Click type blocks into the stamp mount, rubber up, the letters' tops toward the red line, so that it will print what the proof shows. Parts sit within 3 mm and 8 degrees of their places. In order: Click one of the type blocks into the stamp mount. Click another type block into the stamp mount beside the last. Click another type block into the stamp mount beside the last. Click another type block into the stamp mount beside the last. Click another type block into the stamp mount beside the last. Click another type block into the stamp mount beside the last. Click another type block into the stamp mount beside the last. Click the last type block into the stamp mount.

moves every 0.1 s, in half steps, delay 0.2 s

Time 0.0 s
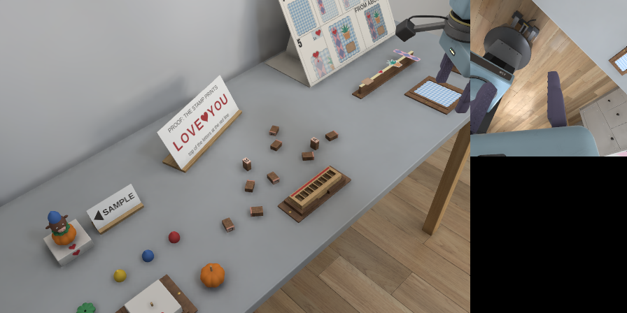C544 R587616418492600504492496600072e627538346

hold
B505500500
B518500500
B531500500
B537500500
B533500500
B520500500
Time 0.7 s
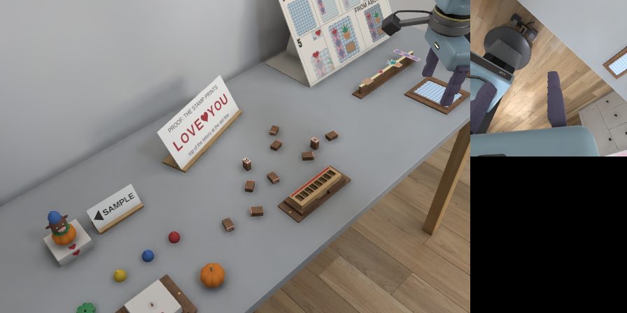C544 R581616425492600504492496600072e622538352

hold
hold
hold
hold
hold
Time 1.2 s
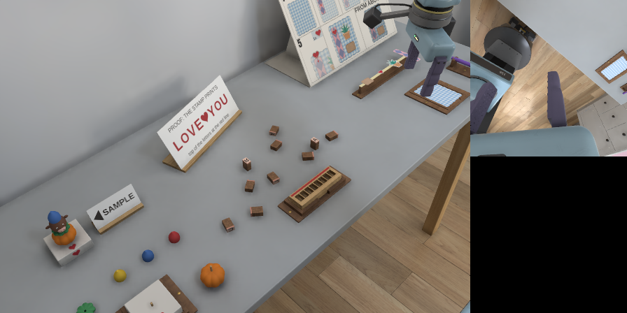C544 R576616430492600504492496600072e616538359

R500500500500502500460
R497496508502508504460
R494496517507518507460
R488506530509528511465
R483520540510536515500
R478534553508542519500
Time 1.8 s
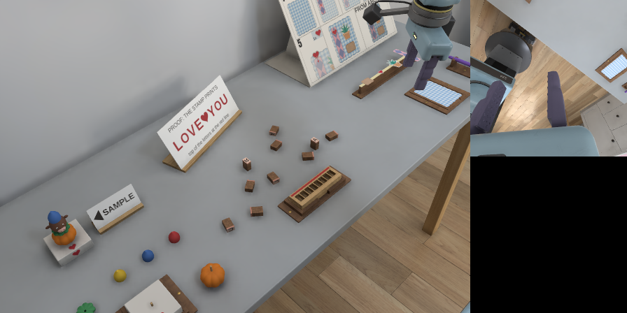C544 R576615432489599507500493600052e616538358

R477544557506544519500
R477550561504544520500
R475554560501544520500
R477556559496544519500
R477558559494544517500
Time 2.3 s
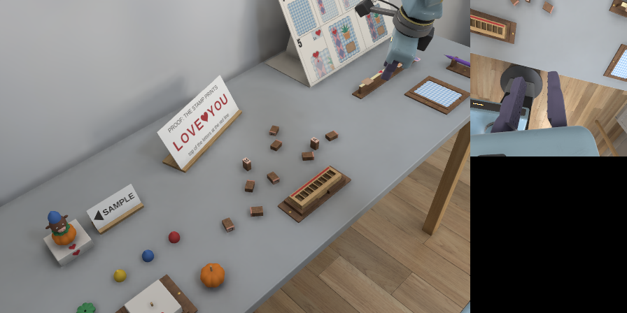C544 R570625446479596520539490592030e611541367

R479558559490542515500
R479558555488540514500
R482554547489534511500
R484548536489528507500
R491536525491520505500
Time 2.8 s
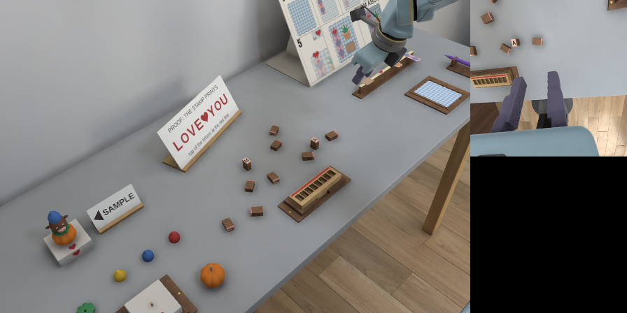C544 R564641462474594522573504568030e600550383

R494524515494510503500
R497510506498504502500
hold
hold
R495496495504490498500
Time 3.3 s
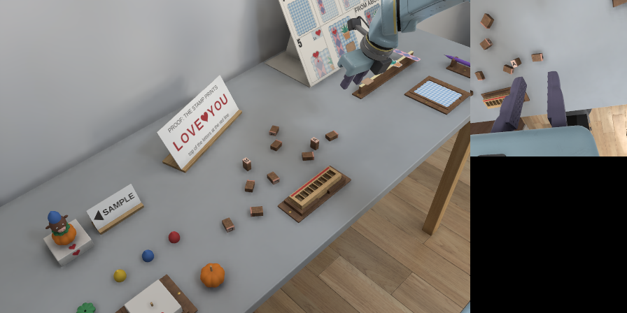C544 R562649468473594520582512555030e596556391

R489492489509480495500
R479494478513470492500
R472498469515462490500
R463502458517456488500
R456506453517454488500
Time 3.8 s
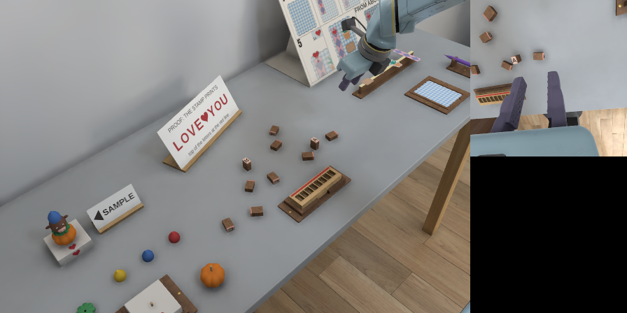C544 R560648465473594522574505567030e596555389

R454508451519452488500
R454510451518452486500
R453512447518452486500
R453514449518454486500
R451514450518452484500
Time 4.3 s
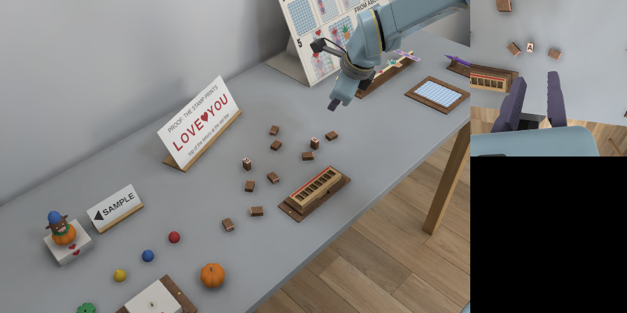C544 R548650453474593526538485591030e593552382

R451514450516454484500e479500478
R453514449516454484500
R453514447518454484500
R451516450516456484500
R451516450516456484500
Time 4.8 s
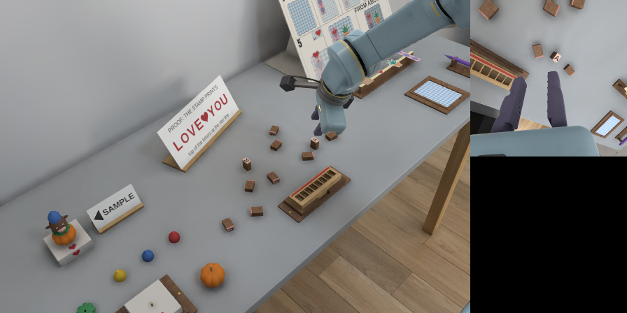C544 R535653439475592530492467594030e587552375

R454518451516456484500
R451518450516454482500
R451518450518454482500
R451518450518456482500
R453518449516456482500
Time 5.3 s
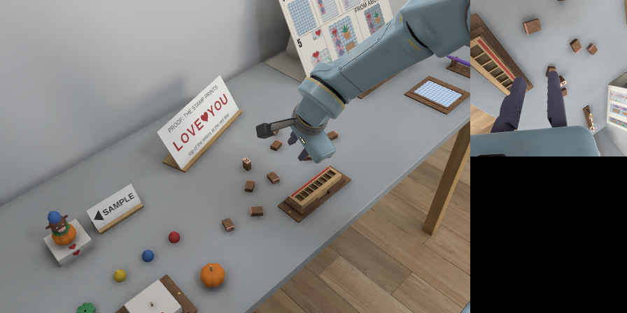C544 R521658425476591534448459574030e577554367

R451518450516456482500
R452518452516456480500
R451520450516456480500
R453522449516456480500
R454520451518456480500
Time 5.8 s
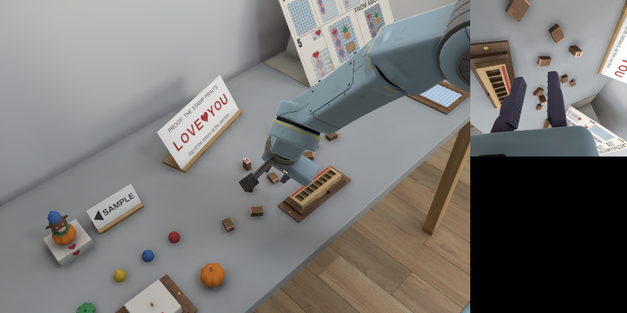C544 R508663411477590538416462538030e566559357

R452522454518456480500
R452522454515456478500e471526477
R454524455515456478500e472526483
R456524457515456478500
R461524463514460480500
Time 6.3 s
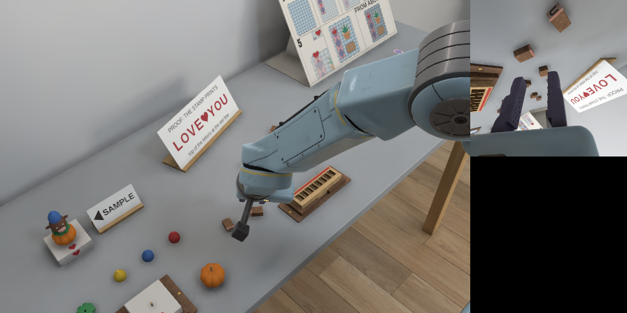C544 R495669397478588542403479493030e557566348

R473520475512468482500
R482516486508478487500
R489512491505486493500
R498508498502492498500
R500502500
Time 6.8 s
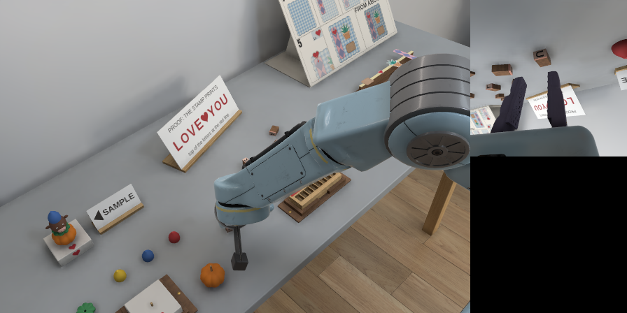C544 R486675389479587545408498460030e551572344

hold
hold
R498514502
R497530504
R497532506
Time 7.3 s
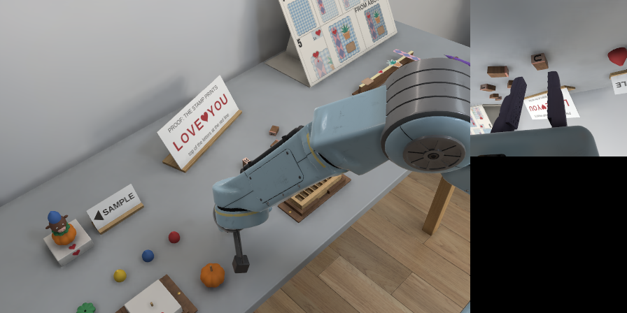C544 R485676389478587545410499457030e550573344

R499524506
R501516506
R500510504500500500471
hold
R500500502
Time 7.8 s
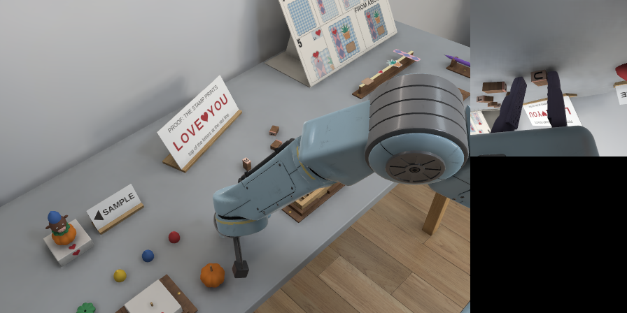C544 R485683390478587545410500457029e547577344

hold
hold
hold
R500496500
R500484500
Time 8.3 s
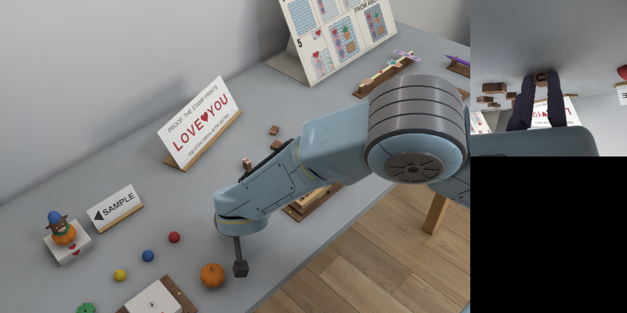C544 R485683391478587545410499457017e547578344

R502470500498502500500
R508466503487508508500
R517470508474516517500
R530476516463522525500
R538480517457524528500
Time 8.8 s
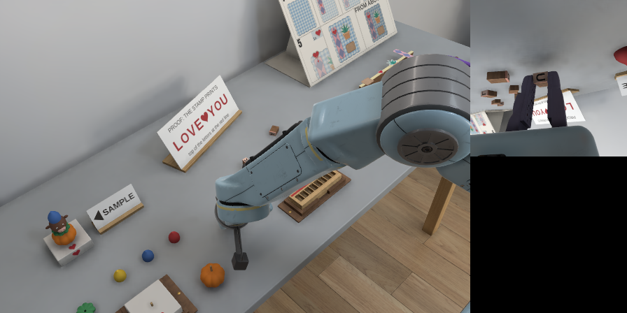C544 R486677391476589540408493461017e550573347

R543482519455524524500e569466600
R538484517458522519500e567478596
R536488518458522519500e569486600
R539488519458522517500e571494602
R538490517458522515500e575504601
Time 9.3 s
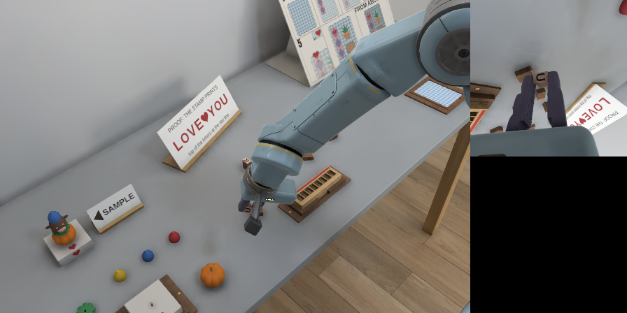C544 R496672396463592512407463492017e566564370

R536490518455522514500e577512599
R536492518455520512500e576520595
R541490519451522512500e580526593
R545492523447524511500e589536596
R545492523445522509500
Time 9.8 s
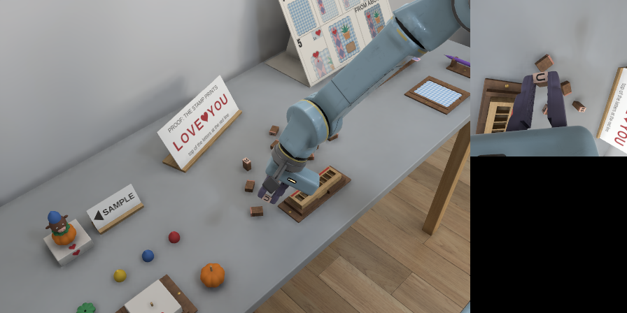C544 R506669401451586485415456529017e586565395

R545492523442522507500
R545494523440520504500
R541496521440518502500
R534502516446516501500
R526506511456512500500
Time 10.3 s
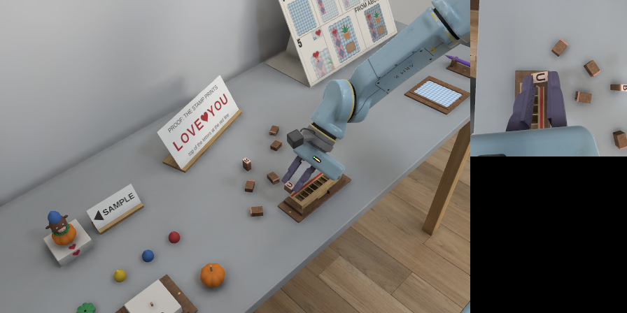C544 R519667407440567456428477565017e608576417

R515508506468508500500
R506510501480504501500
R502508500490502499500
hold
hold
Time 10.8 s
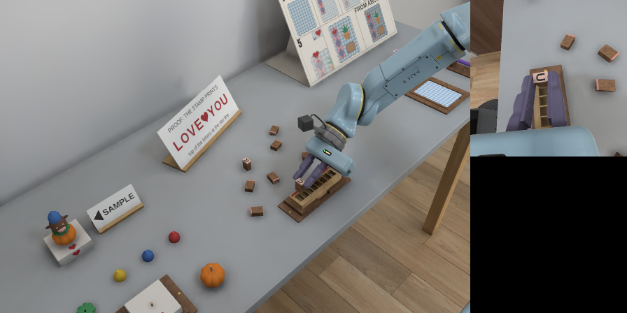C544 R524669409435550443434499575017e617587426

R499506492502500500500
R498512484504502498500
R499514488
R500512496502500500500
R500508502
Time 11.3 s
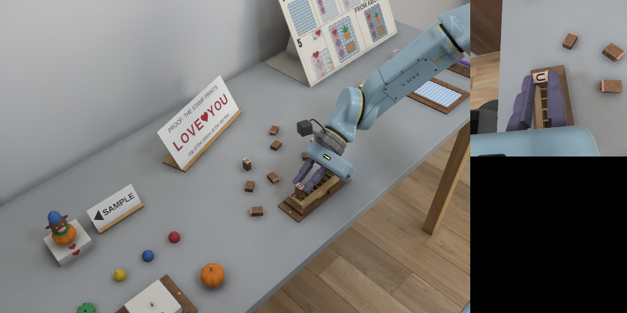C544 R523670407435552444434499575017e616588427

R500506500
R500506500
R500508500
R500510500
R500514500
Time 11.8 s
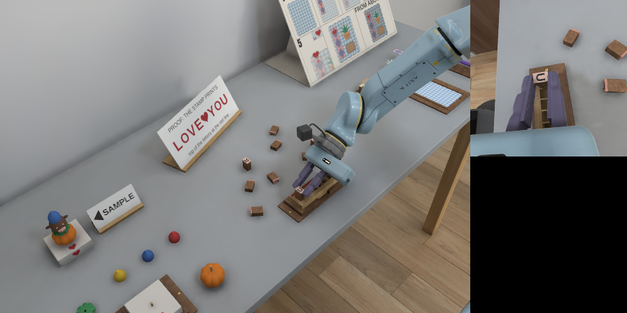C544 R523673407435552444434499575017e616590427

R500512500
R500512500
hold
hold
R500504500
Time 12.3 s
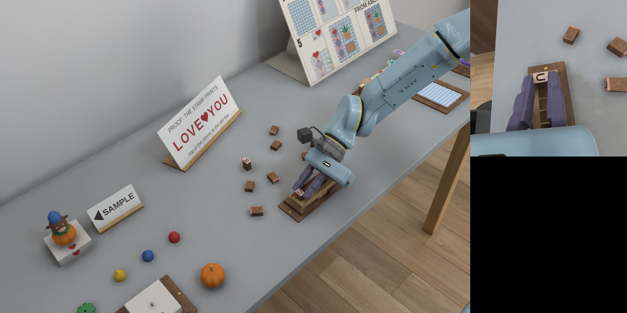C544 R523675407435551444434499575017e616592428

R500498500
R500496500
hold
hold
hold
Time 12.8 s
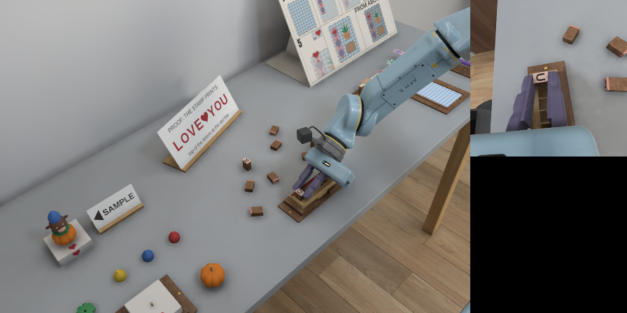C544 R523674407435552444434499575017e616591428

R500500500
R500502500
hold
R500502500500500500512
hold
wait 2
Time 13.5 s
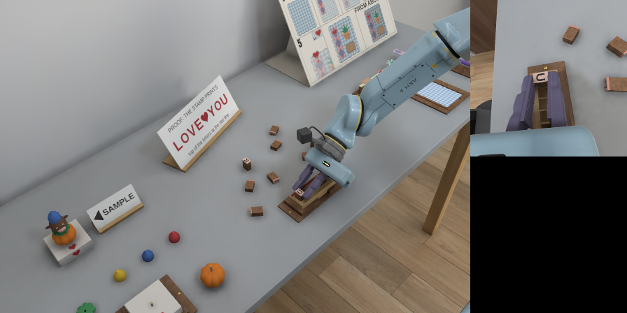C544 R523674407435552444434499575018e616591428

R500496500
R502480504
R503464508502502498500
R493464507511510491500
R478476503520520479500
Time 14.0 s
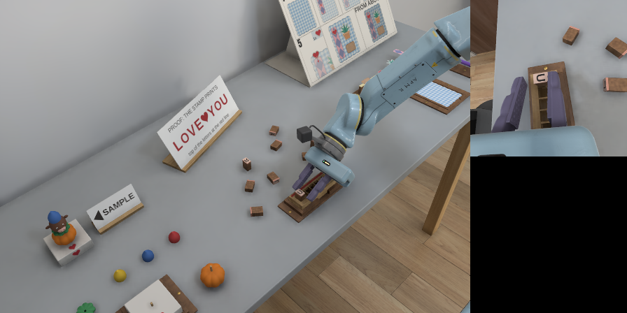C544 R524673407435552444434499575029e616590427

R464488499525526471500
R455498498526528465500e413426414
R455502498524524463500e408440411
R463504497518522464500e411456415
R469504498516520464500e413468414
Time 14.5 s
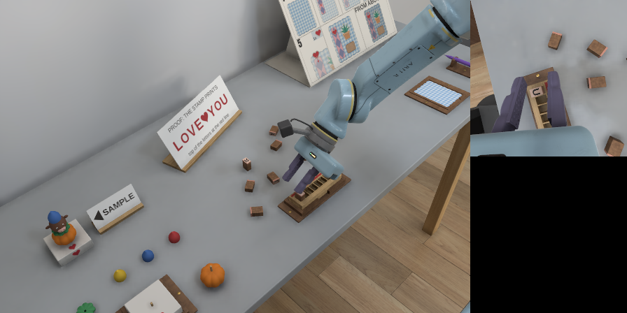C544 R517667408441573466448498586029e603571412

R469506496516518464500e413480414
R471508498513518462500e415494420
R471508496513518458500e416508426
R471510496512520452500e410522429
R471512498514520448500e405540431
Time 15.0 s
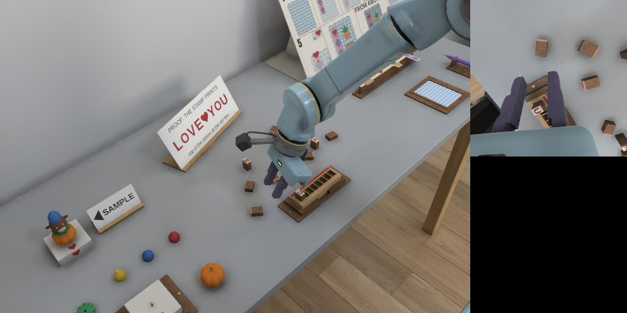C544 R508669407465593487464500593029e580564389

R471514496513520444500
R477514495511520444500
R481514496511518446500
R483516496510516450500
R489516495506512455500
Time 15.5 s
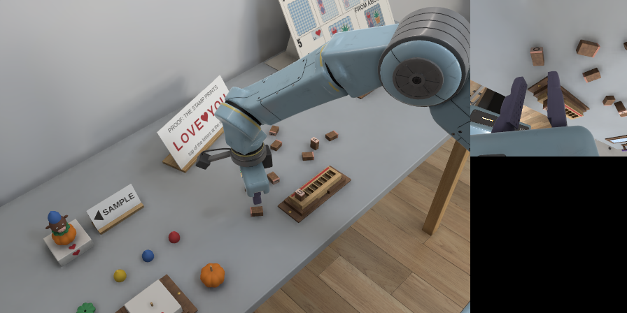C544 R500671406510599500482502598029e556576373

R496516497505510461500
R498516498504508471500
R502514500502504482500
R504508500501502492500
R502504500
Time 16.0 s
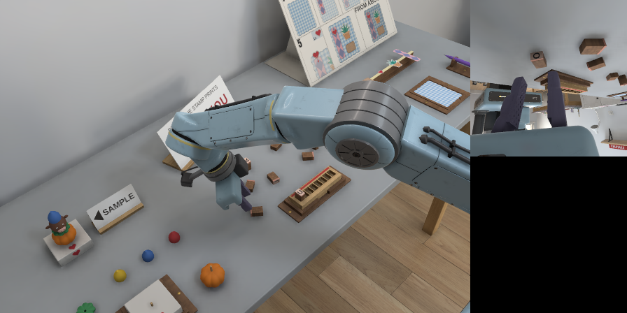C544 R497674405546589503493500600029e541597368

hold
hold
hold
R500502500
R504516498
R508530497
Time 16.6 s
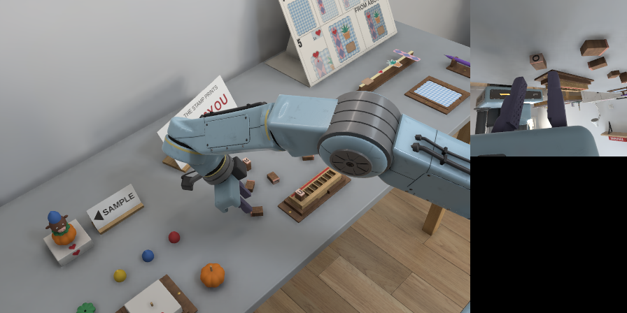C544 R498676405550587503494500600029e540600368

R510534497
R508526497
R506516497
R504508498500500500471
hold
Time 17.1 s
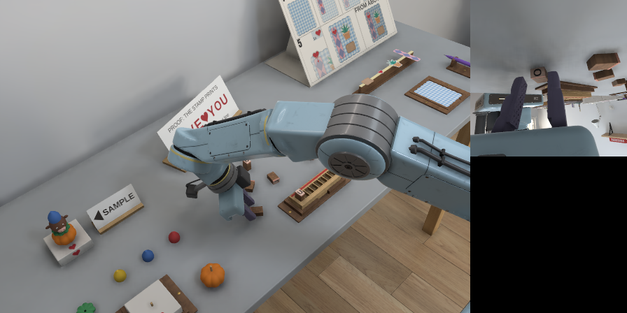C544 R499682404550587503494500600029e539601368

hold
hold
hold
hold
R500498500
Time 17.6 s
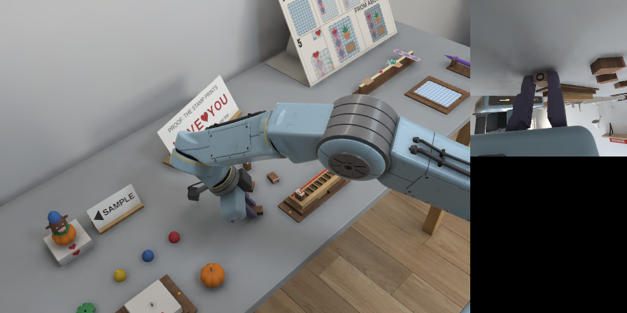C544 R500683404550587503494500600017e539601368

R500484500
R500468500500498502500
R504460501498496516500
R506460503494492531500
R513466506491488541500
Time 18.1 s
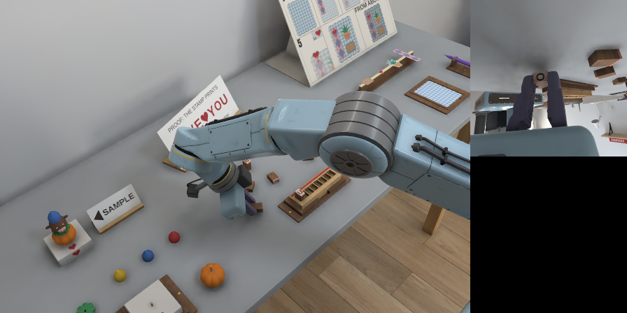C544 R500680404549587503493500600017e540599367

R517472508492486549500
R521474507491484554500e587404533
R523474509489482556500e597414546
R526478511487480556500e598432554
R529482508487478558500e598448558
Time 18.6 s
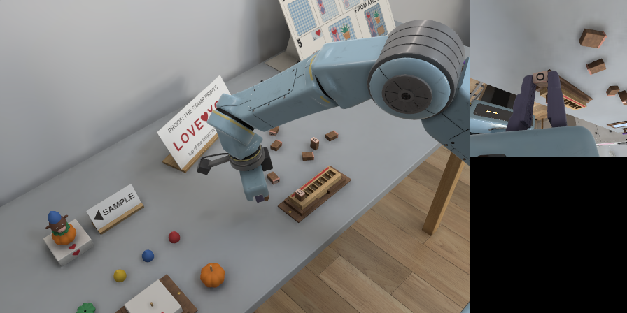C544 R504671405511599500482502598017e557574372

R531484508487478554500e595464563
R529486508488480546500e585482566
R528488511487482542500e584498572
R529492508485480538500e583512580
R531494508483478538500e581524585
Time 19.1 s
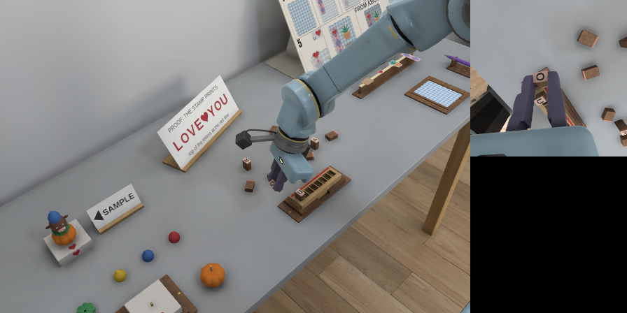C544 R512666408464592487464499593017e582561387

R533496510481478539500e579534583
R541502509475474541500e584554592
R541508509473472540500e583572596
R535516506474474534500
R524522501479478523500
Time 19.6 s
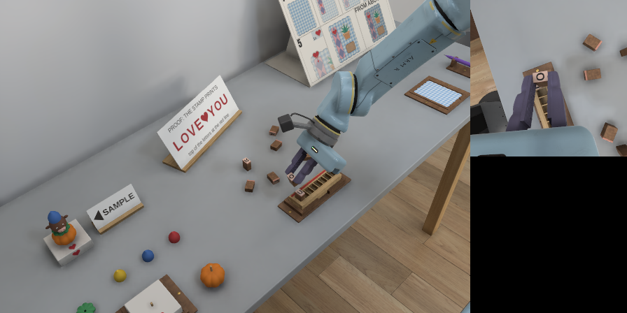C544 R521665410439570463447498585017e604568409

R512524499485486512500
R502518498493494505500
R500510498496498502500
R500504500
hold
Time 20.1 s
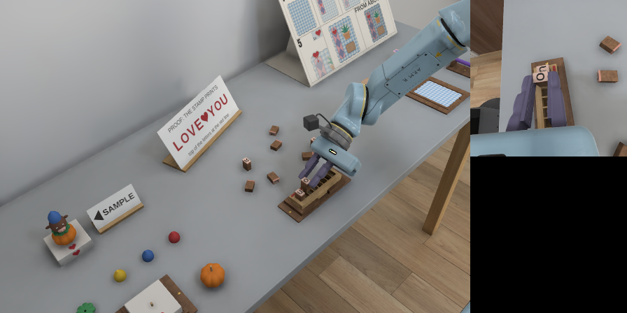C544 R527670410435551443434500575017e614583423

hold
R498508498
R497514494
R498512496
R500506498
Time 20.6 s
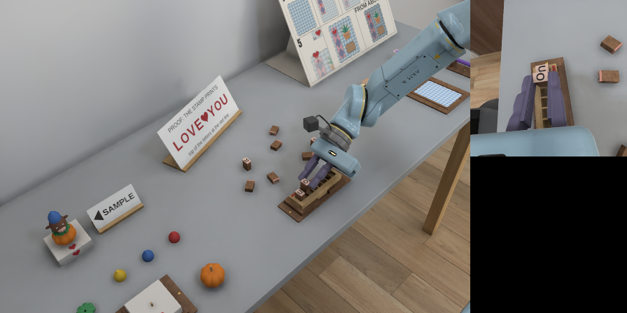C544 R527671410435550443434500575017e614585424

R500506500
R500508500
R500510500
R500512500
R500514500
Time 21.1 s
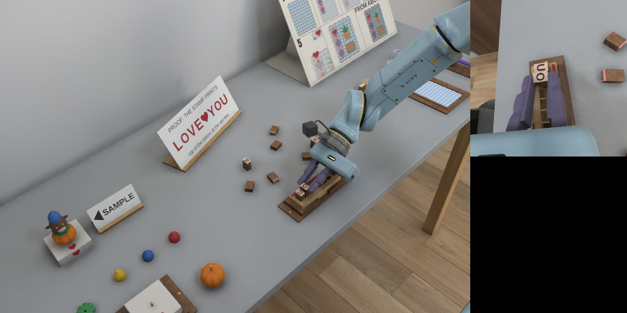C544 R526673409435550443434500575017e613587425

R500512500
R500514500
R500510500
R500504500
R500498500
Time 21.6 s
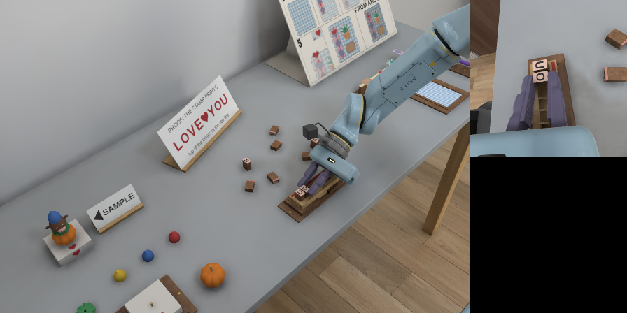C544 R526675409435549442434500575017e613588426

R500496500
hold
hold
hold
R500502500
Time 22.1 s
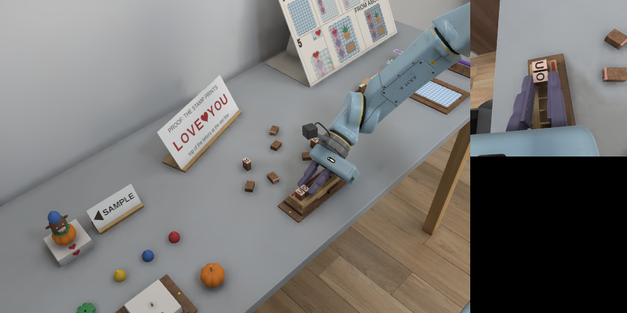C544 R526674409435550443434500575017e613587426

R500504500
hold
R500502500500500500512
hold
hold
hold
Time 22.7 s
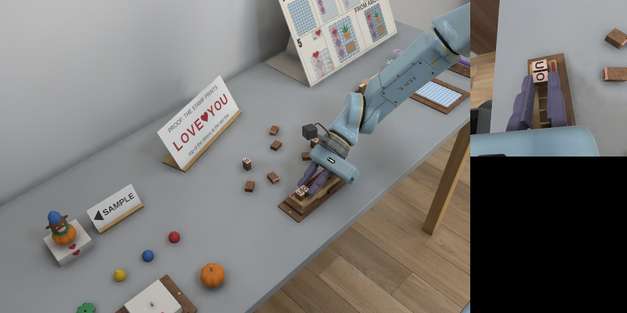C544 R526675409435550443434500575019e613588426

R500496500
R502480504
R505464509502500498500
R501466522518502496500
R490476535535504494500
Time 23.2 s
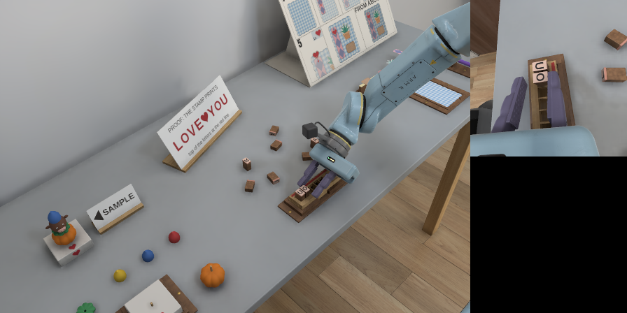C544 R526673410435550443434500575029e613586425

R482488549547502488500
R479496561552502483500
R476500567554500481500
R474502568554498477500
R473504570551498473500
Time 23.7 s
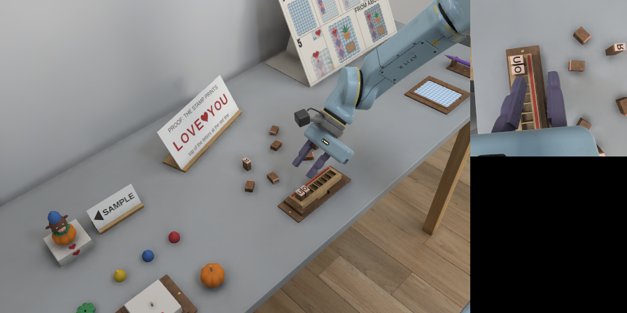C544 R524668421440571463434482573029e607573414

R475506570549496472500
R475508572546494468500
R476510569544494464500
R478510569539494461500
R479512571539494457500
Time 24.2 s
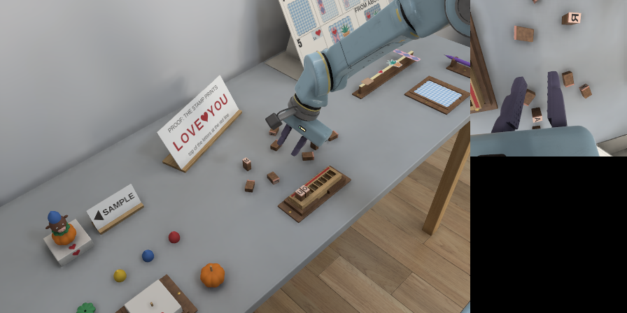C544 R517669440461592500424468557029e584568398

R478516569535494455500
R480516563530494454500
R487518554525496457500
R489518542520496463500
R496518529515498472500
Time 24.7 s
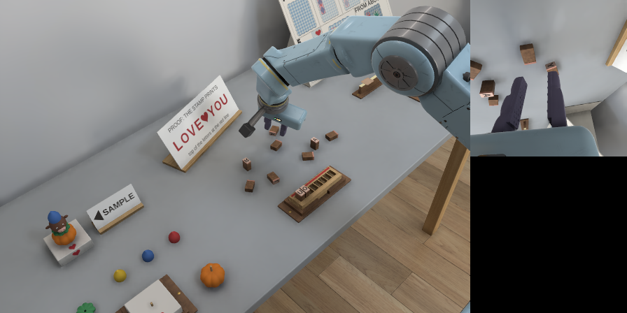C544 R511672458497595530411484543029e559583387

R500516516508498483500
hold
R500504502502500498500
hold
hold
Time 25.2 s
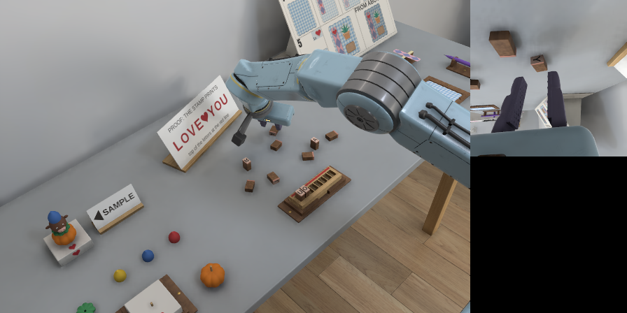C544 R510675465517590540408500539029e550596386

hold
R500500500
R502508502
R505524505500498500500
R507534507
R507530505
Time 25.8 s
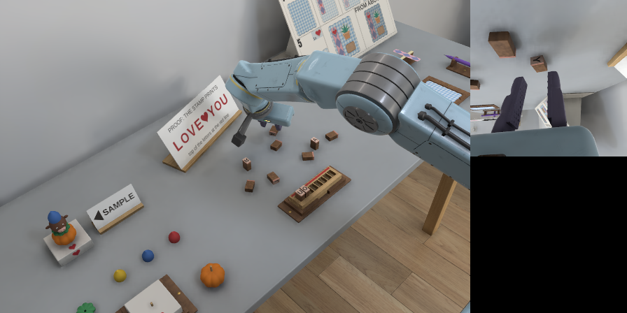C544 R510676465517590540408500539029e549597386

R504520503
R502510504
R502506502500500500471
hold
R500500500
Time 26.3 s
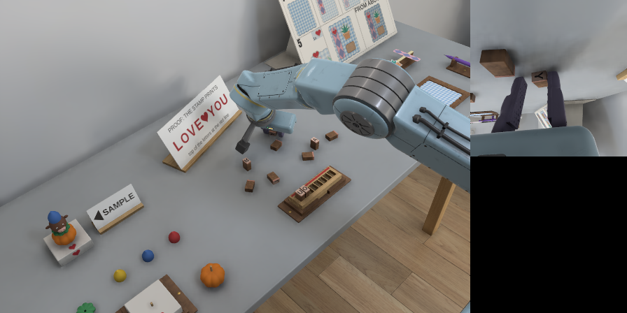C544 R511683466517590540408500538029e549600388

hold
hold
hold
R500490500
R500476500
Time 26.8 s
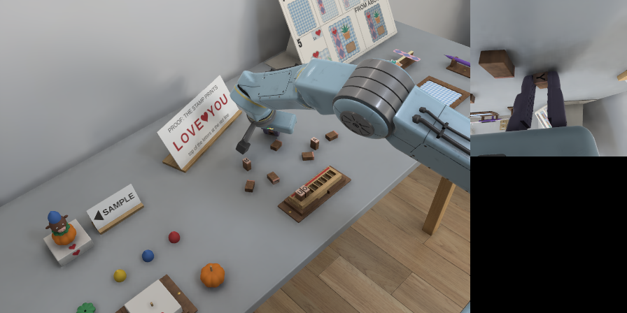C544 R512683466517590540408500538017e549600388

R501466494497500508500
R504468481491502521500
R512472468484504534500
R517480456479504541500
R517482445473506544500
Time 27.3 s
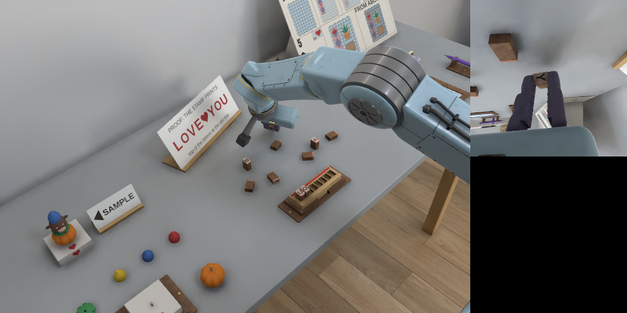C544 R512677464510592538408494539017e552593388

R519482441469506544500
R521484439467506542500
R521488439465506539500
R520488437460504537500e608476561
R522488437458504536500e609490565
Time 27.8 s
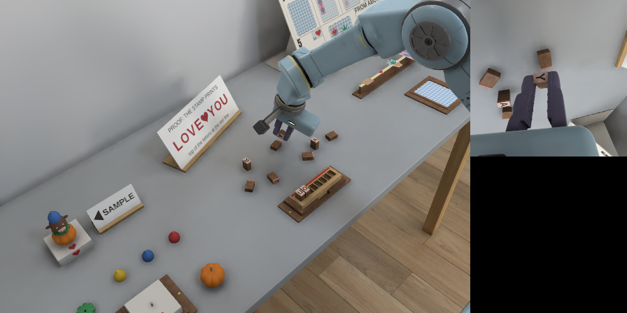C544 R517672450474595515418470550017e574573395

R523490439457504530500e600504560
R522490437455502528500e592516559
R525492438453500526500
R523494439451500524500
R523496439448500521500
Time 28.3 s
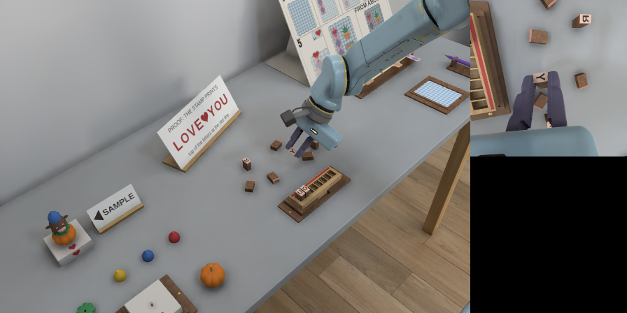C544 R523669433447583483431469566017e601570410

R523498441446498519500
R518500447452496516500
R513504458457496511500
R508506471469496508500
R502508484480496504500
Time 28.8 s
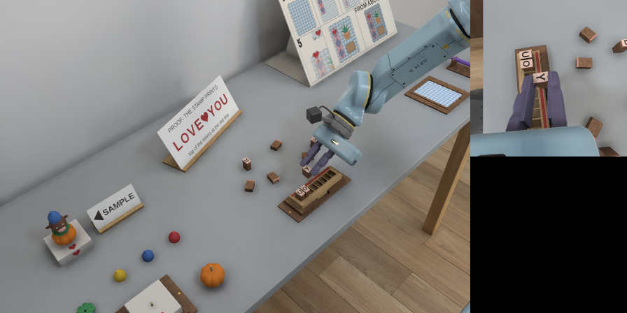C544 R529668417434556451435490576017e617581422

R499508492490498503500
hold
hold
hold
hold
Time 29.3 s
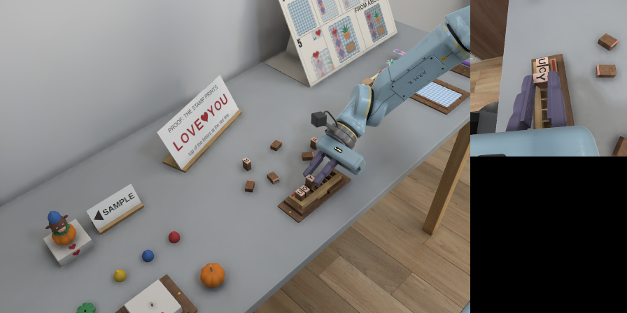C544 R529670412432544441434500575017e619588427

R498506496498500498500
R497512494
R498512496
R500508498
R500508500
R500510500
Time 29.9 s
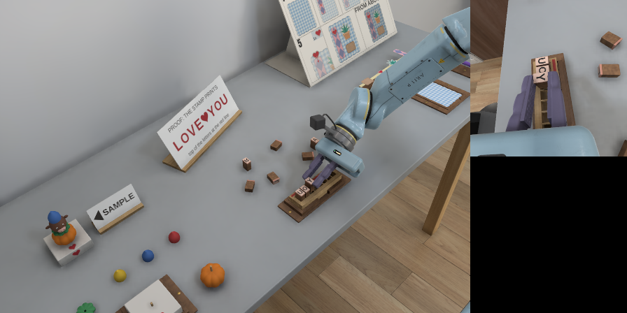C544 R529671412433544440434501575017e618590428

R500510500
R500512500
R500512500
R500512500
R500512500
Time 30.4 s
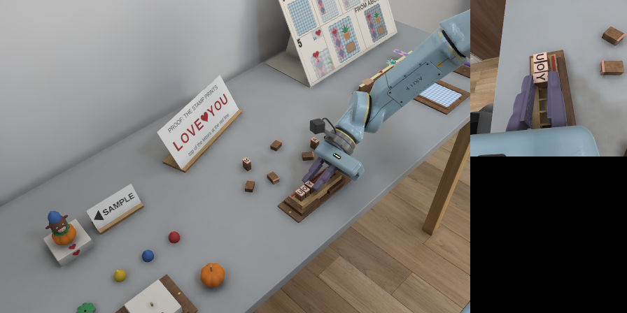C544 R529674412433544440434501575017e618592429

hold
R500504500
R500498500
R500496500
hold
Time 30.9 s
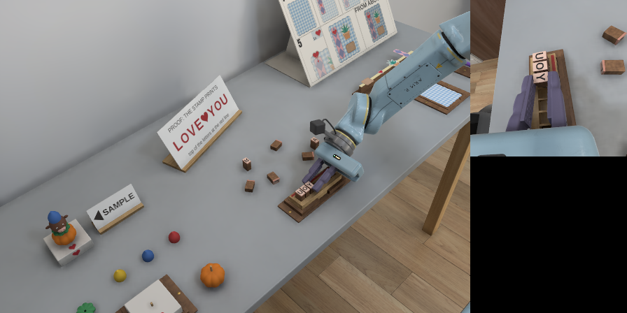C544 R529675412433543440434501575017e618592429

hold
hold
R500500500
R500502500
hold
R500502500500500500512
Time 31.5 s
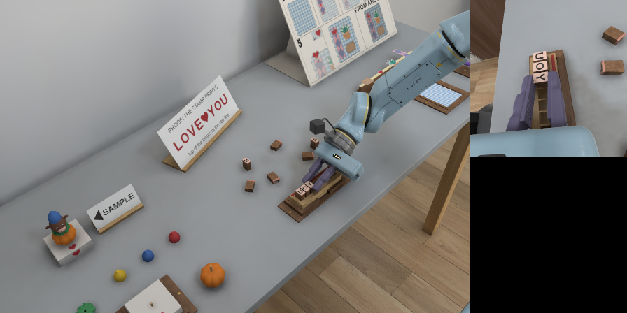C544 R529674412433544440434501575017e618592429

hold
hold
hold
R500496500
R502480504
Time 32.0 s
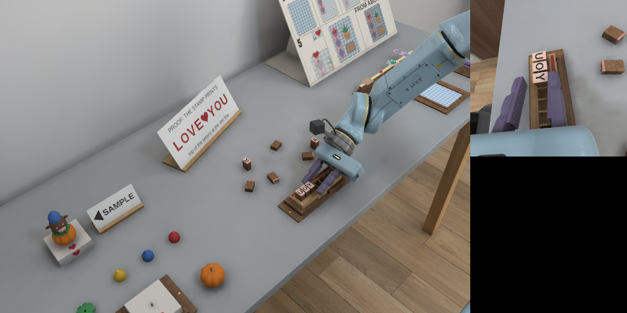C544 R529674412433544440434501575029e618592429

R507464507502500502500
R510466513517498510500e527476491
R510476517533494518500e538486495
R511484523543488525500
R511488527552486528500
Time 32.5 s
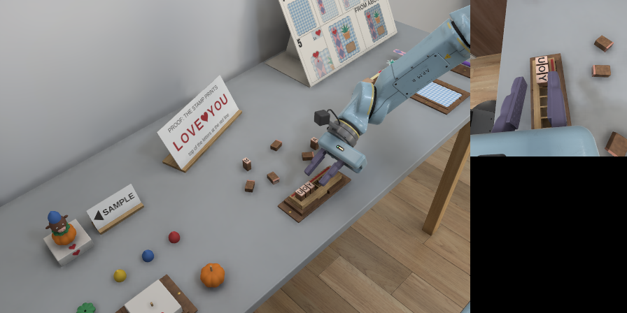C544 R530668414431545443433491574029e621588427

R514492529554486527500
R516492530556484527500
R516494530556482525500
R516496532555480523500
R518498532555478519500
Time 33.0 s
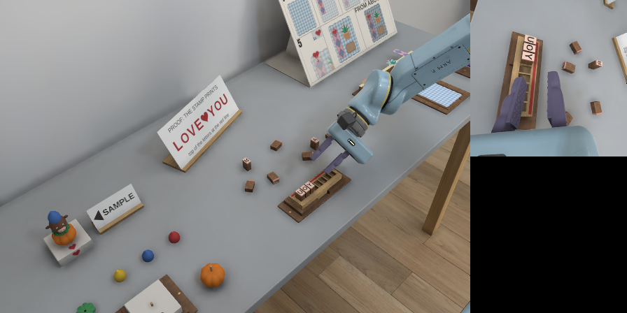C544 R534665421426552458433443547029e632587427

R518500532555478517500
R516500532554476515500
R516502534554474513500
R518502534554472513500
R518504534552470510500
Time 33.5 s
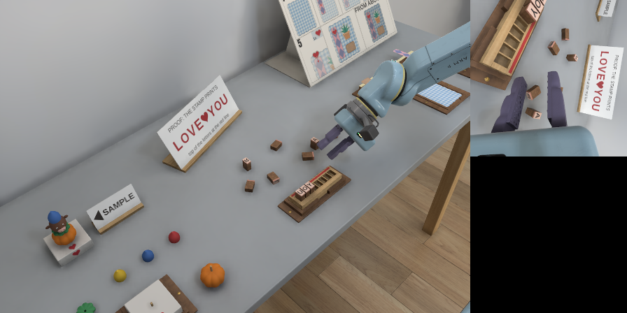C544 R539665430424558470440420495029e641588427

R518504534553470507500
R518504532551468506500
R520504534551464504500
R519506536549462502500
R518506534546462500500
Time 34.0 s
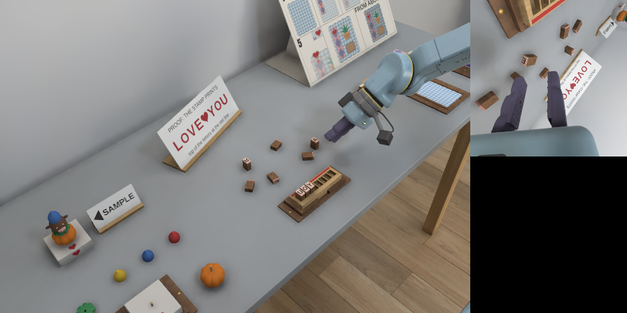C544 R544666439427565478457432441029e646588426

R520508534546460500500
R520510534544456498500
R520510534540454495500
R520512532537452493500
R520514530535452494500
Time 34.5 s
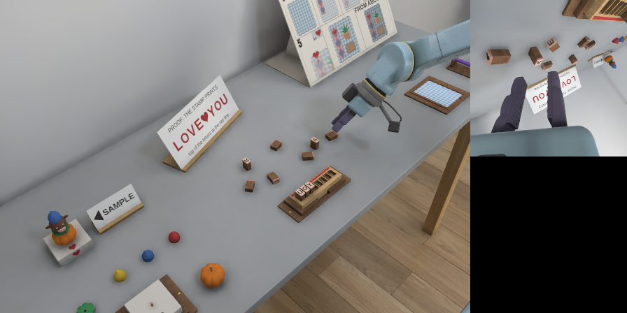C544 R549668449435574481489466407029e647589427

R520516530531450492500
R518516528527448493500
R513518523521452493500
R510520515515462494500
R505518507509472495500
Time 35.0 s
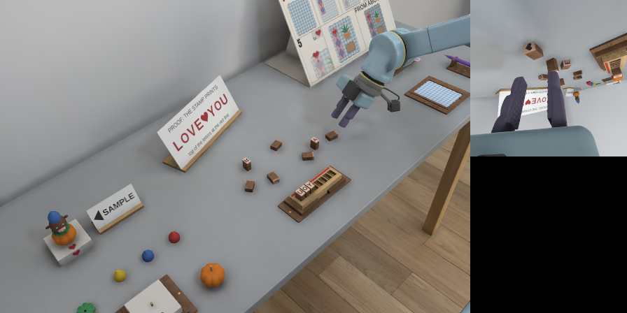C544 R554672457450583477534495406029e644593429

R500512502506482497500
R500508502
hold
hold
hold
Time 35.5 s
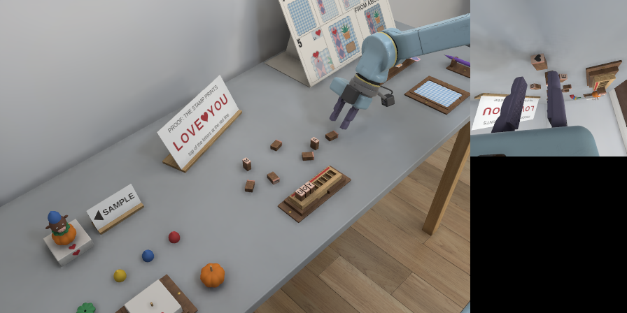C544 R555676458457586474551500414029e640597431

R496516499500502500500
R490530497e497524510
R488532498500502500500e495526511
R490524497e493516507
R494516499e493510505
R496508500500500500471e496504502
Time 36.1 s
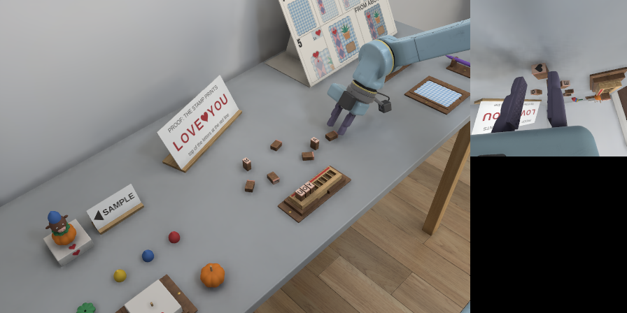C544 R554681458456586475550500413029e639601433

R500504500e500502500
hold
R500500500
hold
hold
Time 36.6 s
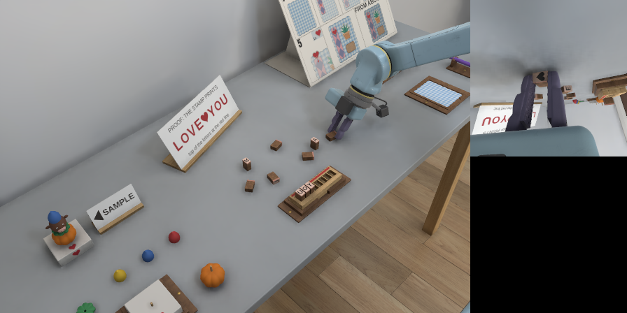C544 R553683458456586475550500413017e638602433

R500498500
R500484500
R500468498498504502500
R497464494494518503500
R493470489486534504500
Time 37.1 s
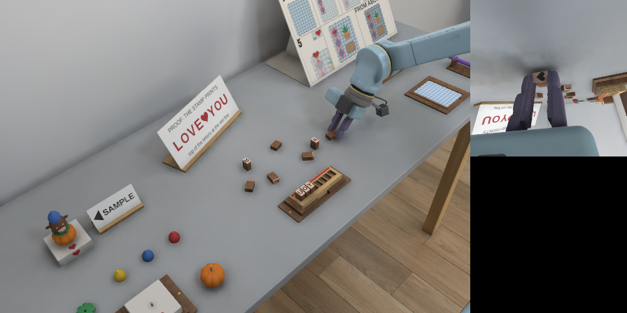C544 R553681458456586475550500413017e638601433

R487474479479548507500
R485476474475556509500
R484478470469556508500
R482482468465556506500
R482486468460554505500
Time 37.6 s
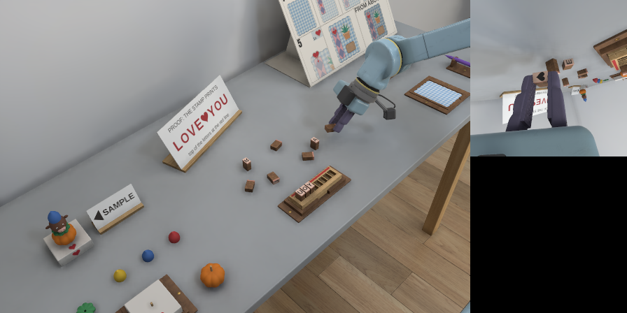C544 R550673454444581480517488402017e643594430

R484486468458550503500
R484488468456548502500
R484490466452546502500
R483492464450544500500
R484492466449540496500
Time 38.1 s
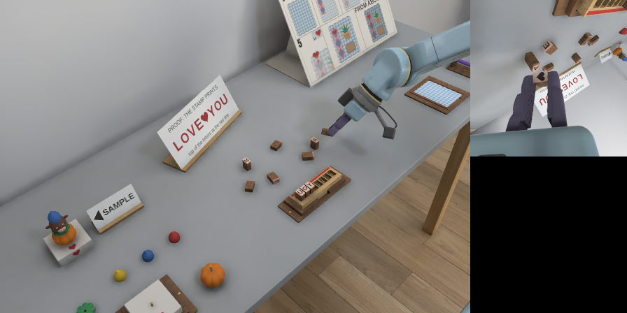C544 R546669445432571483471452417017e645589427

R484492466447538495500
R486494466447536493500
R486496466444534491500
R484496466444534489500
R486498468442532485500
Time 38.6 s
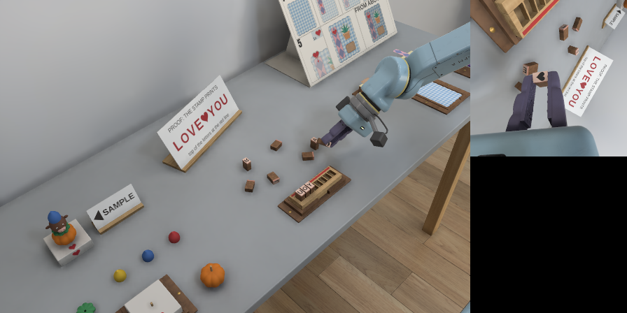C544 R541667436427564477444424467017e643588426

R486498466441528483500
R486498468443526481500
R486500468443526479500
R488502467443524477500
R488504469442522475500
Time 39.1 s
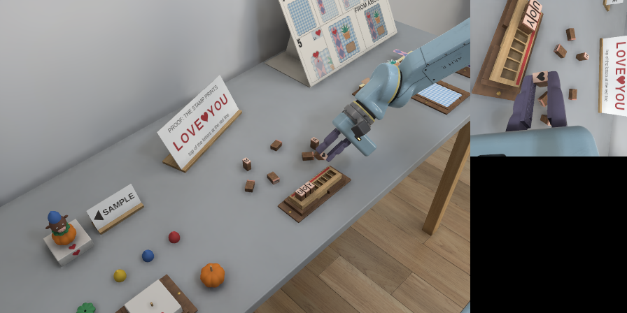C544 R537666426427559465432431527017e637585426

R488506469442520471500
R488508471444518471500e456500500
R489510475454514474500e464506503
R492512483463510478500
R495512489476506485500
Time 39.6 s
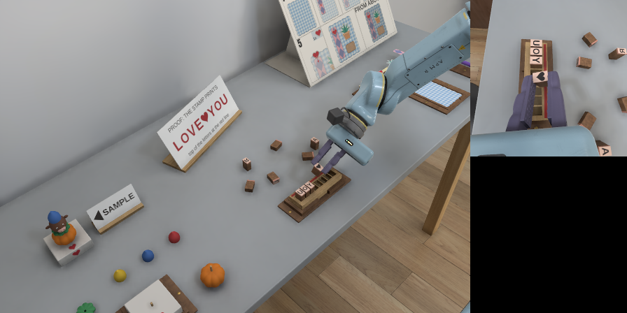C544 R534667418432553449431476568017e625583425

R497508494487504492500
hold
R500502500
R500500500500500500500
R500500500
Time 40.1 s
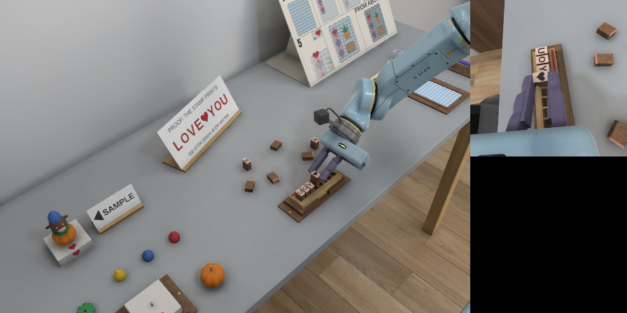C544 R532670415435550443434500575017e620585425

R500502500
R498506498
R496512497500500498500
R496512497
R498508498
R500506500
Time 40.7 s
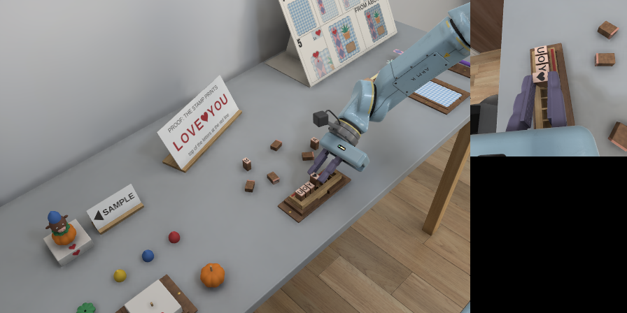C544 R532671414435550443434500575017e619586426

R500508500
R500510500
R500514500
R500514500
R500512500
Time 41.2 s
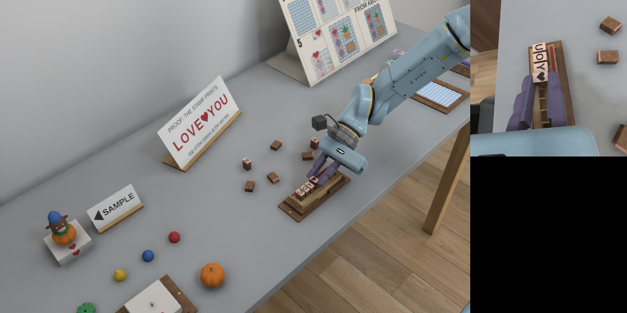C544 R532674414436550443434501575017e618588427

hold
hold
R500502500
R500496500
hold
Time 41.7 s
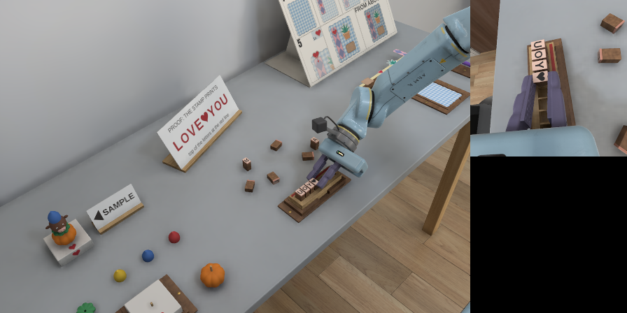C544 R532675414435550442434501575017e618589427

R500496500
hold
hold
R500502500
R500504500
hold
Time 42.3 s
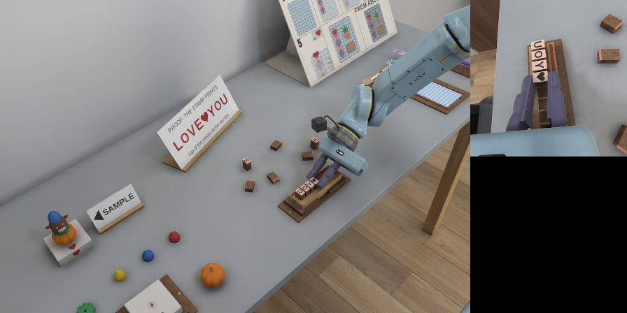C544 R532674414436551443434501575017e618588427

R500500500500500500510
R500500500500500500506
hold
hold
R500498502
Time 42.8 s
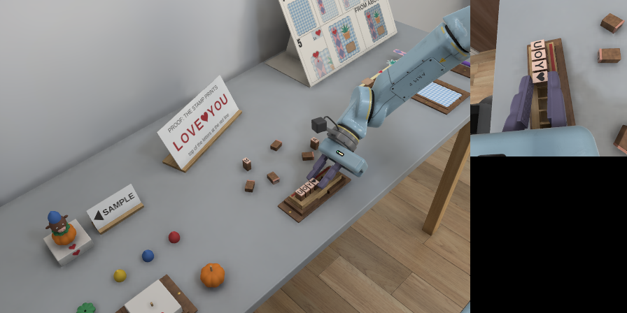C544 R532675414436550443434501575023e618588427

R502482504
R505464507502500502500
R505466509519494510500
R504478514536488518500
R502486516549484524500
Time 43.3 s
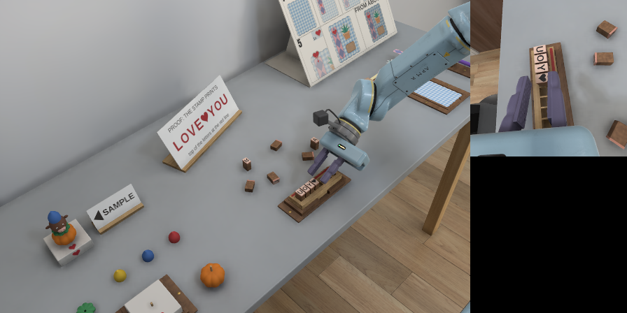C544 R532670415435551443433498575023e619585425

R502492518556480525500
R503494522559476523500
R503496522561474521500
R501498520561470519500
R501500522558470515500
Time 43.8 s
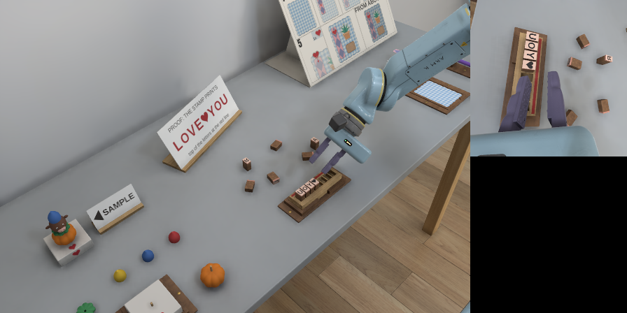C544 R533667421432561459427451547023e625581423

R501502522558468513500
R503502522558466509500
R503504522557462507500
R503506522555462503500
R501506522554460499500
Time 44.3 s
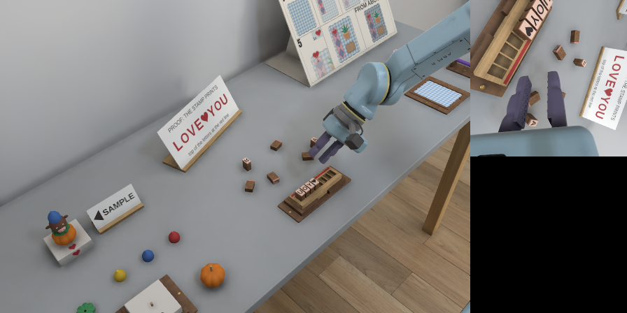C544 R534667427434571476429431488023e628578421

R501506522552458497500
R503508522552454495500
R505508522549454492500
R503508522547452488500
R503512522543450487500
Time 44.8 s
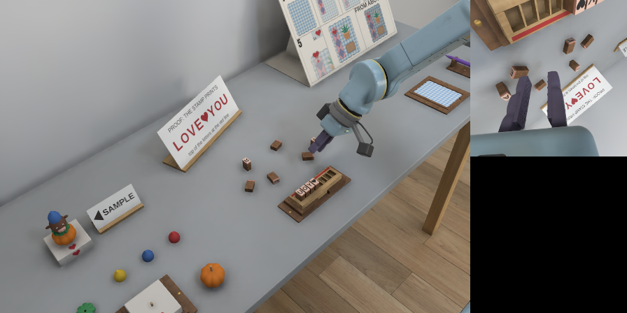C544 R534669433443581489446452431023e623574418

R503514522538448483500
R502514520536446481500
R502516516528454484500
R501516512522462485500e478508501
R501514506515474488500e482508502
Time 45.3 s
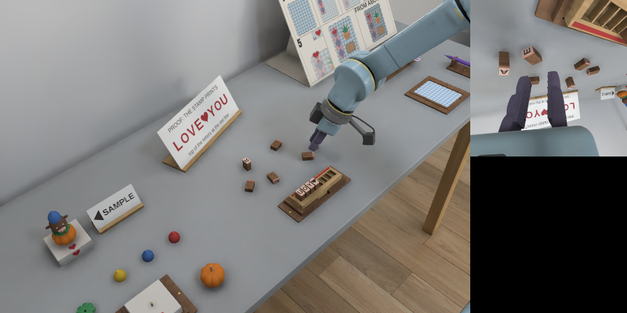C544 R535672438459591497485490402023e613571414

R500512502509482493500e486504500
R500508502
hold
hold
R500500500500500500500
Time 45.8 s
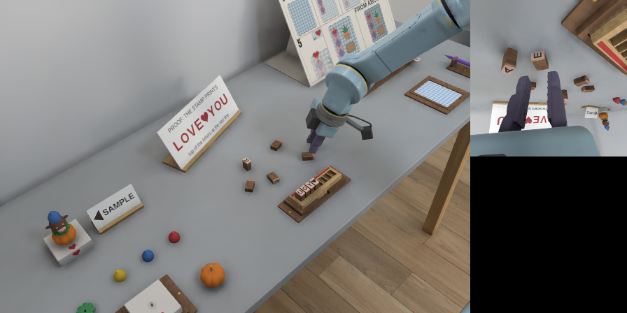C544 R535675439466594499503500400023e609573415

R500502500
R498516500
R494530499
R492534501498500502500
R494526501
R498516500
R498508500
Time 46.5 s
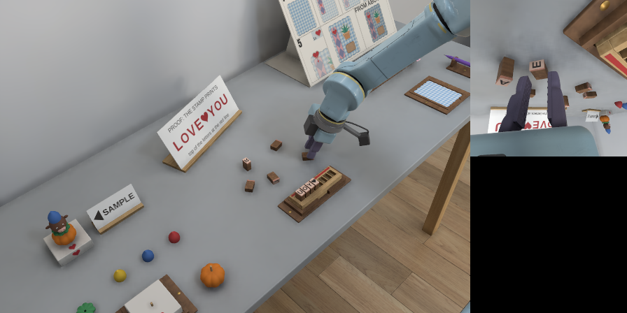C544 R534681439465594498503499400023e607576417

R498504500
hold
hold
R502498500500500500477
hold
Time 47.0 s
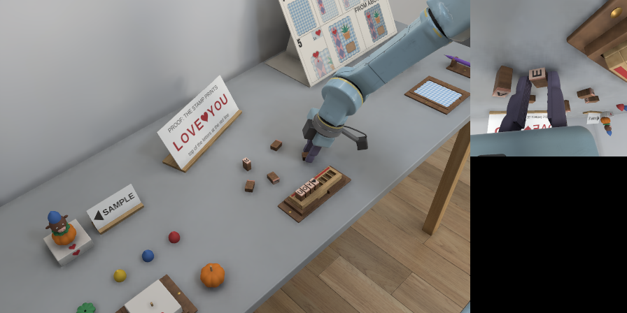C544 R533683439465594498503499400023e606578418

R500500500
hold
hold
hold
R500498500
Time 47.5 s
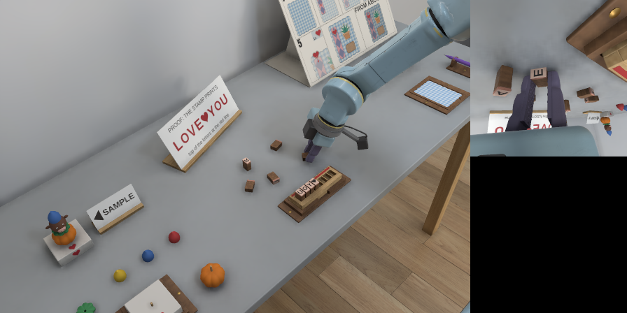C544 R534683439465594498503499400017e606578418

R500484500
R500472500500504500500
R497476494502516500500
R495490489502528500500
R494498487502534500500
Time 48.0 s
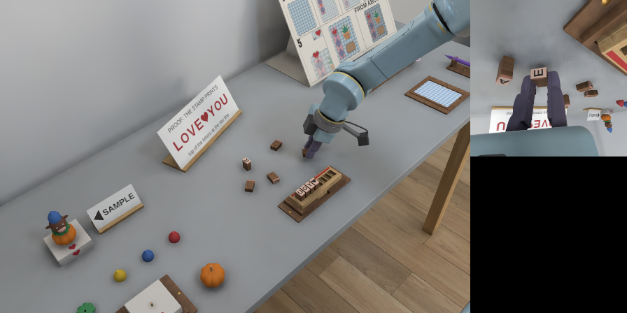C544 R534679439465594499500499400017e607576416

R496504486500536500500
R499508488500530498500
R499508492500522498500
R500514496
R500518498500504500500
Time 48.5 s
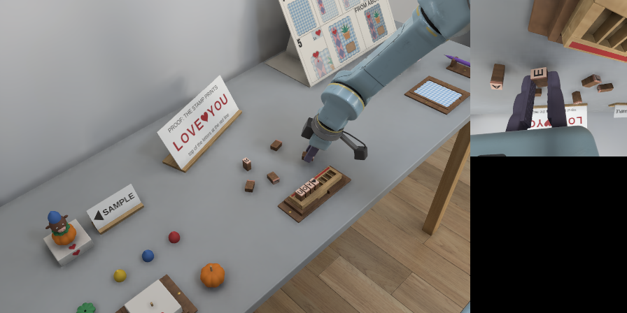C544 R533679436467594510471500404017e597569407

R500518500
R498512500
R500508500
hold
hold
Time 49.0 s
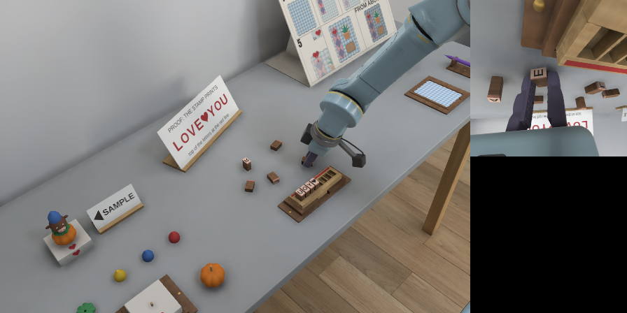C544 R532683436467594511468500405017e593570406

R500504500498500498512
hold
hold
hold
R502490498
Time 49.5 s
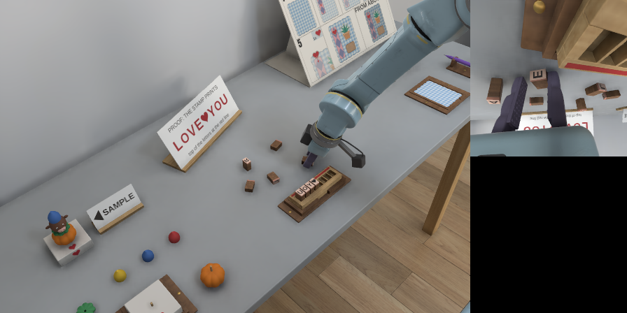C544 R532683436468594511468500405029e593570406

R501470496
R507460493503498508500
R515468490506498519500
R519480490507500523500
R513490492506500519500
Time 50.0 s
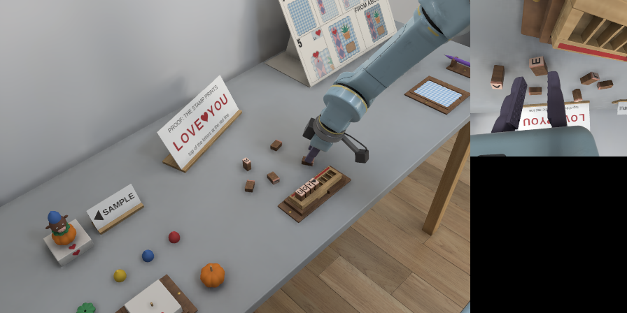C544 R533677435464592512469500405029e596567404

R505498495503500512500
R502500500501500506500
hold
hold
hold
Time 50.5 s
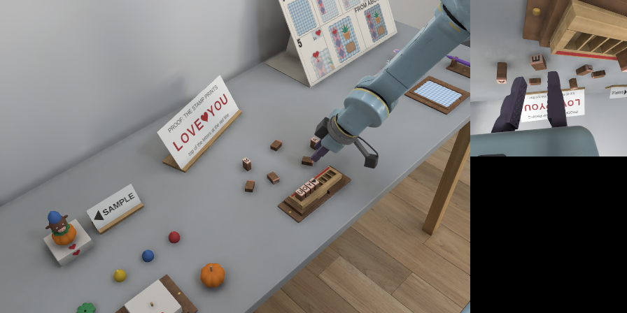C544 R536675433453587516468500405029e603564404

R496516502500502500500
R493532507
R491534507
R493524507
R495514505
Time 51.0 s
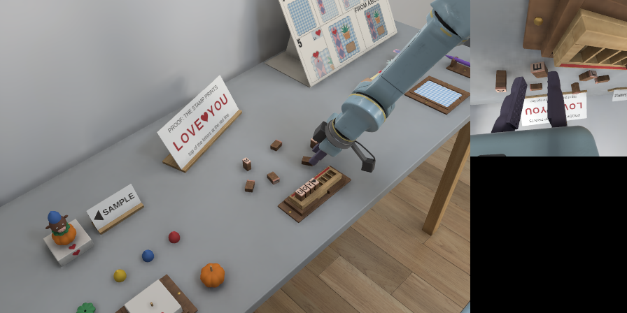C544 R535680434453587516467500405029e601566406

R496508502500502500471
hold
R500500500
hold
hold
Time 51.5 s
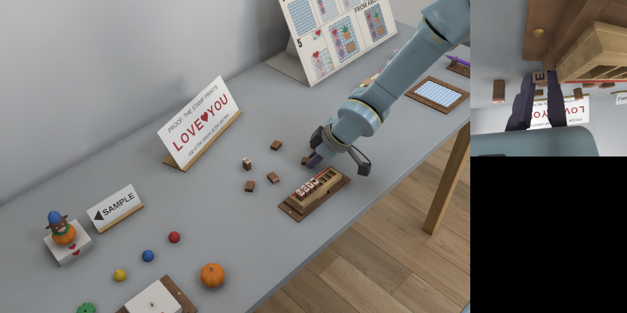C544 R534683435453587516467500406018e598569407

hold
R500498500
R500484500
R500468500498502500500
R500462496489512505500
R501466492475524511500
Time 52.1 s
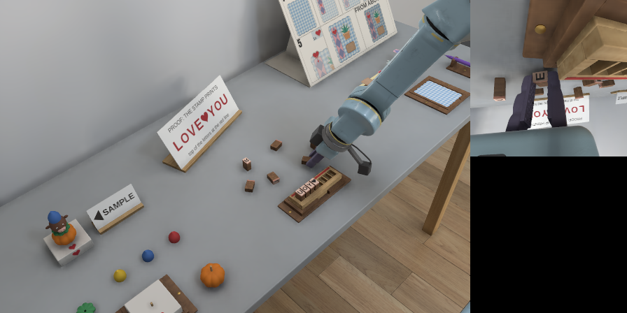C544 R534681435453587516467500406017e599568407

R503470490462534515500
R502472486452540518500
R500478484450542516500
R500482482447542513500
R502484482443542509500
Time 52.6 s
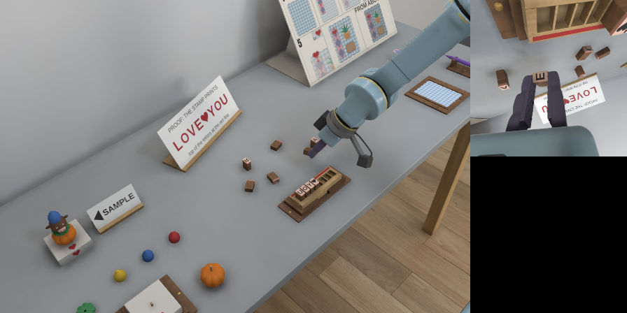C544 R534672433446584506446471421017e613568411

R504486483442540507500
R502488482442538503500
R500490482442538501500
R502492482439536498500
R504494483441534495500
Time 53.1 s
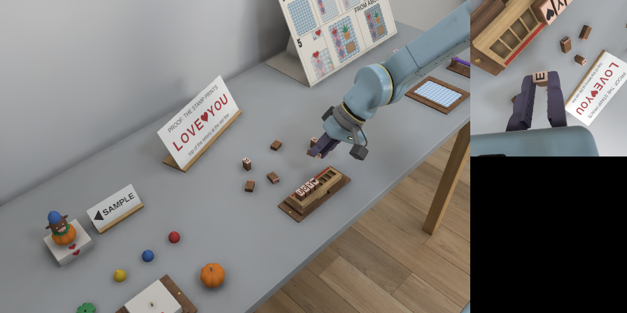C544 R535668428439578486427437471017e626574418

R502494482440534491500
R502496482438532490500
R502500482438530488500e502524516
R502502484437528484500e498522514
R502504484439526481500e490520513
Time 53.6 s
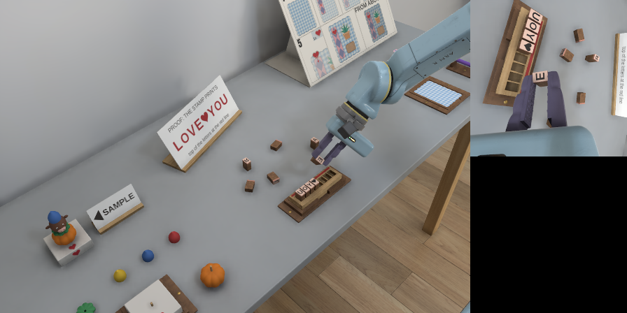C544 R535666423434567466425443533017e629579422

R500508482441522479500e486520514
R500512486449518480500e483522512
R499514490462512485500
R499514492473508491500
R500512496485504494500
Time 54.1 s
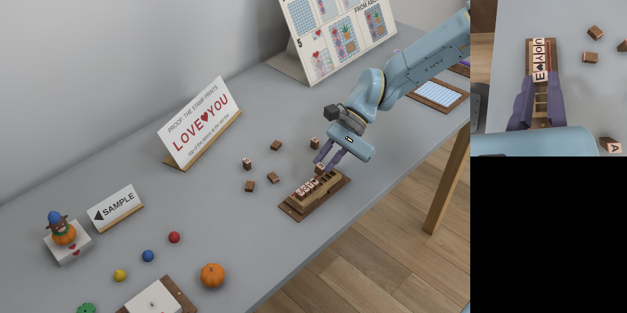C544 R535668419435554447431486571017e626585426

R500506500494502497500
R500502500
hold
hold
R498506496500498498500
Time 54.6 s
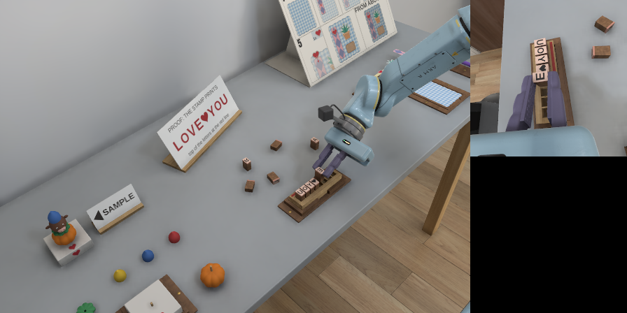C544 R535670417435550442434500575017e624588427

R495514495500496496500
R495514495
R500508498
R500506500
R500508500
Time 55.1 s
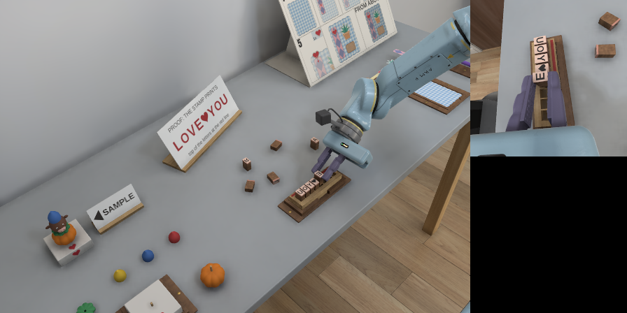C544 R534672417437551441432502574017e622589427

R500510500
R500512500
R500514500
R500512500
hold
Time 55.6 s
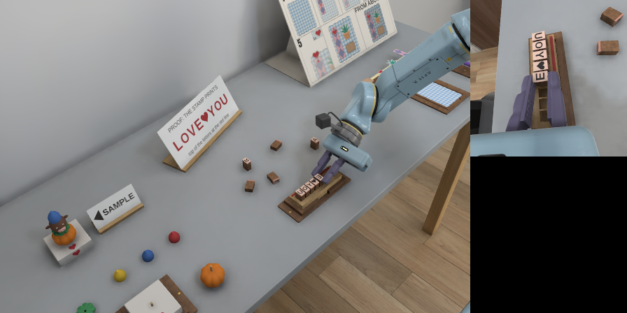C544 R535675416437551441432502574017e622591428

hold
R500504500
R500498500
R500496500
hold
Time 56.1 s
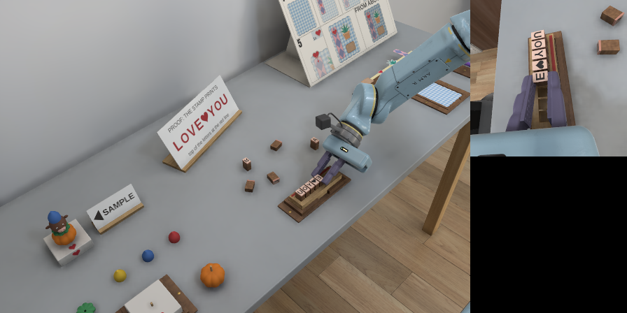C544 R535675416437550441432502574017e622591429

hold
hold
R500502500
hold
R500502500
R500502500500500500512
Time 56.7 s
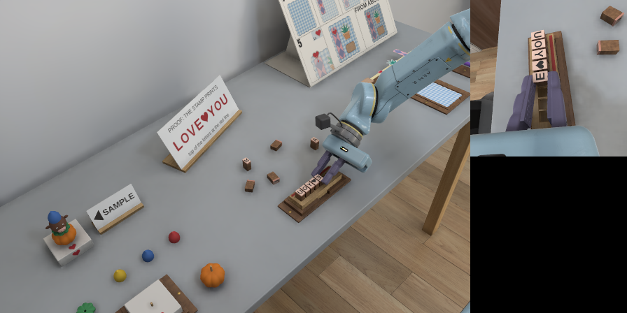C544 R535675416437551441432502574017e622590428

hold
hold
hold
R500496500
R504480503
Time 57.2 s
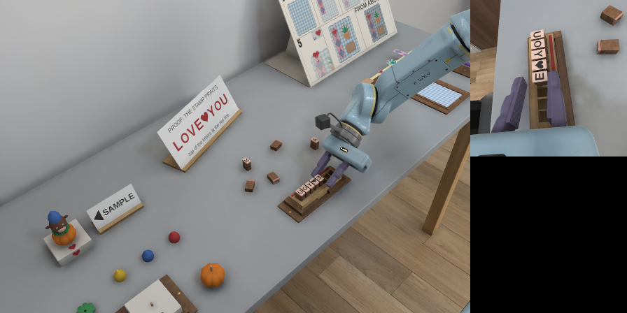C544 R534675417437551441433502574029e622591429

R505464507500502498500
R495466511493518491500
R483474510486534482500
R475484509479544474500
R467488510474550469500
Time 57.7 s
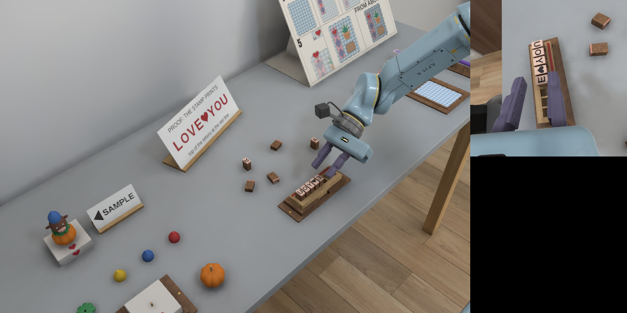C544 R534669418434552445440508579029e623585426

R463494511470550468500
R463498509468548468500
R463500509466546468500e448476472
R463502507465546466500e444480469
R465502508465546464500
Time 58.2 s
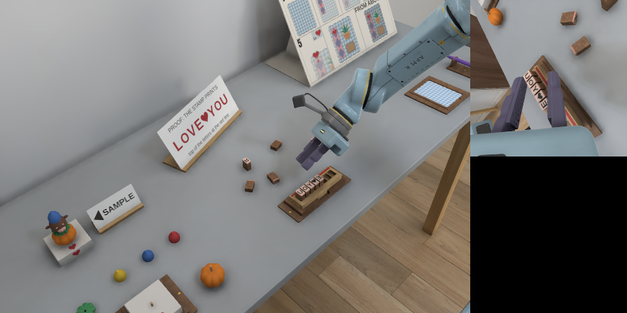C544 R525666421430560461487543589029e612575417

R467504506465542464500
R468504504465542464500
R468508504465542460500
R470508502464542458500
R472508503464540456500
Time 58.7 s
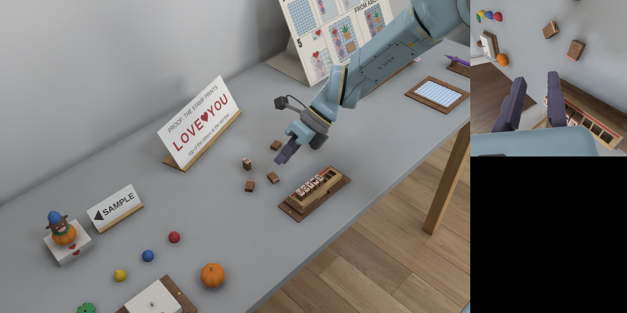C544 R516668423438571467539565565029e595571407

R474508503466540456500
R472510502470540453500
R476514501472538451500
R480512501472536453500e430540469
R484512500477532459500e431540464
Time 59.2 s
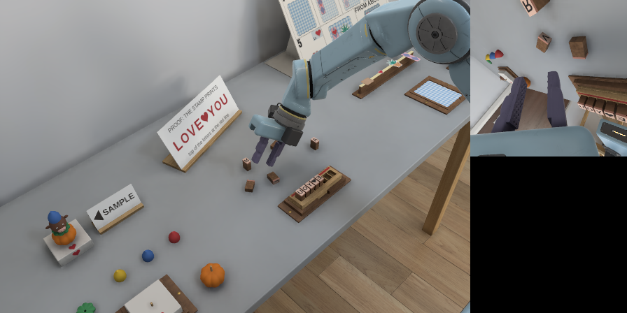C544 R508670424457582463582553522029e575574397

R486510498486522468500e437540464
R490510501488518471500e432548458
R490510499486520471500e428562453
R490510497486520470500e428576453
R492512497488518469500e437582462
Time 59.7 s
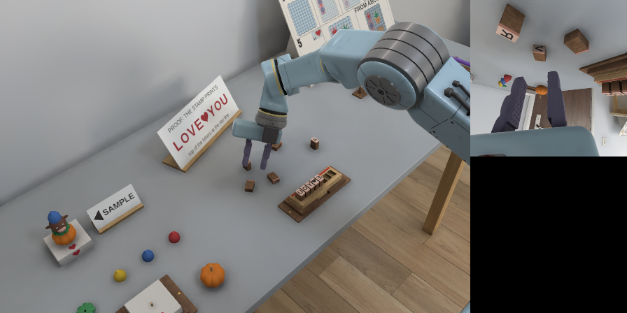C544 R504673424476587456597523492029e556586387

R494512497491514477500e454568474
R496512499494510485500e476546487
Re487526496
R500504500
hold
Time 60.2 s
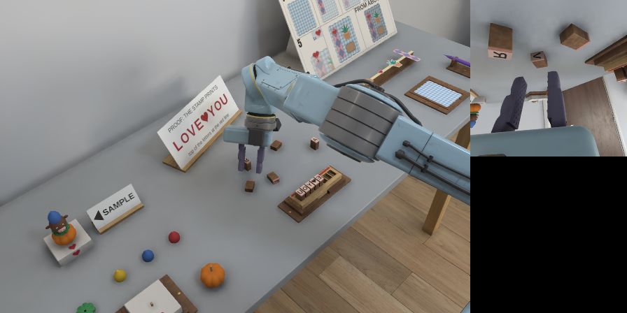C544 R502675423489587452597500477029e542603378

hold
R500516496e491516491
R497532492502500500500e482534482
R493536491e482536482
R495526493e487528490
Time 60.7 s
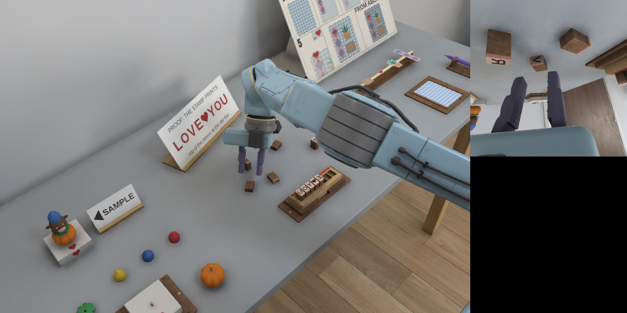C544 R502678422489587452597500478029e541606377

R498516496e491520491
R498510496500502500471e493514493
Re495508495
hold
hold
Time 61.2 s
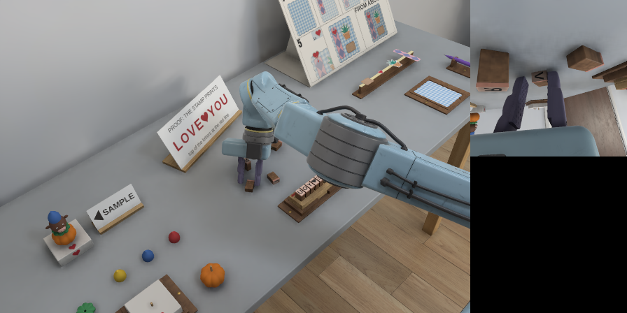C544 R501683421489587452597500477023e537613374

hold
hold
R500498500
R500484500e500496496
R500468500500498502500e499492492
R502458500506492513500e500474486
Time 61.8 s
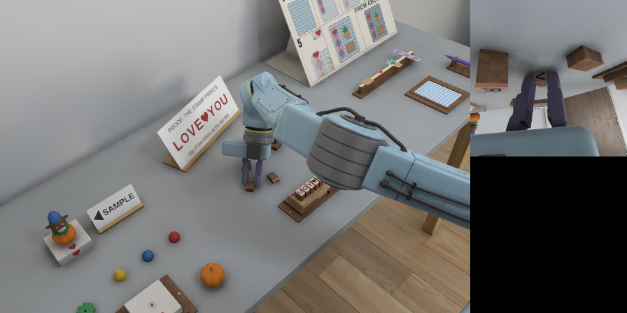C544 R501683421488587452597500477017e537613373

R506454501509484525500
R512454502515476536500
R516460502518470546500
R520466501522466550500
R525470503524466547500
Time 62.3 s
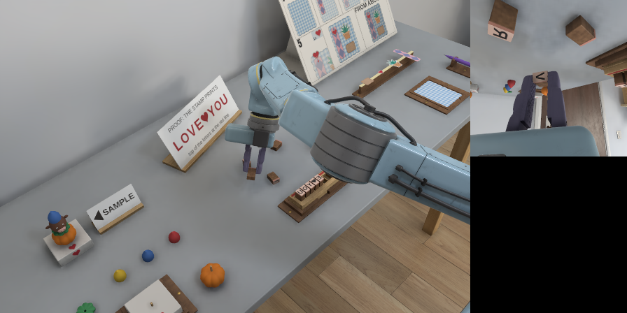C544 R503672421478587456598519489017e539604369

R525474503526466545500
R525476503528464545500
R529478502530462545500
R531482502532462544500
R530484500532462542500
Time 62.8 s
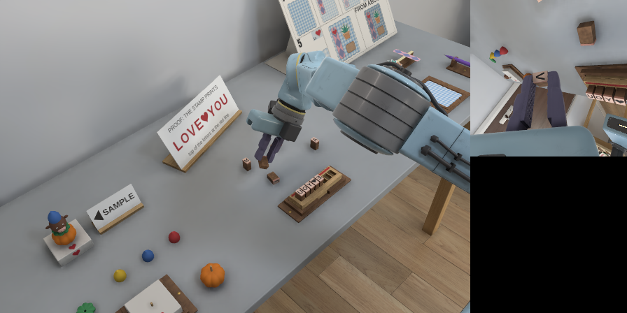C544 R509664422454581465578557528017e546587367

R530486500531462540500
R532488500533460538500
R536490501535460538500
R536492499537458536500
R536494499537458536500
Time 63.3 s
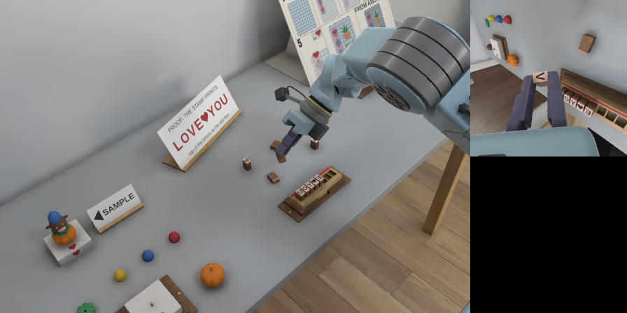C544 R517660422436570467535564568017e557575373

R536498499535458534500
R538502499535456534500
R538506497532456532500
R538512497532456530500
R538520497530454530500
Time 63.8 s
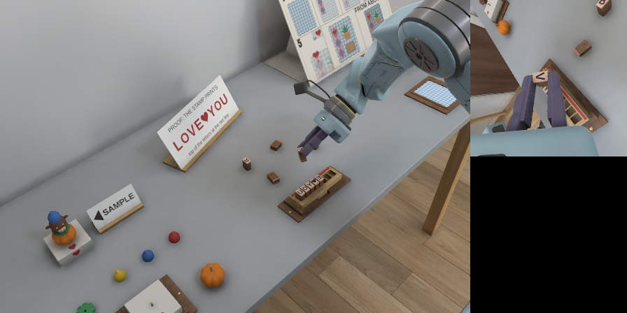C544 R528659422429559462484540590017e568570384

R536528496526454529500
R526534495519462524500
R515536494514470518500
R507530495509482511500
R504522498505490505500
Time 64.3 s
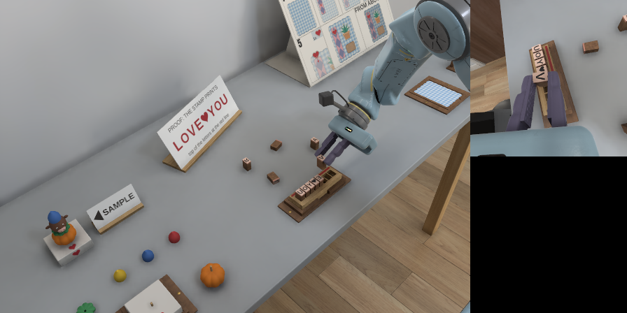C544 R537665421433551447442507581017e577573398

R500512498
hold
hold
hold
R500508498500500498500
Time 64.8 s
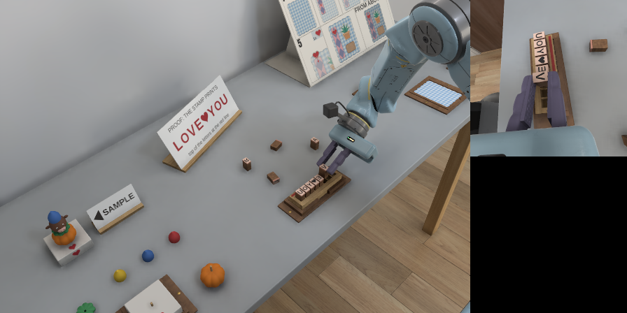C544 R538670420435550443434500575017e577577402

R500514496
R500514496500500498500
R500508498
R500506500
R500508500
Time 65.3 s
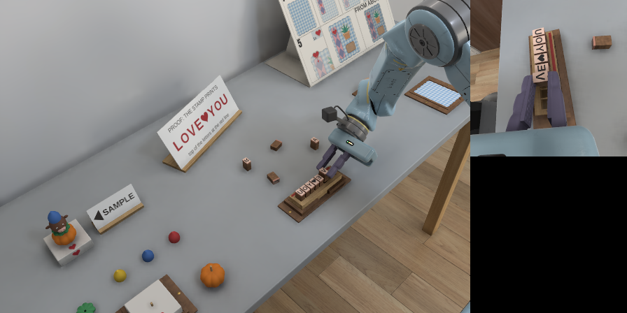C544 R538673419436551443434501575017e576578402

R500510500e490508499
R500512500
R498514500
R500512500
R500512500
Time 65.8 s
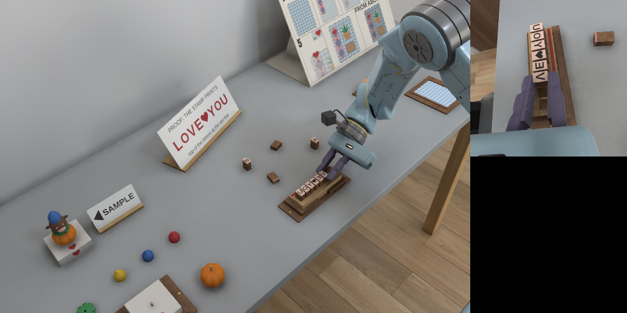C544 R538675419436551443434501575017e574580402

hold
R500504500
R500498500
R500496500
hold
hold
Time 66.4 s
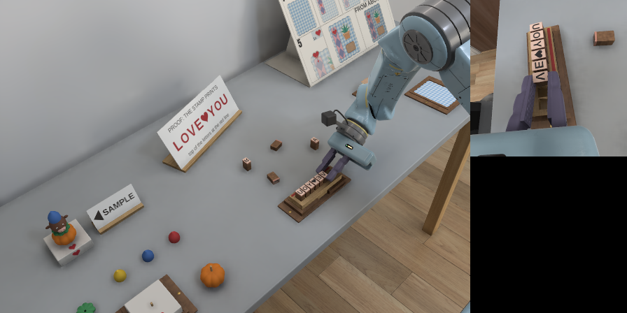C544 R538675419436551443434501575017e575581403

hold
R500502500
R500504500
hold
R500500500500500500512
hold
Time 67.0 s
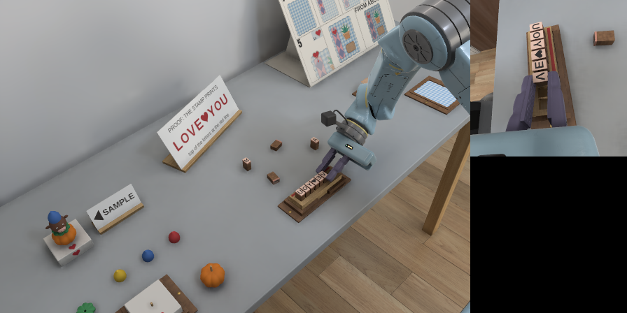C544 R538675419436551443434501575017e574580403

hold
hold
R500498500
R502482504
R505464509500502498500
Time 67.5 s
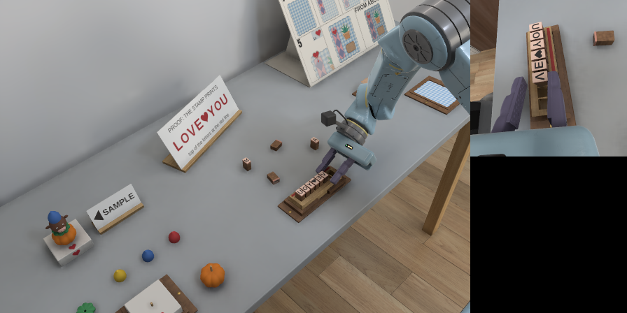C544 R538675419436551443434501575029e574580403

R502464516495516491500
R495476521486534482500
R487486526479546474500
R484490532474550473500
R482494534470552472500
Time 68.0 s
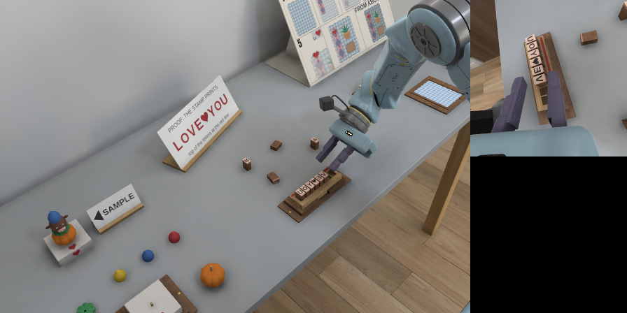C544 R537668423432554451449513585029e575576399

R482496536466552472500
R482498534465550474500
R482502534463548474500
R482504533461548475500e463524480
R482504533460548473500
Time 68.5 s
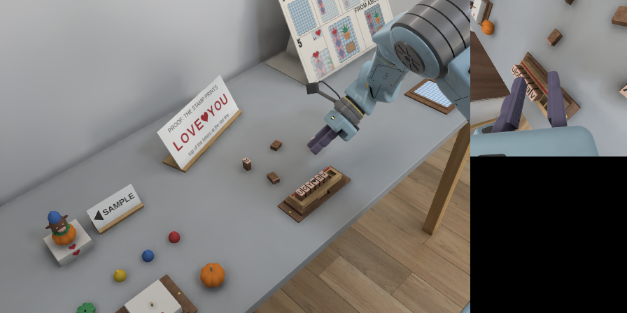C544 R533666433427560468500547588029e568576392

R484504530458548473500
R484504530458548471500
R485506528458544471500
R485508526458544471500
R485508528458544469500
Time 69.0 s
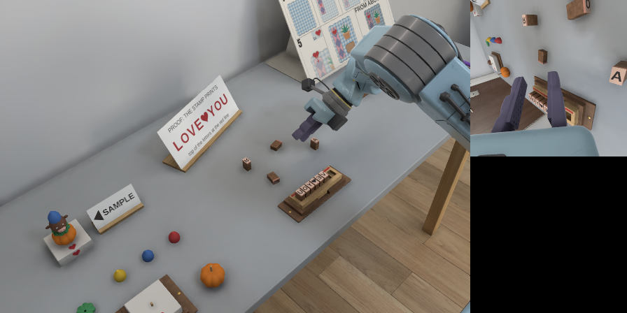C544 R528667441431568476549569554029e559583388

R485508526460544467500
R487510524459544465500
R489510524461542465500
R489510524463542462500e479550509
R489510522463544460500
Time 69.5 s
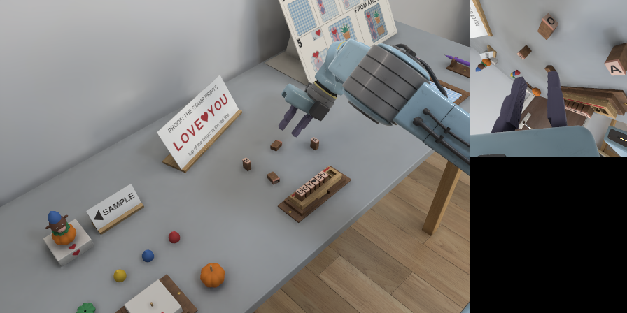C544 R524670448443578473581559500029e552593388

R488514518465542460500
R490514517464540458500
R492514513471534461500e497554525
R495514509478528469500e496550517
R496512502485520478500e493544511
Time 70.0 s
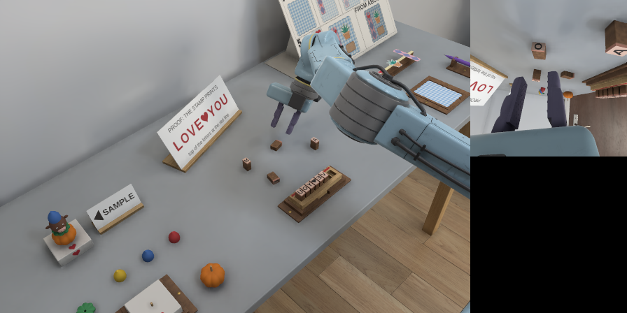C544 R521673454462585464586518453029e549607392

R498510502490512487500e495536505
R498506500495506495500e496522502
hold
hold
hold
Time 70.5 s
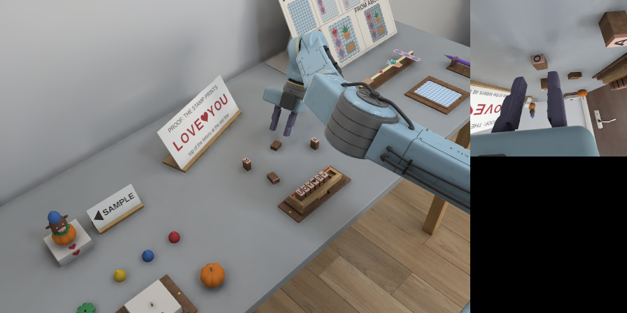C544 R520676454470587460580500440029e548618395

R498516496502500500500
R493530493
R491534493502500498500e487534492
R493526495
R494518497
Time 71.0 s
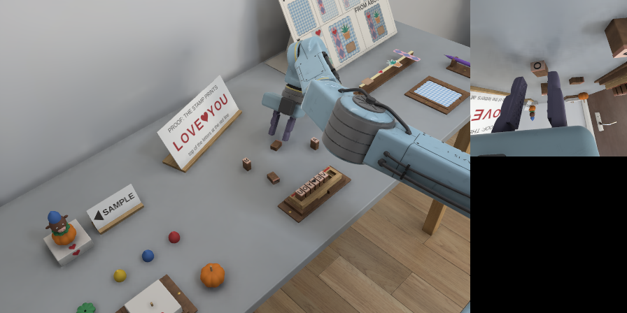C544 R519680453470587461580500440029e546620394

R496508499500500500471
hold
hold
hold
hold
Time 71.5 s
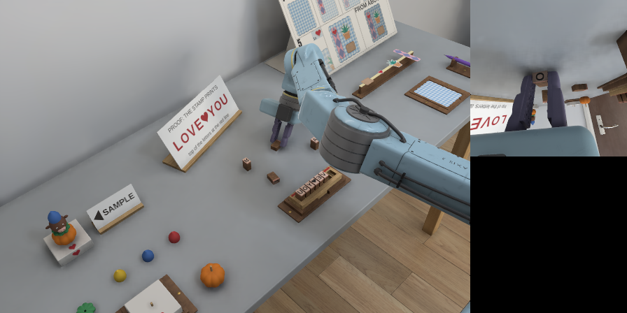C544 R518683453471587461580500440018e545624393

hold
R500498500
R500484500
R500468500500498504500
R502464498508490513500
R505470495515480524500
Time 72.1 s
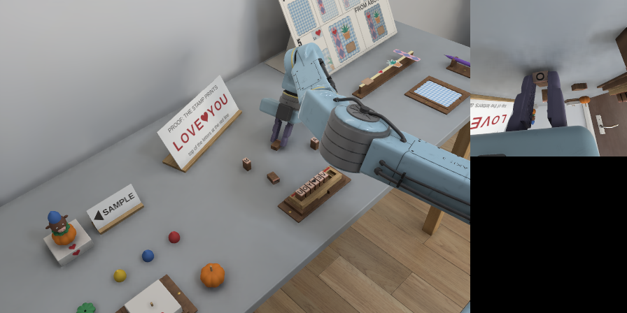C544 R518682453471587461580500440017e545623393

R507472489524470533500
R508476487529464539500
R510480485531462538500e499456474
R512482484533462536500e501458478
R514484484535462536500e506456483
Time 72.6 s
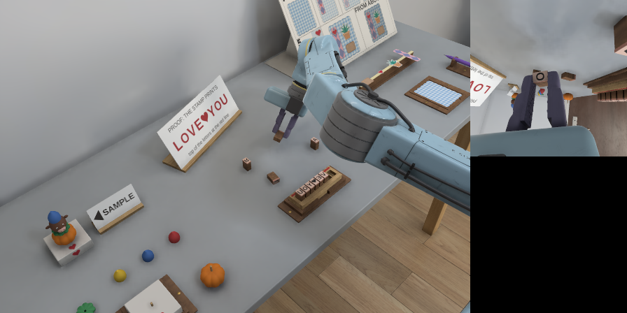C544 R520673451457585468587529461017e544612388

R514484482535460536500
R516488482536460534500
R516488482536460532500
R518488480538458531500
R518488480538458529500
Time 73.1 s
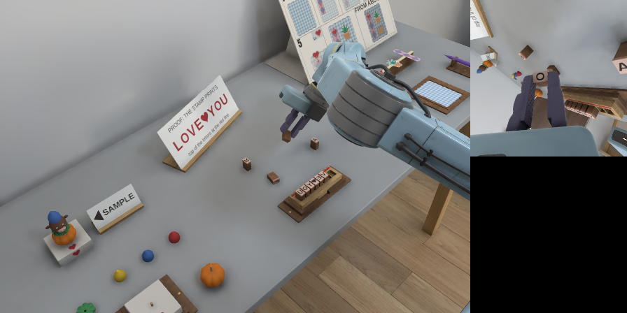C544 R524669446441577475577563509017e546599383

R519490477540458529500e523464505
R519492477538460527500
R519494475540458527500
R519492477540456527500
R521494475537456526500
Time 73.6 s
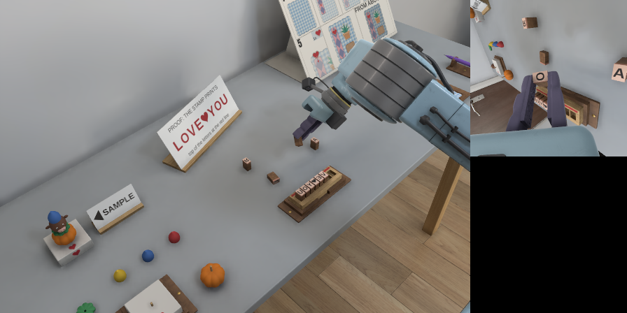C544 R529666440430567476545568558017e553588384

R521496475537454526500
R521498473537454526500
R521498473535454526500
R523500471534452526500
R523504473531452524500
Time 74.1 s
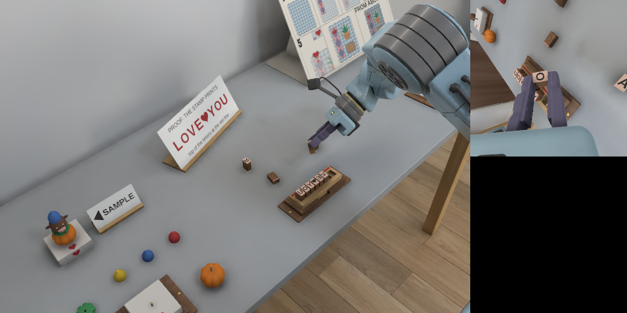C544 R534665433426559468498545589017e563580389

R521508473530452527500e528498527
R519510473526452527500
R513514476521458524500
R510516483514468518500
R504516487507478511500
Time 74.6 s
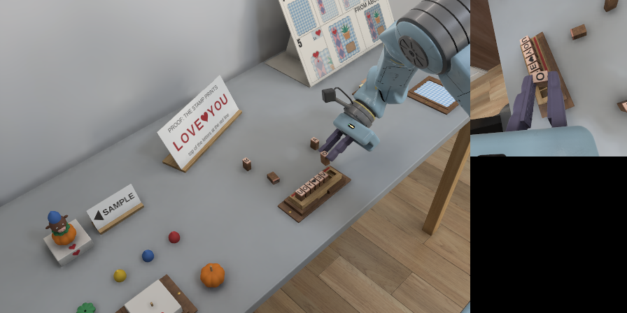C544 R540667425431553451450513585017e572577397

R501512494505488507500
R500506496
hold
hold
hold
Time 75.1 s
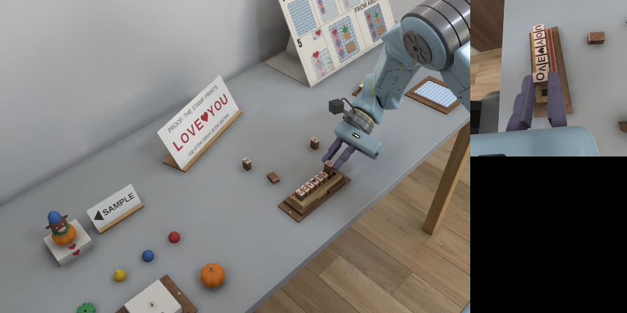C544 R541670422435550443434500575017e574579401

R498508498502500498500
R496514497
R496512497
R500508498
R500506498
R500508500
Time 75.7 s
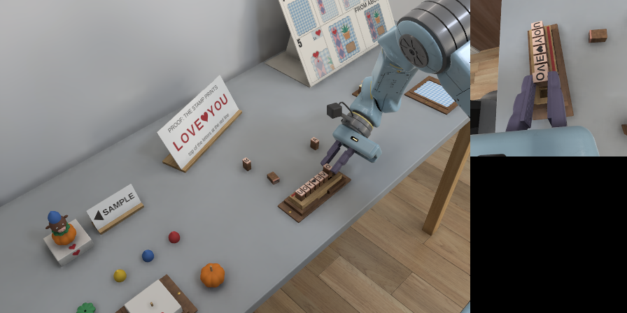C544 R540672422435551443434500575017e573580401

R500510500
R500512500
R500514500
R500512502
R500512500
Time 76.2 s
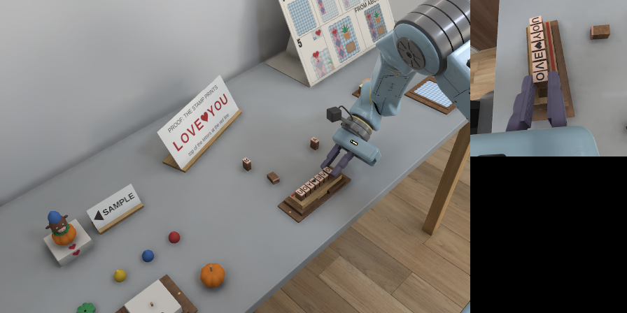C544 R541675421435551443434500575017e572582402

hold
R500504500
R500498500
R500496500
hold
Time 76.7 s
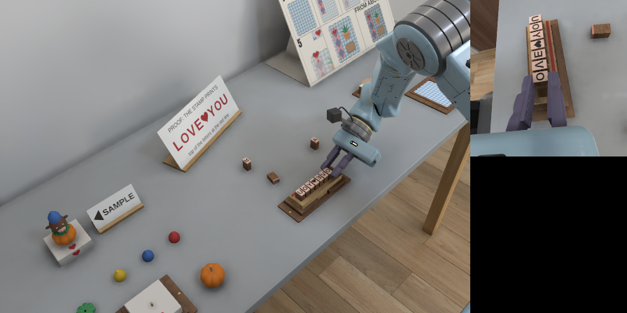C544 R541675422435551443434500575017e572583402

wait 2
R500502500
hold
R500502500
R500502500500500500512
hold
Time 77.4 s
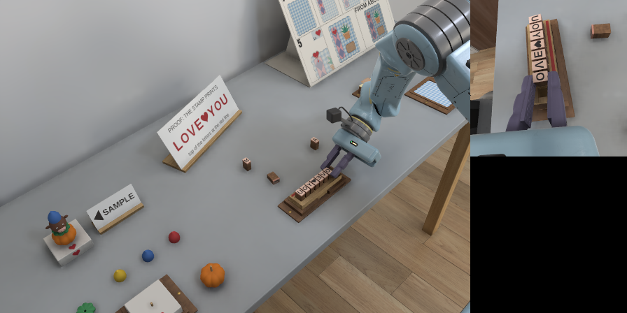C544 R541675422435551443434500575017e572582402

hold
hold
R500496502
R502480504
R505464507504498500500
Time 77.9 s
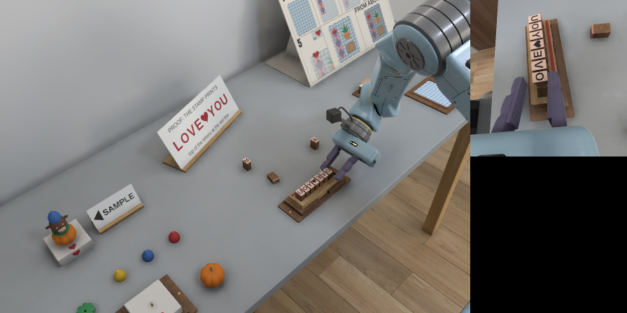C544 R540675422435551443434500575029e572582402

R501458506518496502500
R490460501533492504500
R479468497547486504500e488454437
R473478497557482505500e481456428
R467486496561480502500
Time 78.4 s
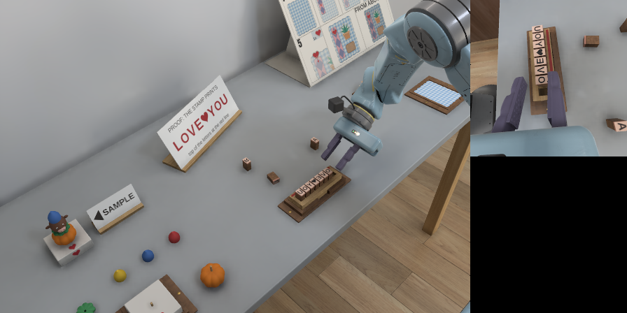C544 R540667423436557448432490572029e574574396

R465492494561480500500
R465498494560478498500
R465502494560474494500
R463504495557474491500
R463508495557474489500
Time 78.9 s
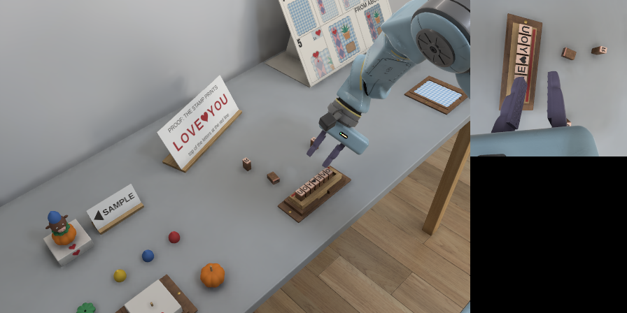C544 R532663422443578475421456542029e569565377

R465510494557472487500
R465512494554470483500e468506436
R463516495554470481500e463514434
R463520495552470479500e462522436
R465524496549470476500e458530441
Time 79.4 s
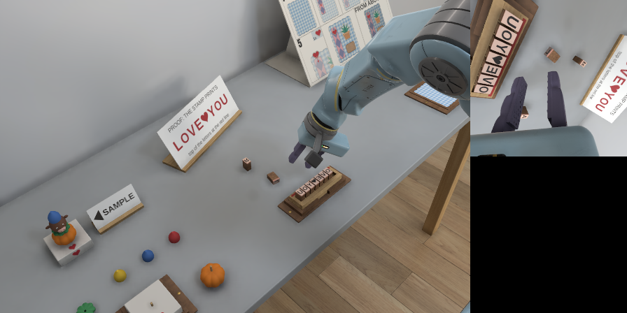C544 R522665421456589506410456494029e563563360

R466528498547472474500
R472532500539476475500
R480534501531482478500
R488530501520488485500
R494524503511492493500
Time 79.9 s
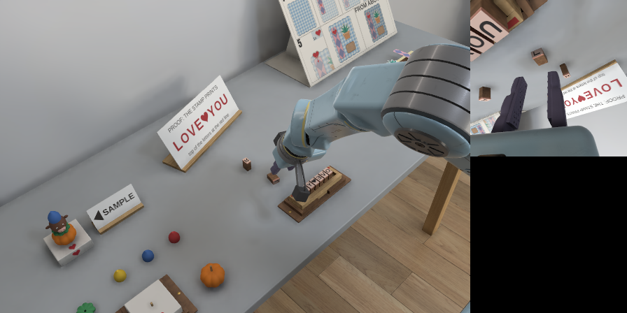C544 R513671420470589535411488456029e552571345

R498512502506496497500
R500504500
hold
hold
R501514506502502500500
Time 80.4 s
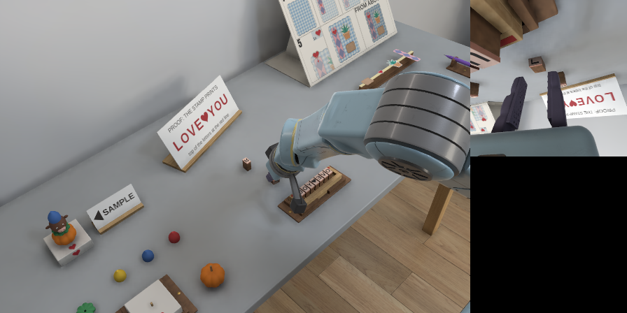C544 R511675420474587543414500449029e548575343

R500526512
R500528514
R499522510
R499514508
R499508504500500500471
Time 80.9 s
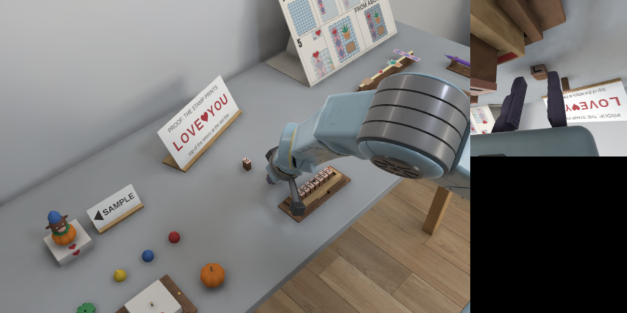C544 R511680422475586544414501449029e547578346

hold
hold
hold
hold
hold
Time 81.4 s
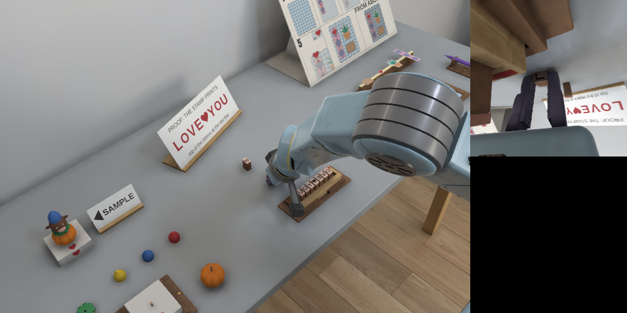C544 R511682424475586544414501449017e546579348

R500498500
R500484500
R502468500
R506454499493506507500
R510448501482512514500
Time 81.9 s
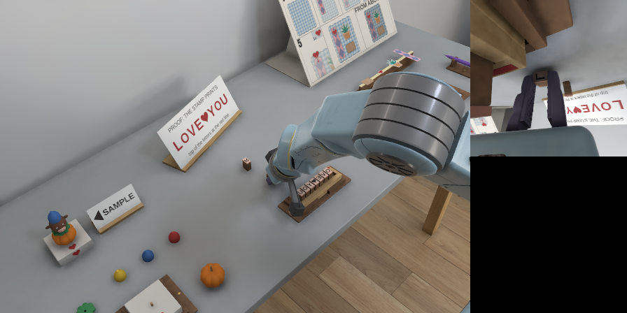C544 R511681424475586544414501450017e547578347

R518446502470518520500
R527452503463522523500e540458531
R532460502457526526500e541464541
R535468504455528524500
R535474504452528522500
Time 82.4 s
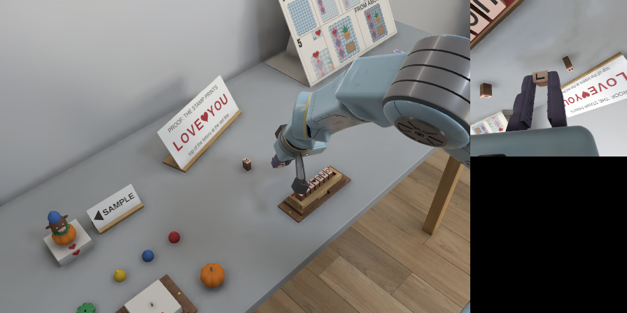C544 R515667424467589530409479463017e555568350

R535478504450526520500
R539482503448526519500
R539486503448526517500
R537492503447526513500
R537494503445524509500
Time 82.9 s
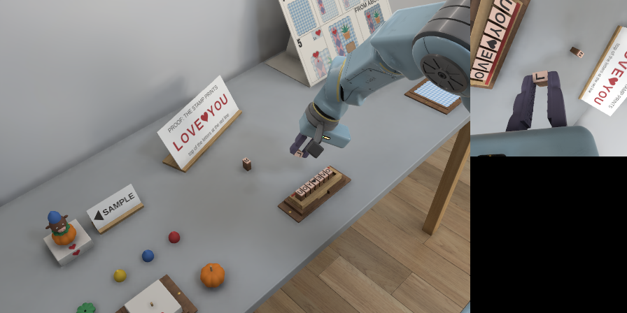C544 R525661424452588501412452504017e565562364

R537498503444522507500
R537502503442522505500
R537508505440522504500
R537512503442520501500
R532520502443516499500
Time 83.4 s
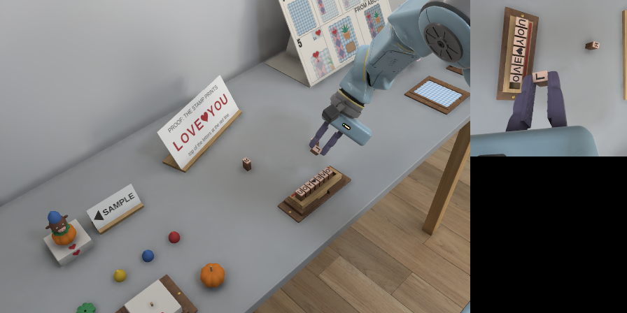C544 R535659425442576471422459548017e572564380

R530526500443514497500
R520532501455512496500
R512536499467508496500
R504530498480504499500
R502522498490502499500e492524515
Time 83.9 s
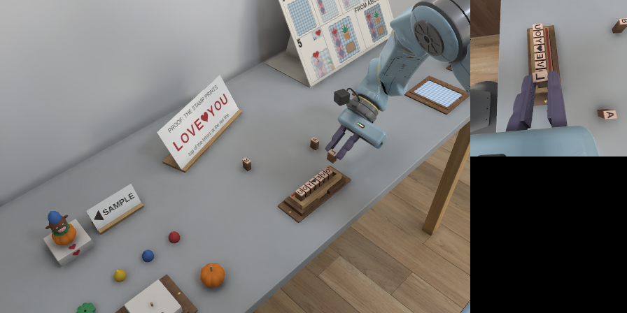C544 R543665425436555447432492573017e576575398

R500510498496500500500
hold
hold
hold
R498508496502500498500
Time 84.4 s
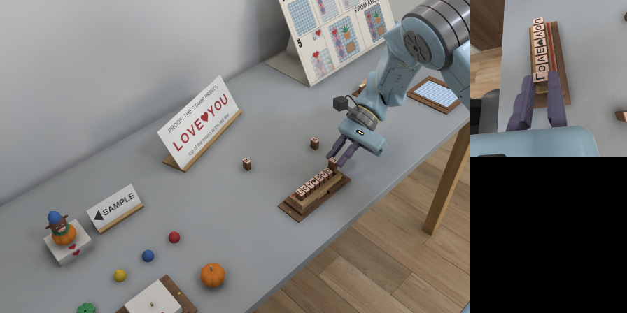C544 R544670425435550442434500575017e575580403

R497514494501500496500
R497512494
R500508498
R500508500
R500508500
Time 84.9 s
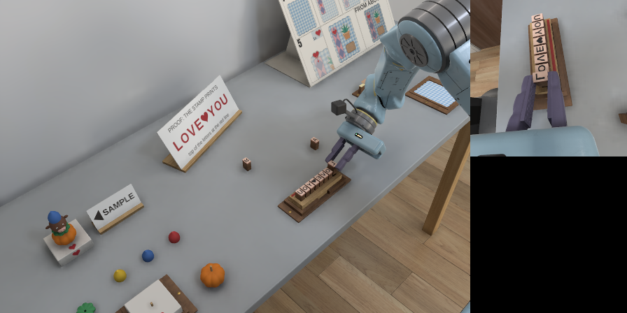C544 R543672424436551443434501575017e573581402

R500510500
R500512500
R500514502
R500512502
R500512500
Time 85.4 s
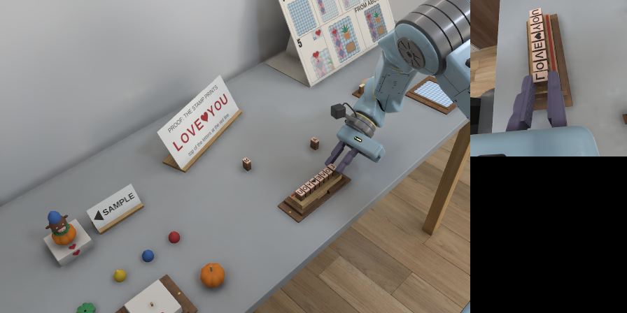C544 R543675424436551443434501575017e573583403

hold
R500504500
R500498500
R500496500
hold
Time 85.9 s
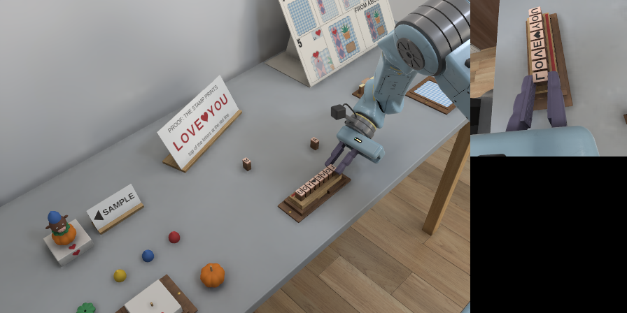C544 R543675424436551443434501575017e573583404

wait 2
R500500500
R500502500
hold
R500502500500500500512
hold
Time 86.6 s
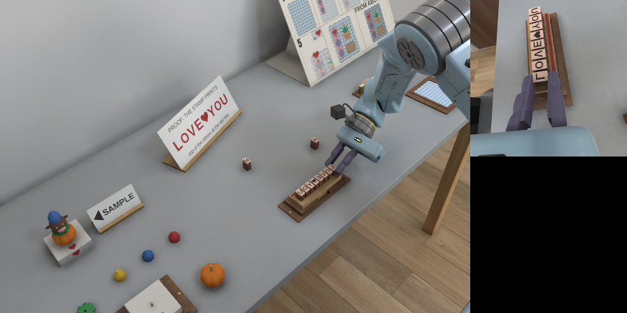C544 R543675424436551443434501575017e573583403

hold
hold
R500496500
R504480503
R507462509500500502540
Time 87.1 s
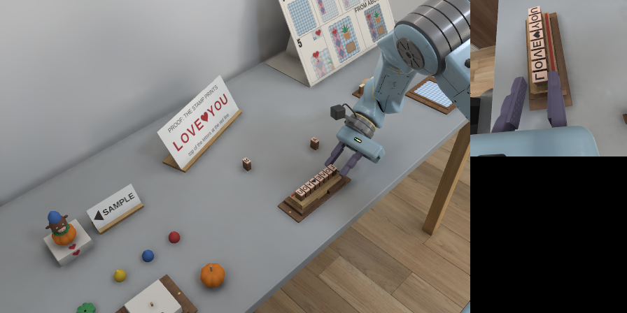C544 R543675424436552443434501575029e573583403

R516454518505504505540
R521452524509506509540
R529454525503504506533
R531462524496498499500
R525472519493494495500
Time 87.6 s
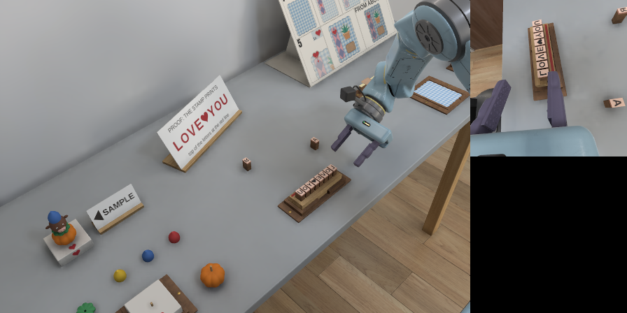C544 R547664428432551447436495577059e578576402

R513482510494496497500
R507492505
hold
hold
hold
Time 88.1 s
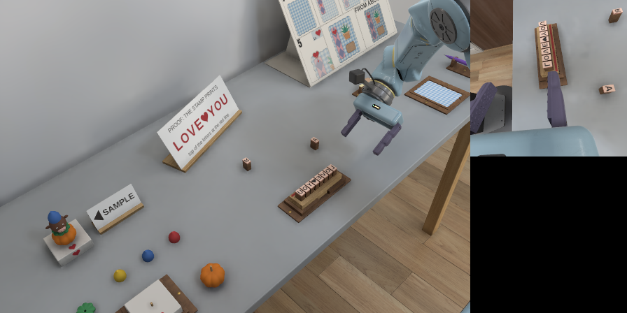C544 R552659432435550443434500575072e584574404

hold
hold
hold
hold
hold
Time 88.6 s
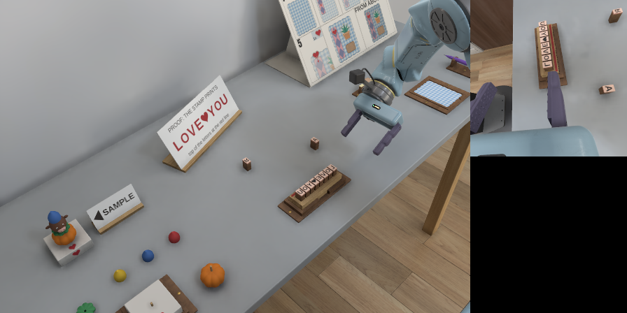C544 R552659432435550443434500575072e584574404

hold
hold
hold
hold
hold
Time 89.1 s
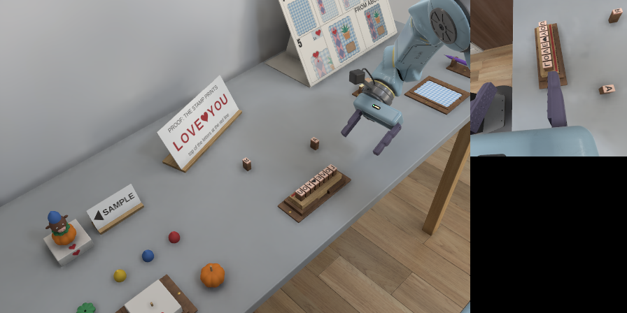C544 R552659432435550443434500575072e584574404

done
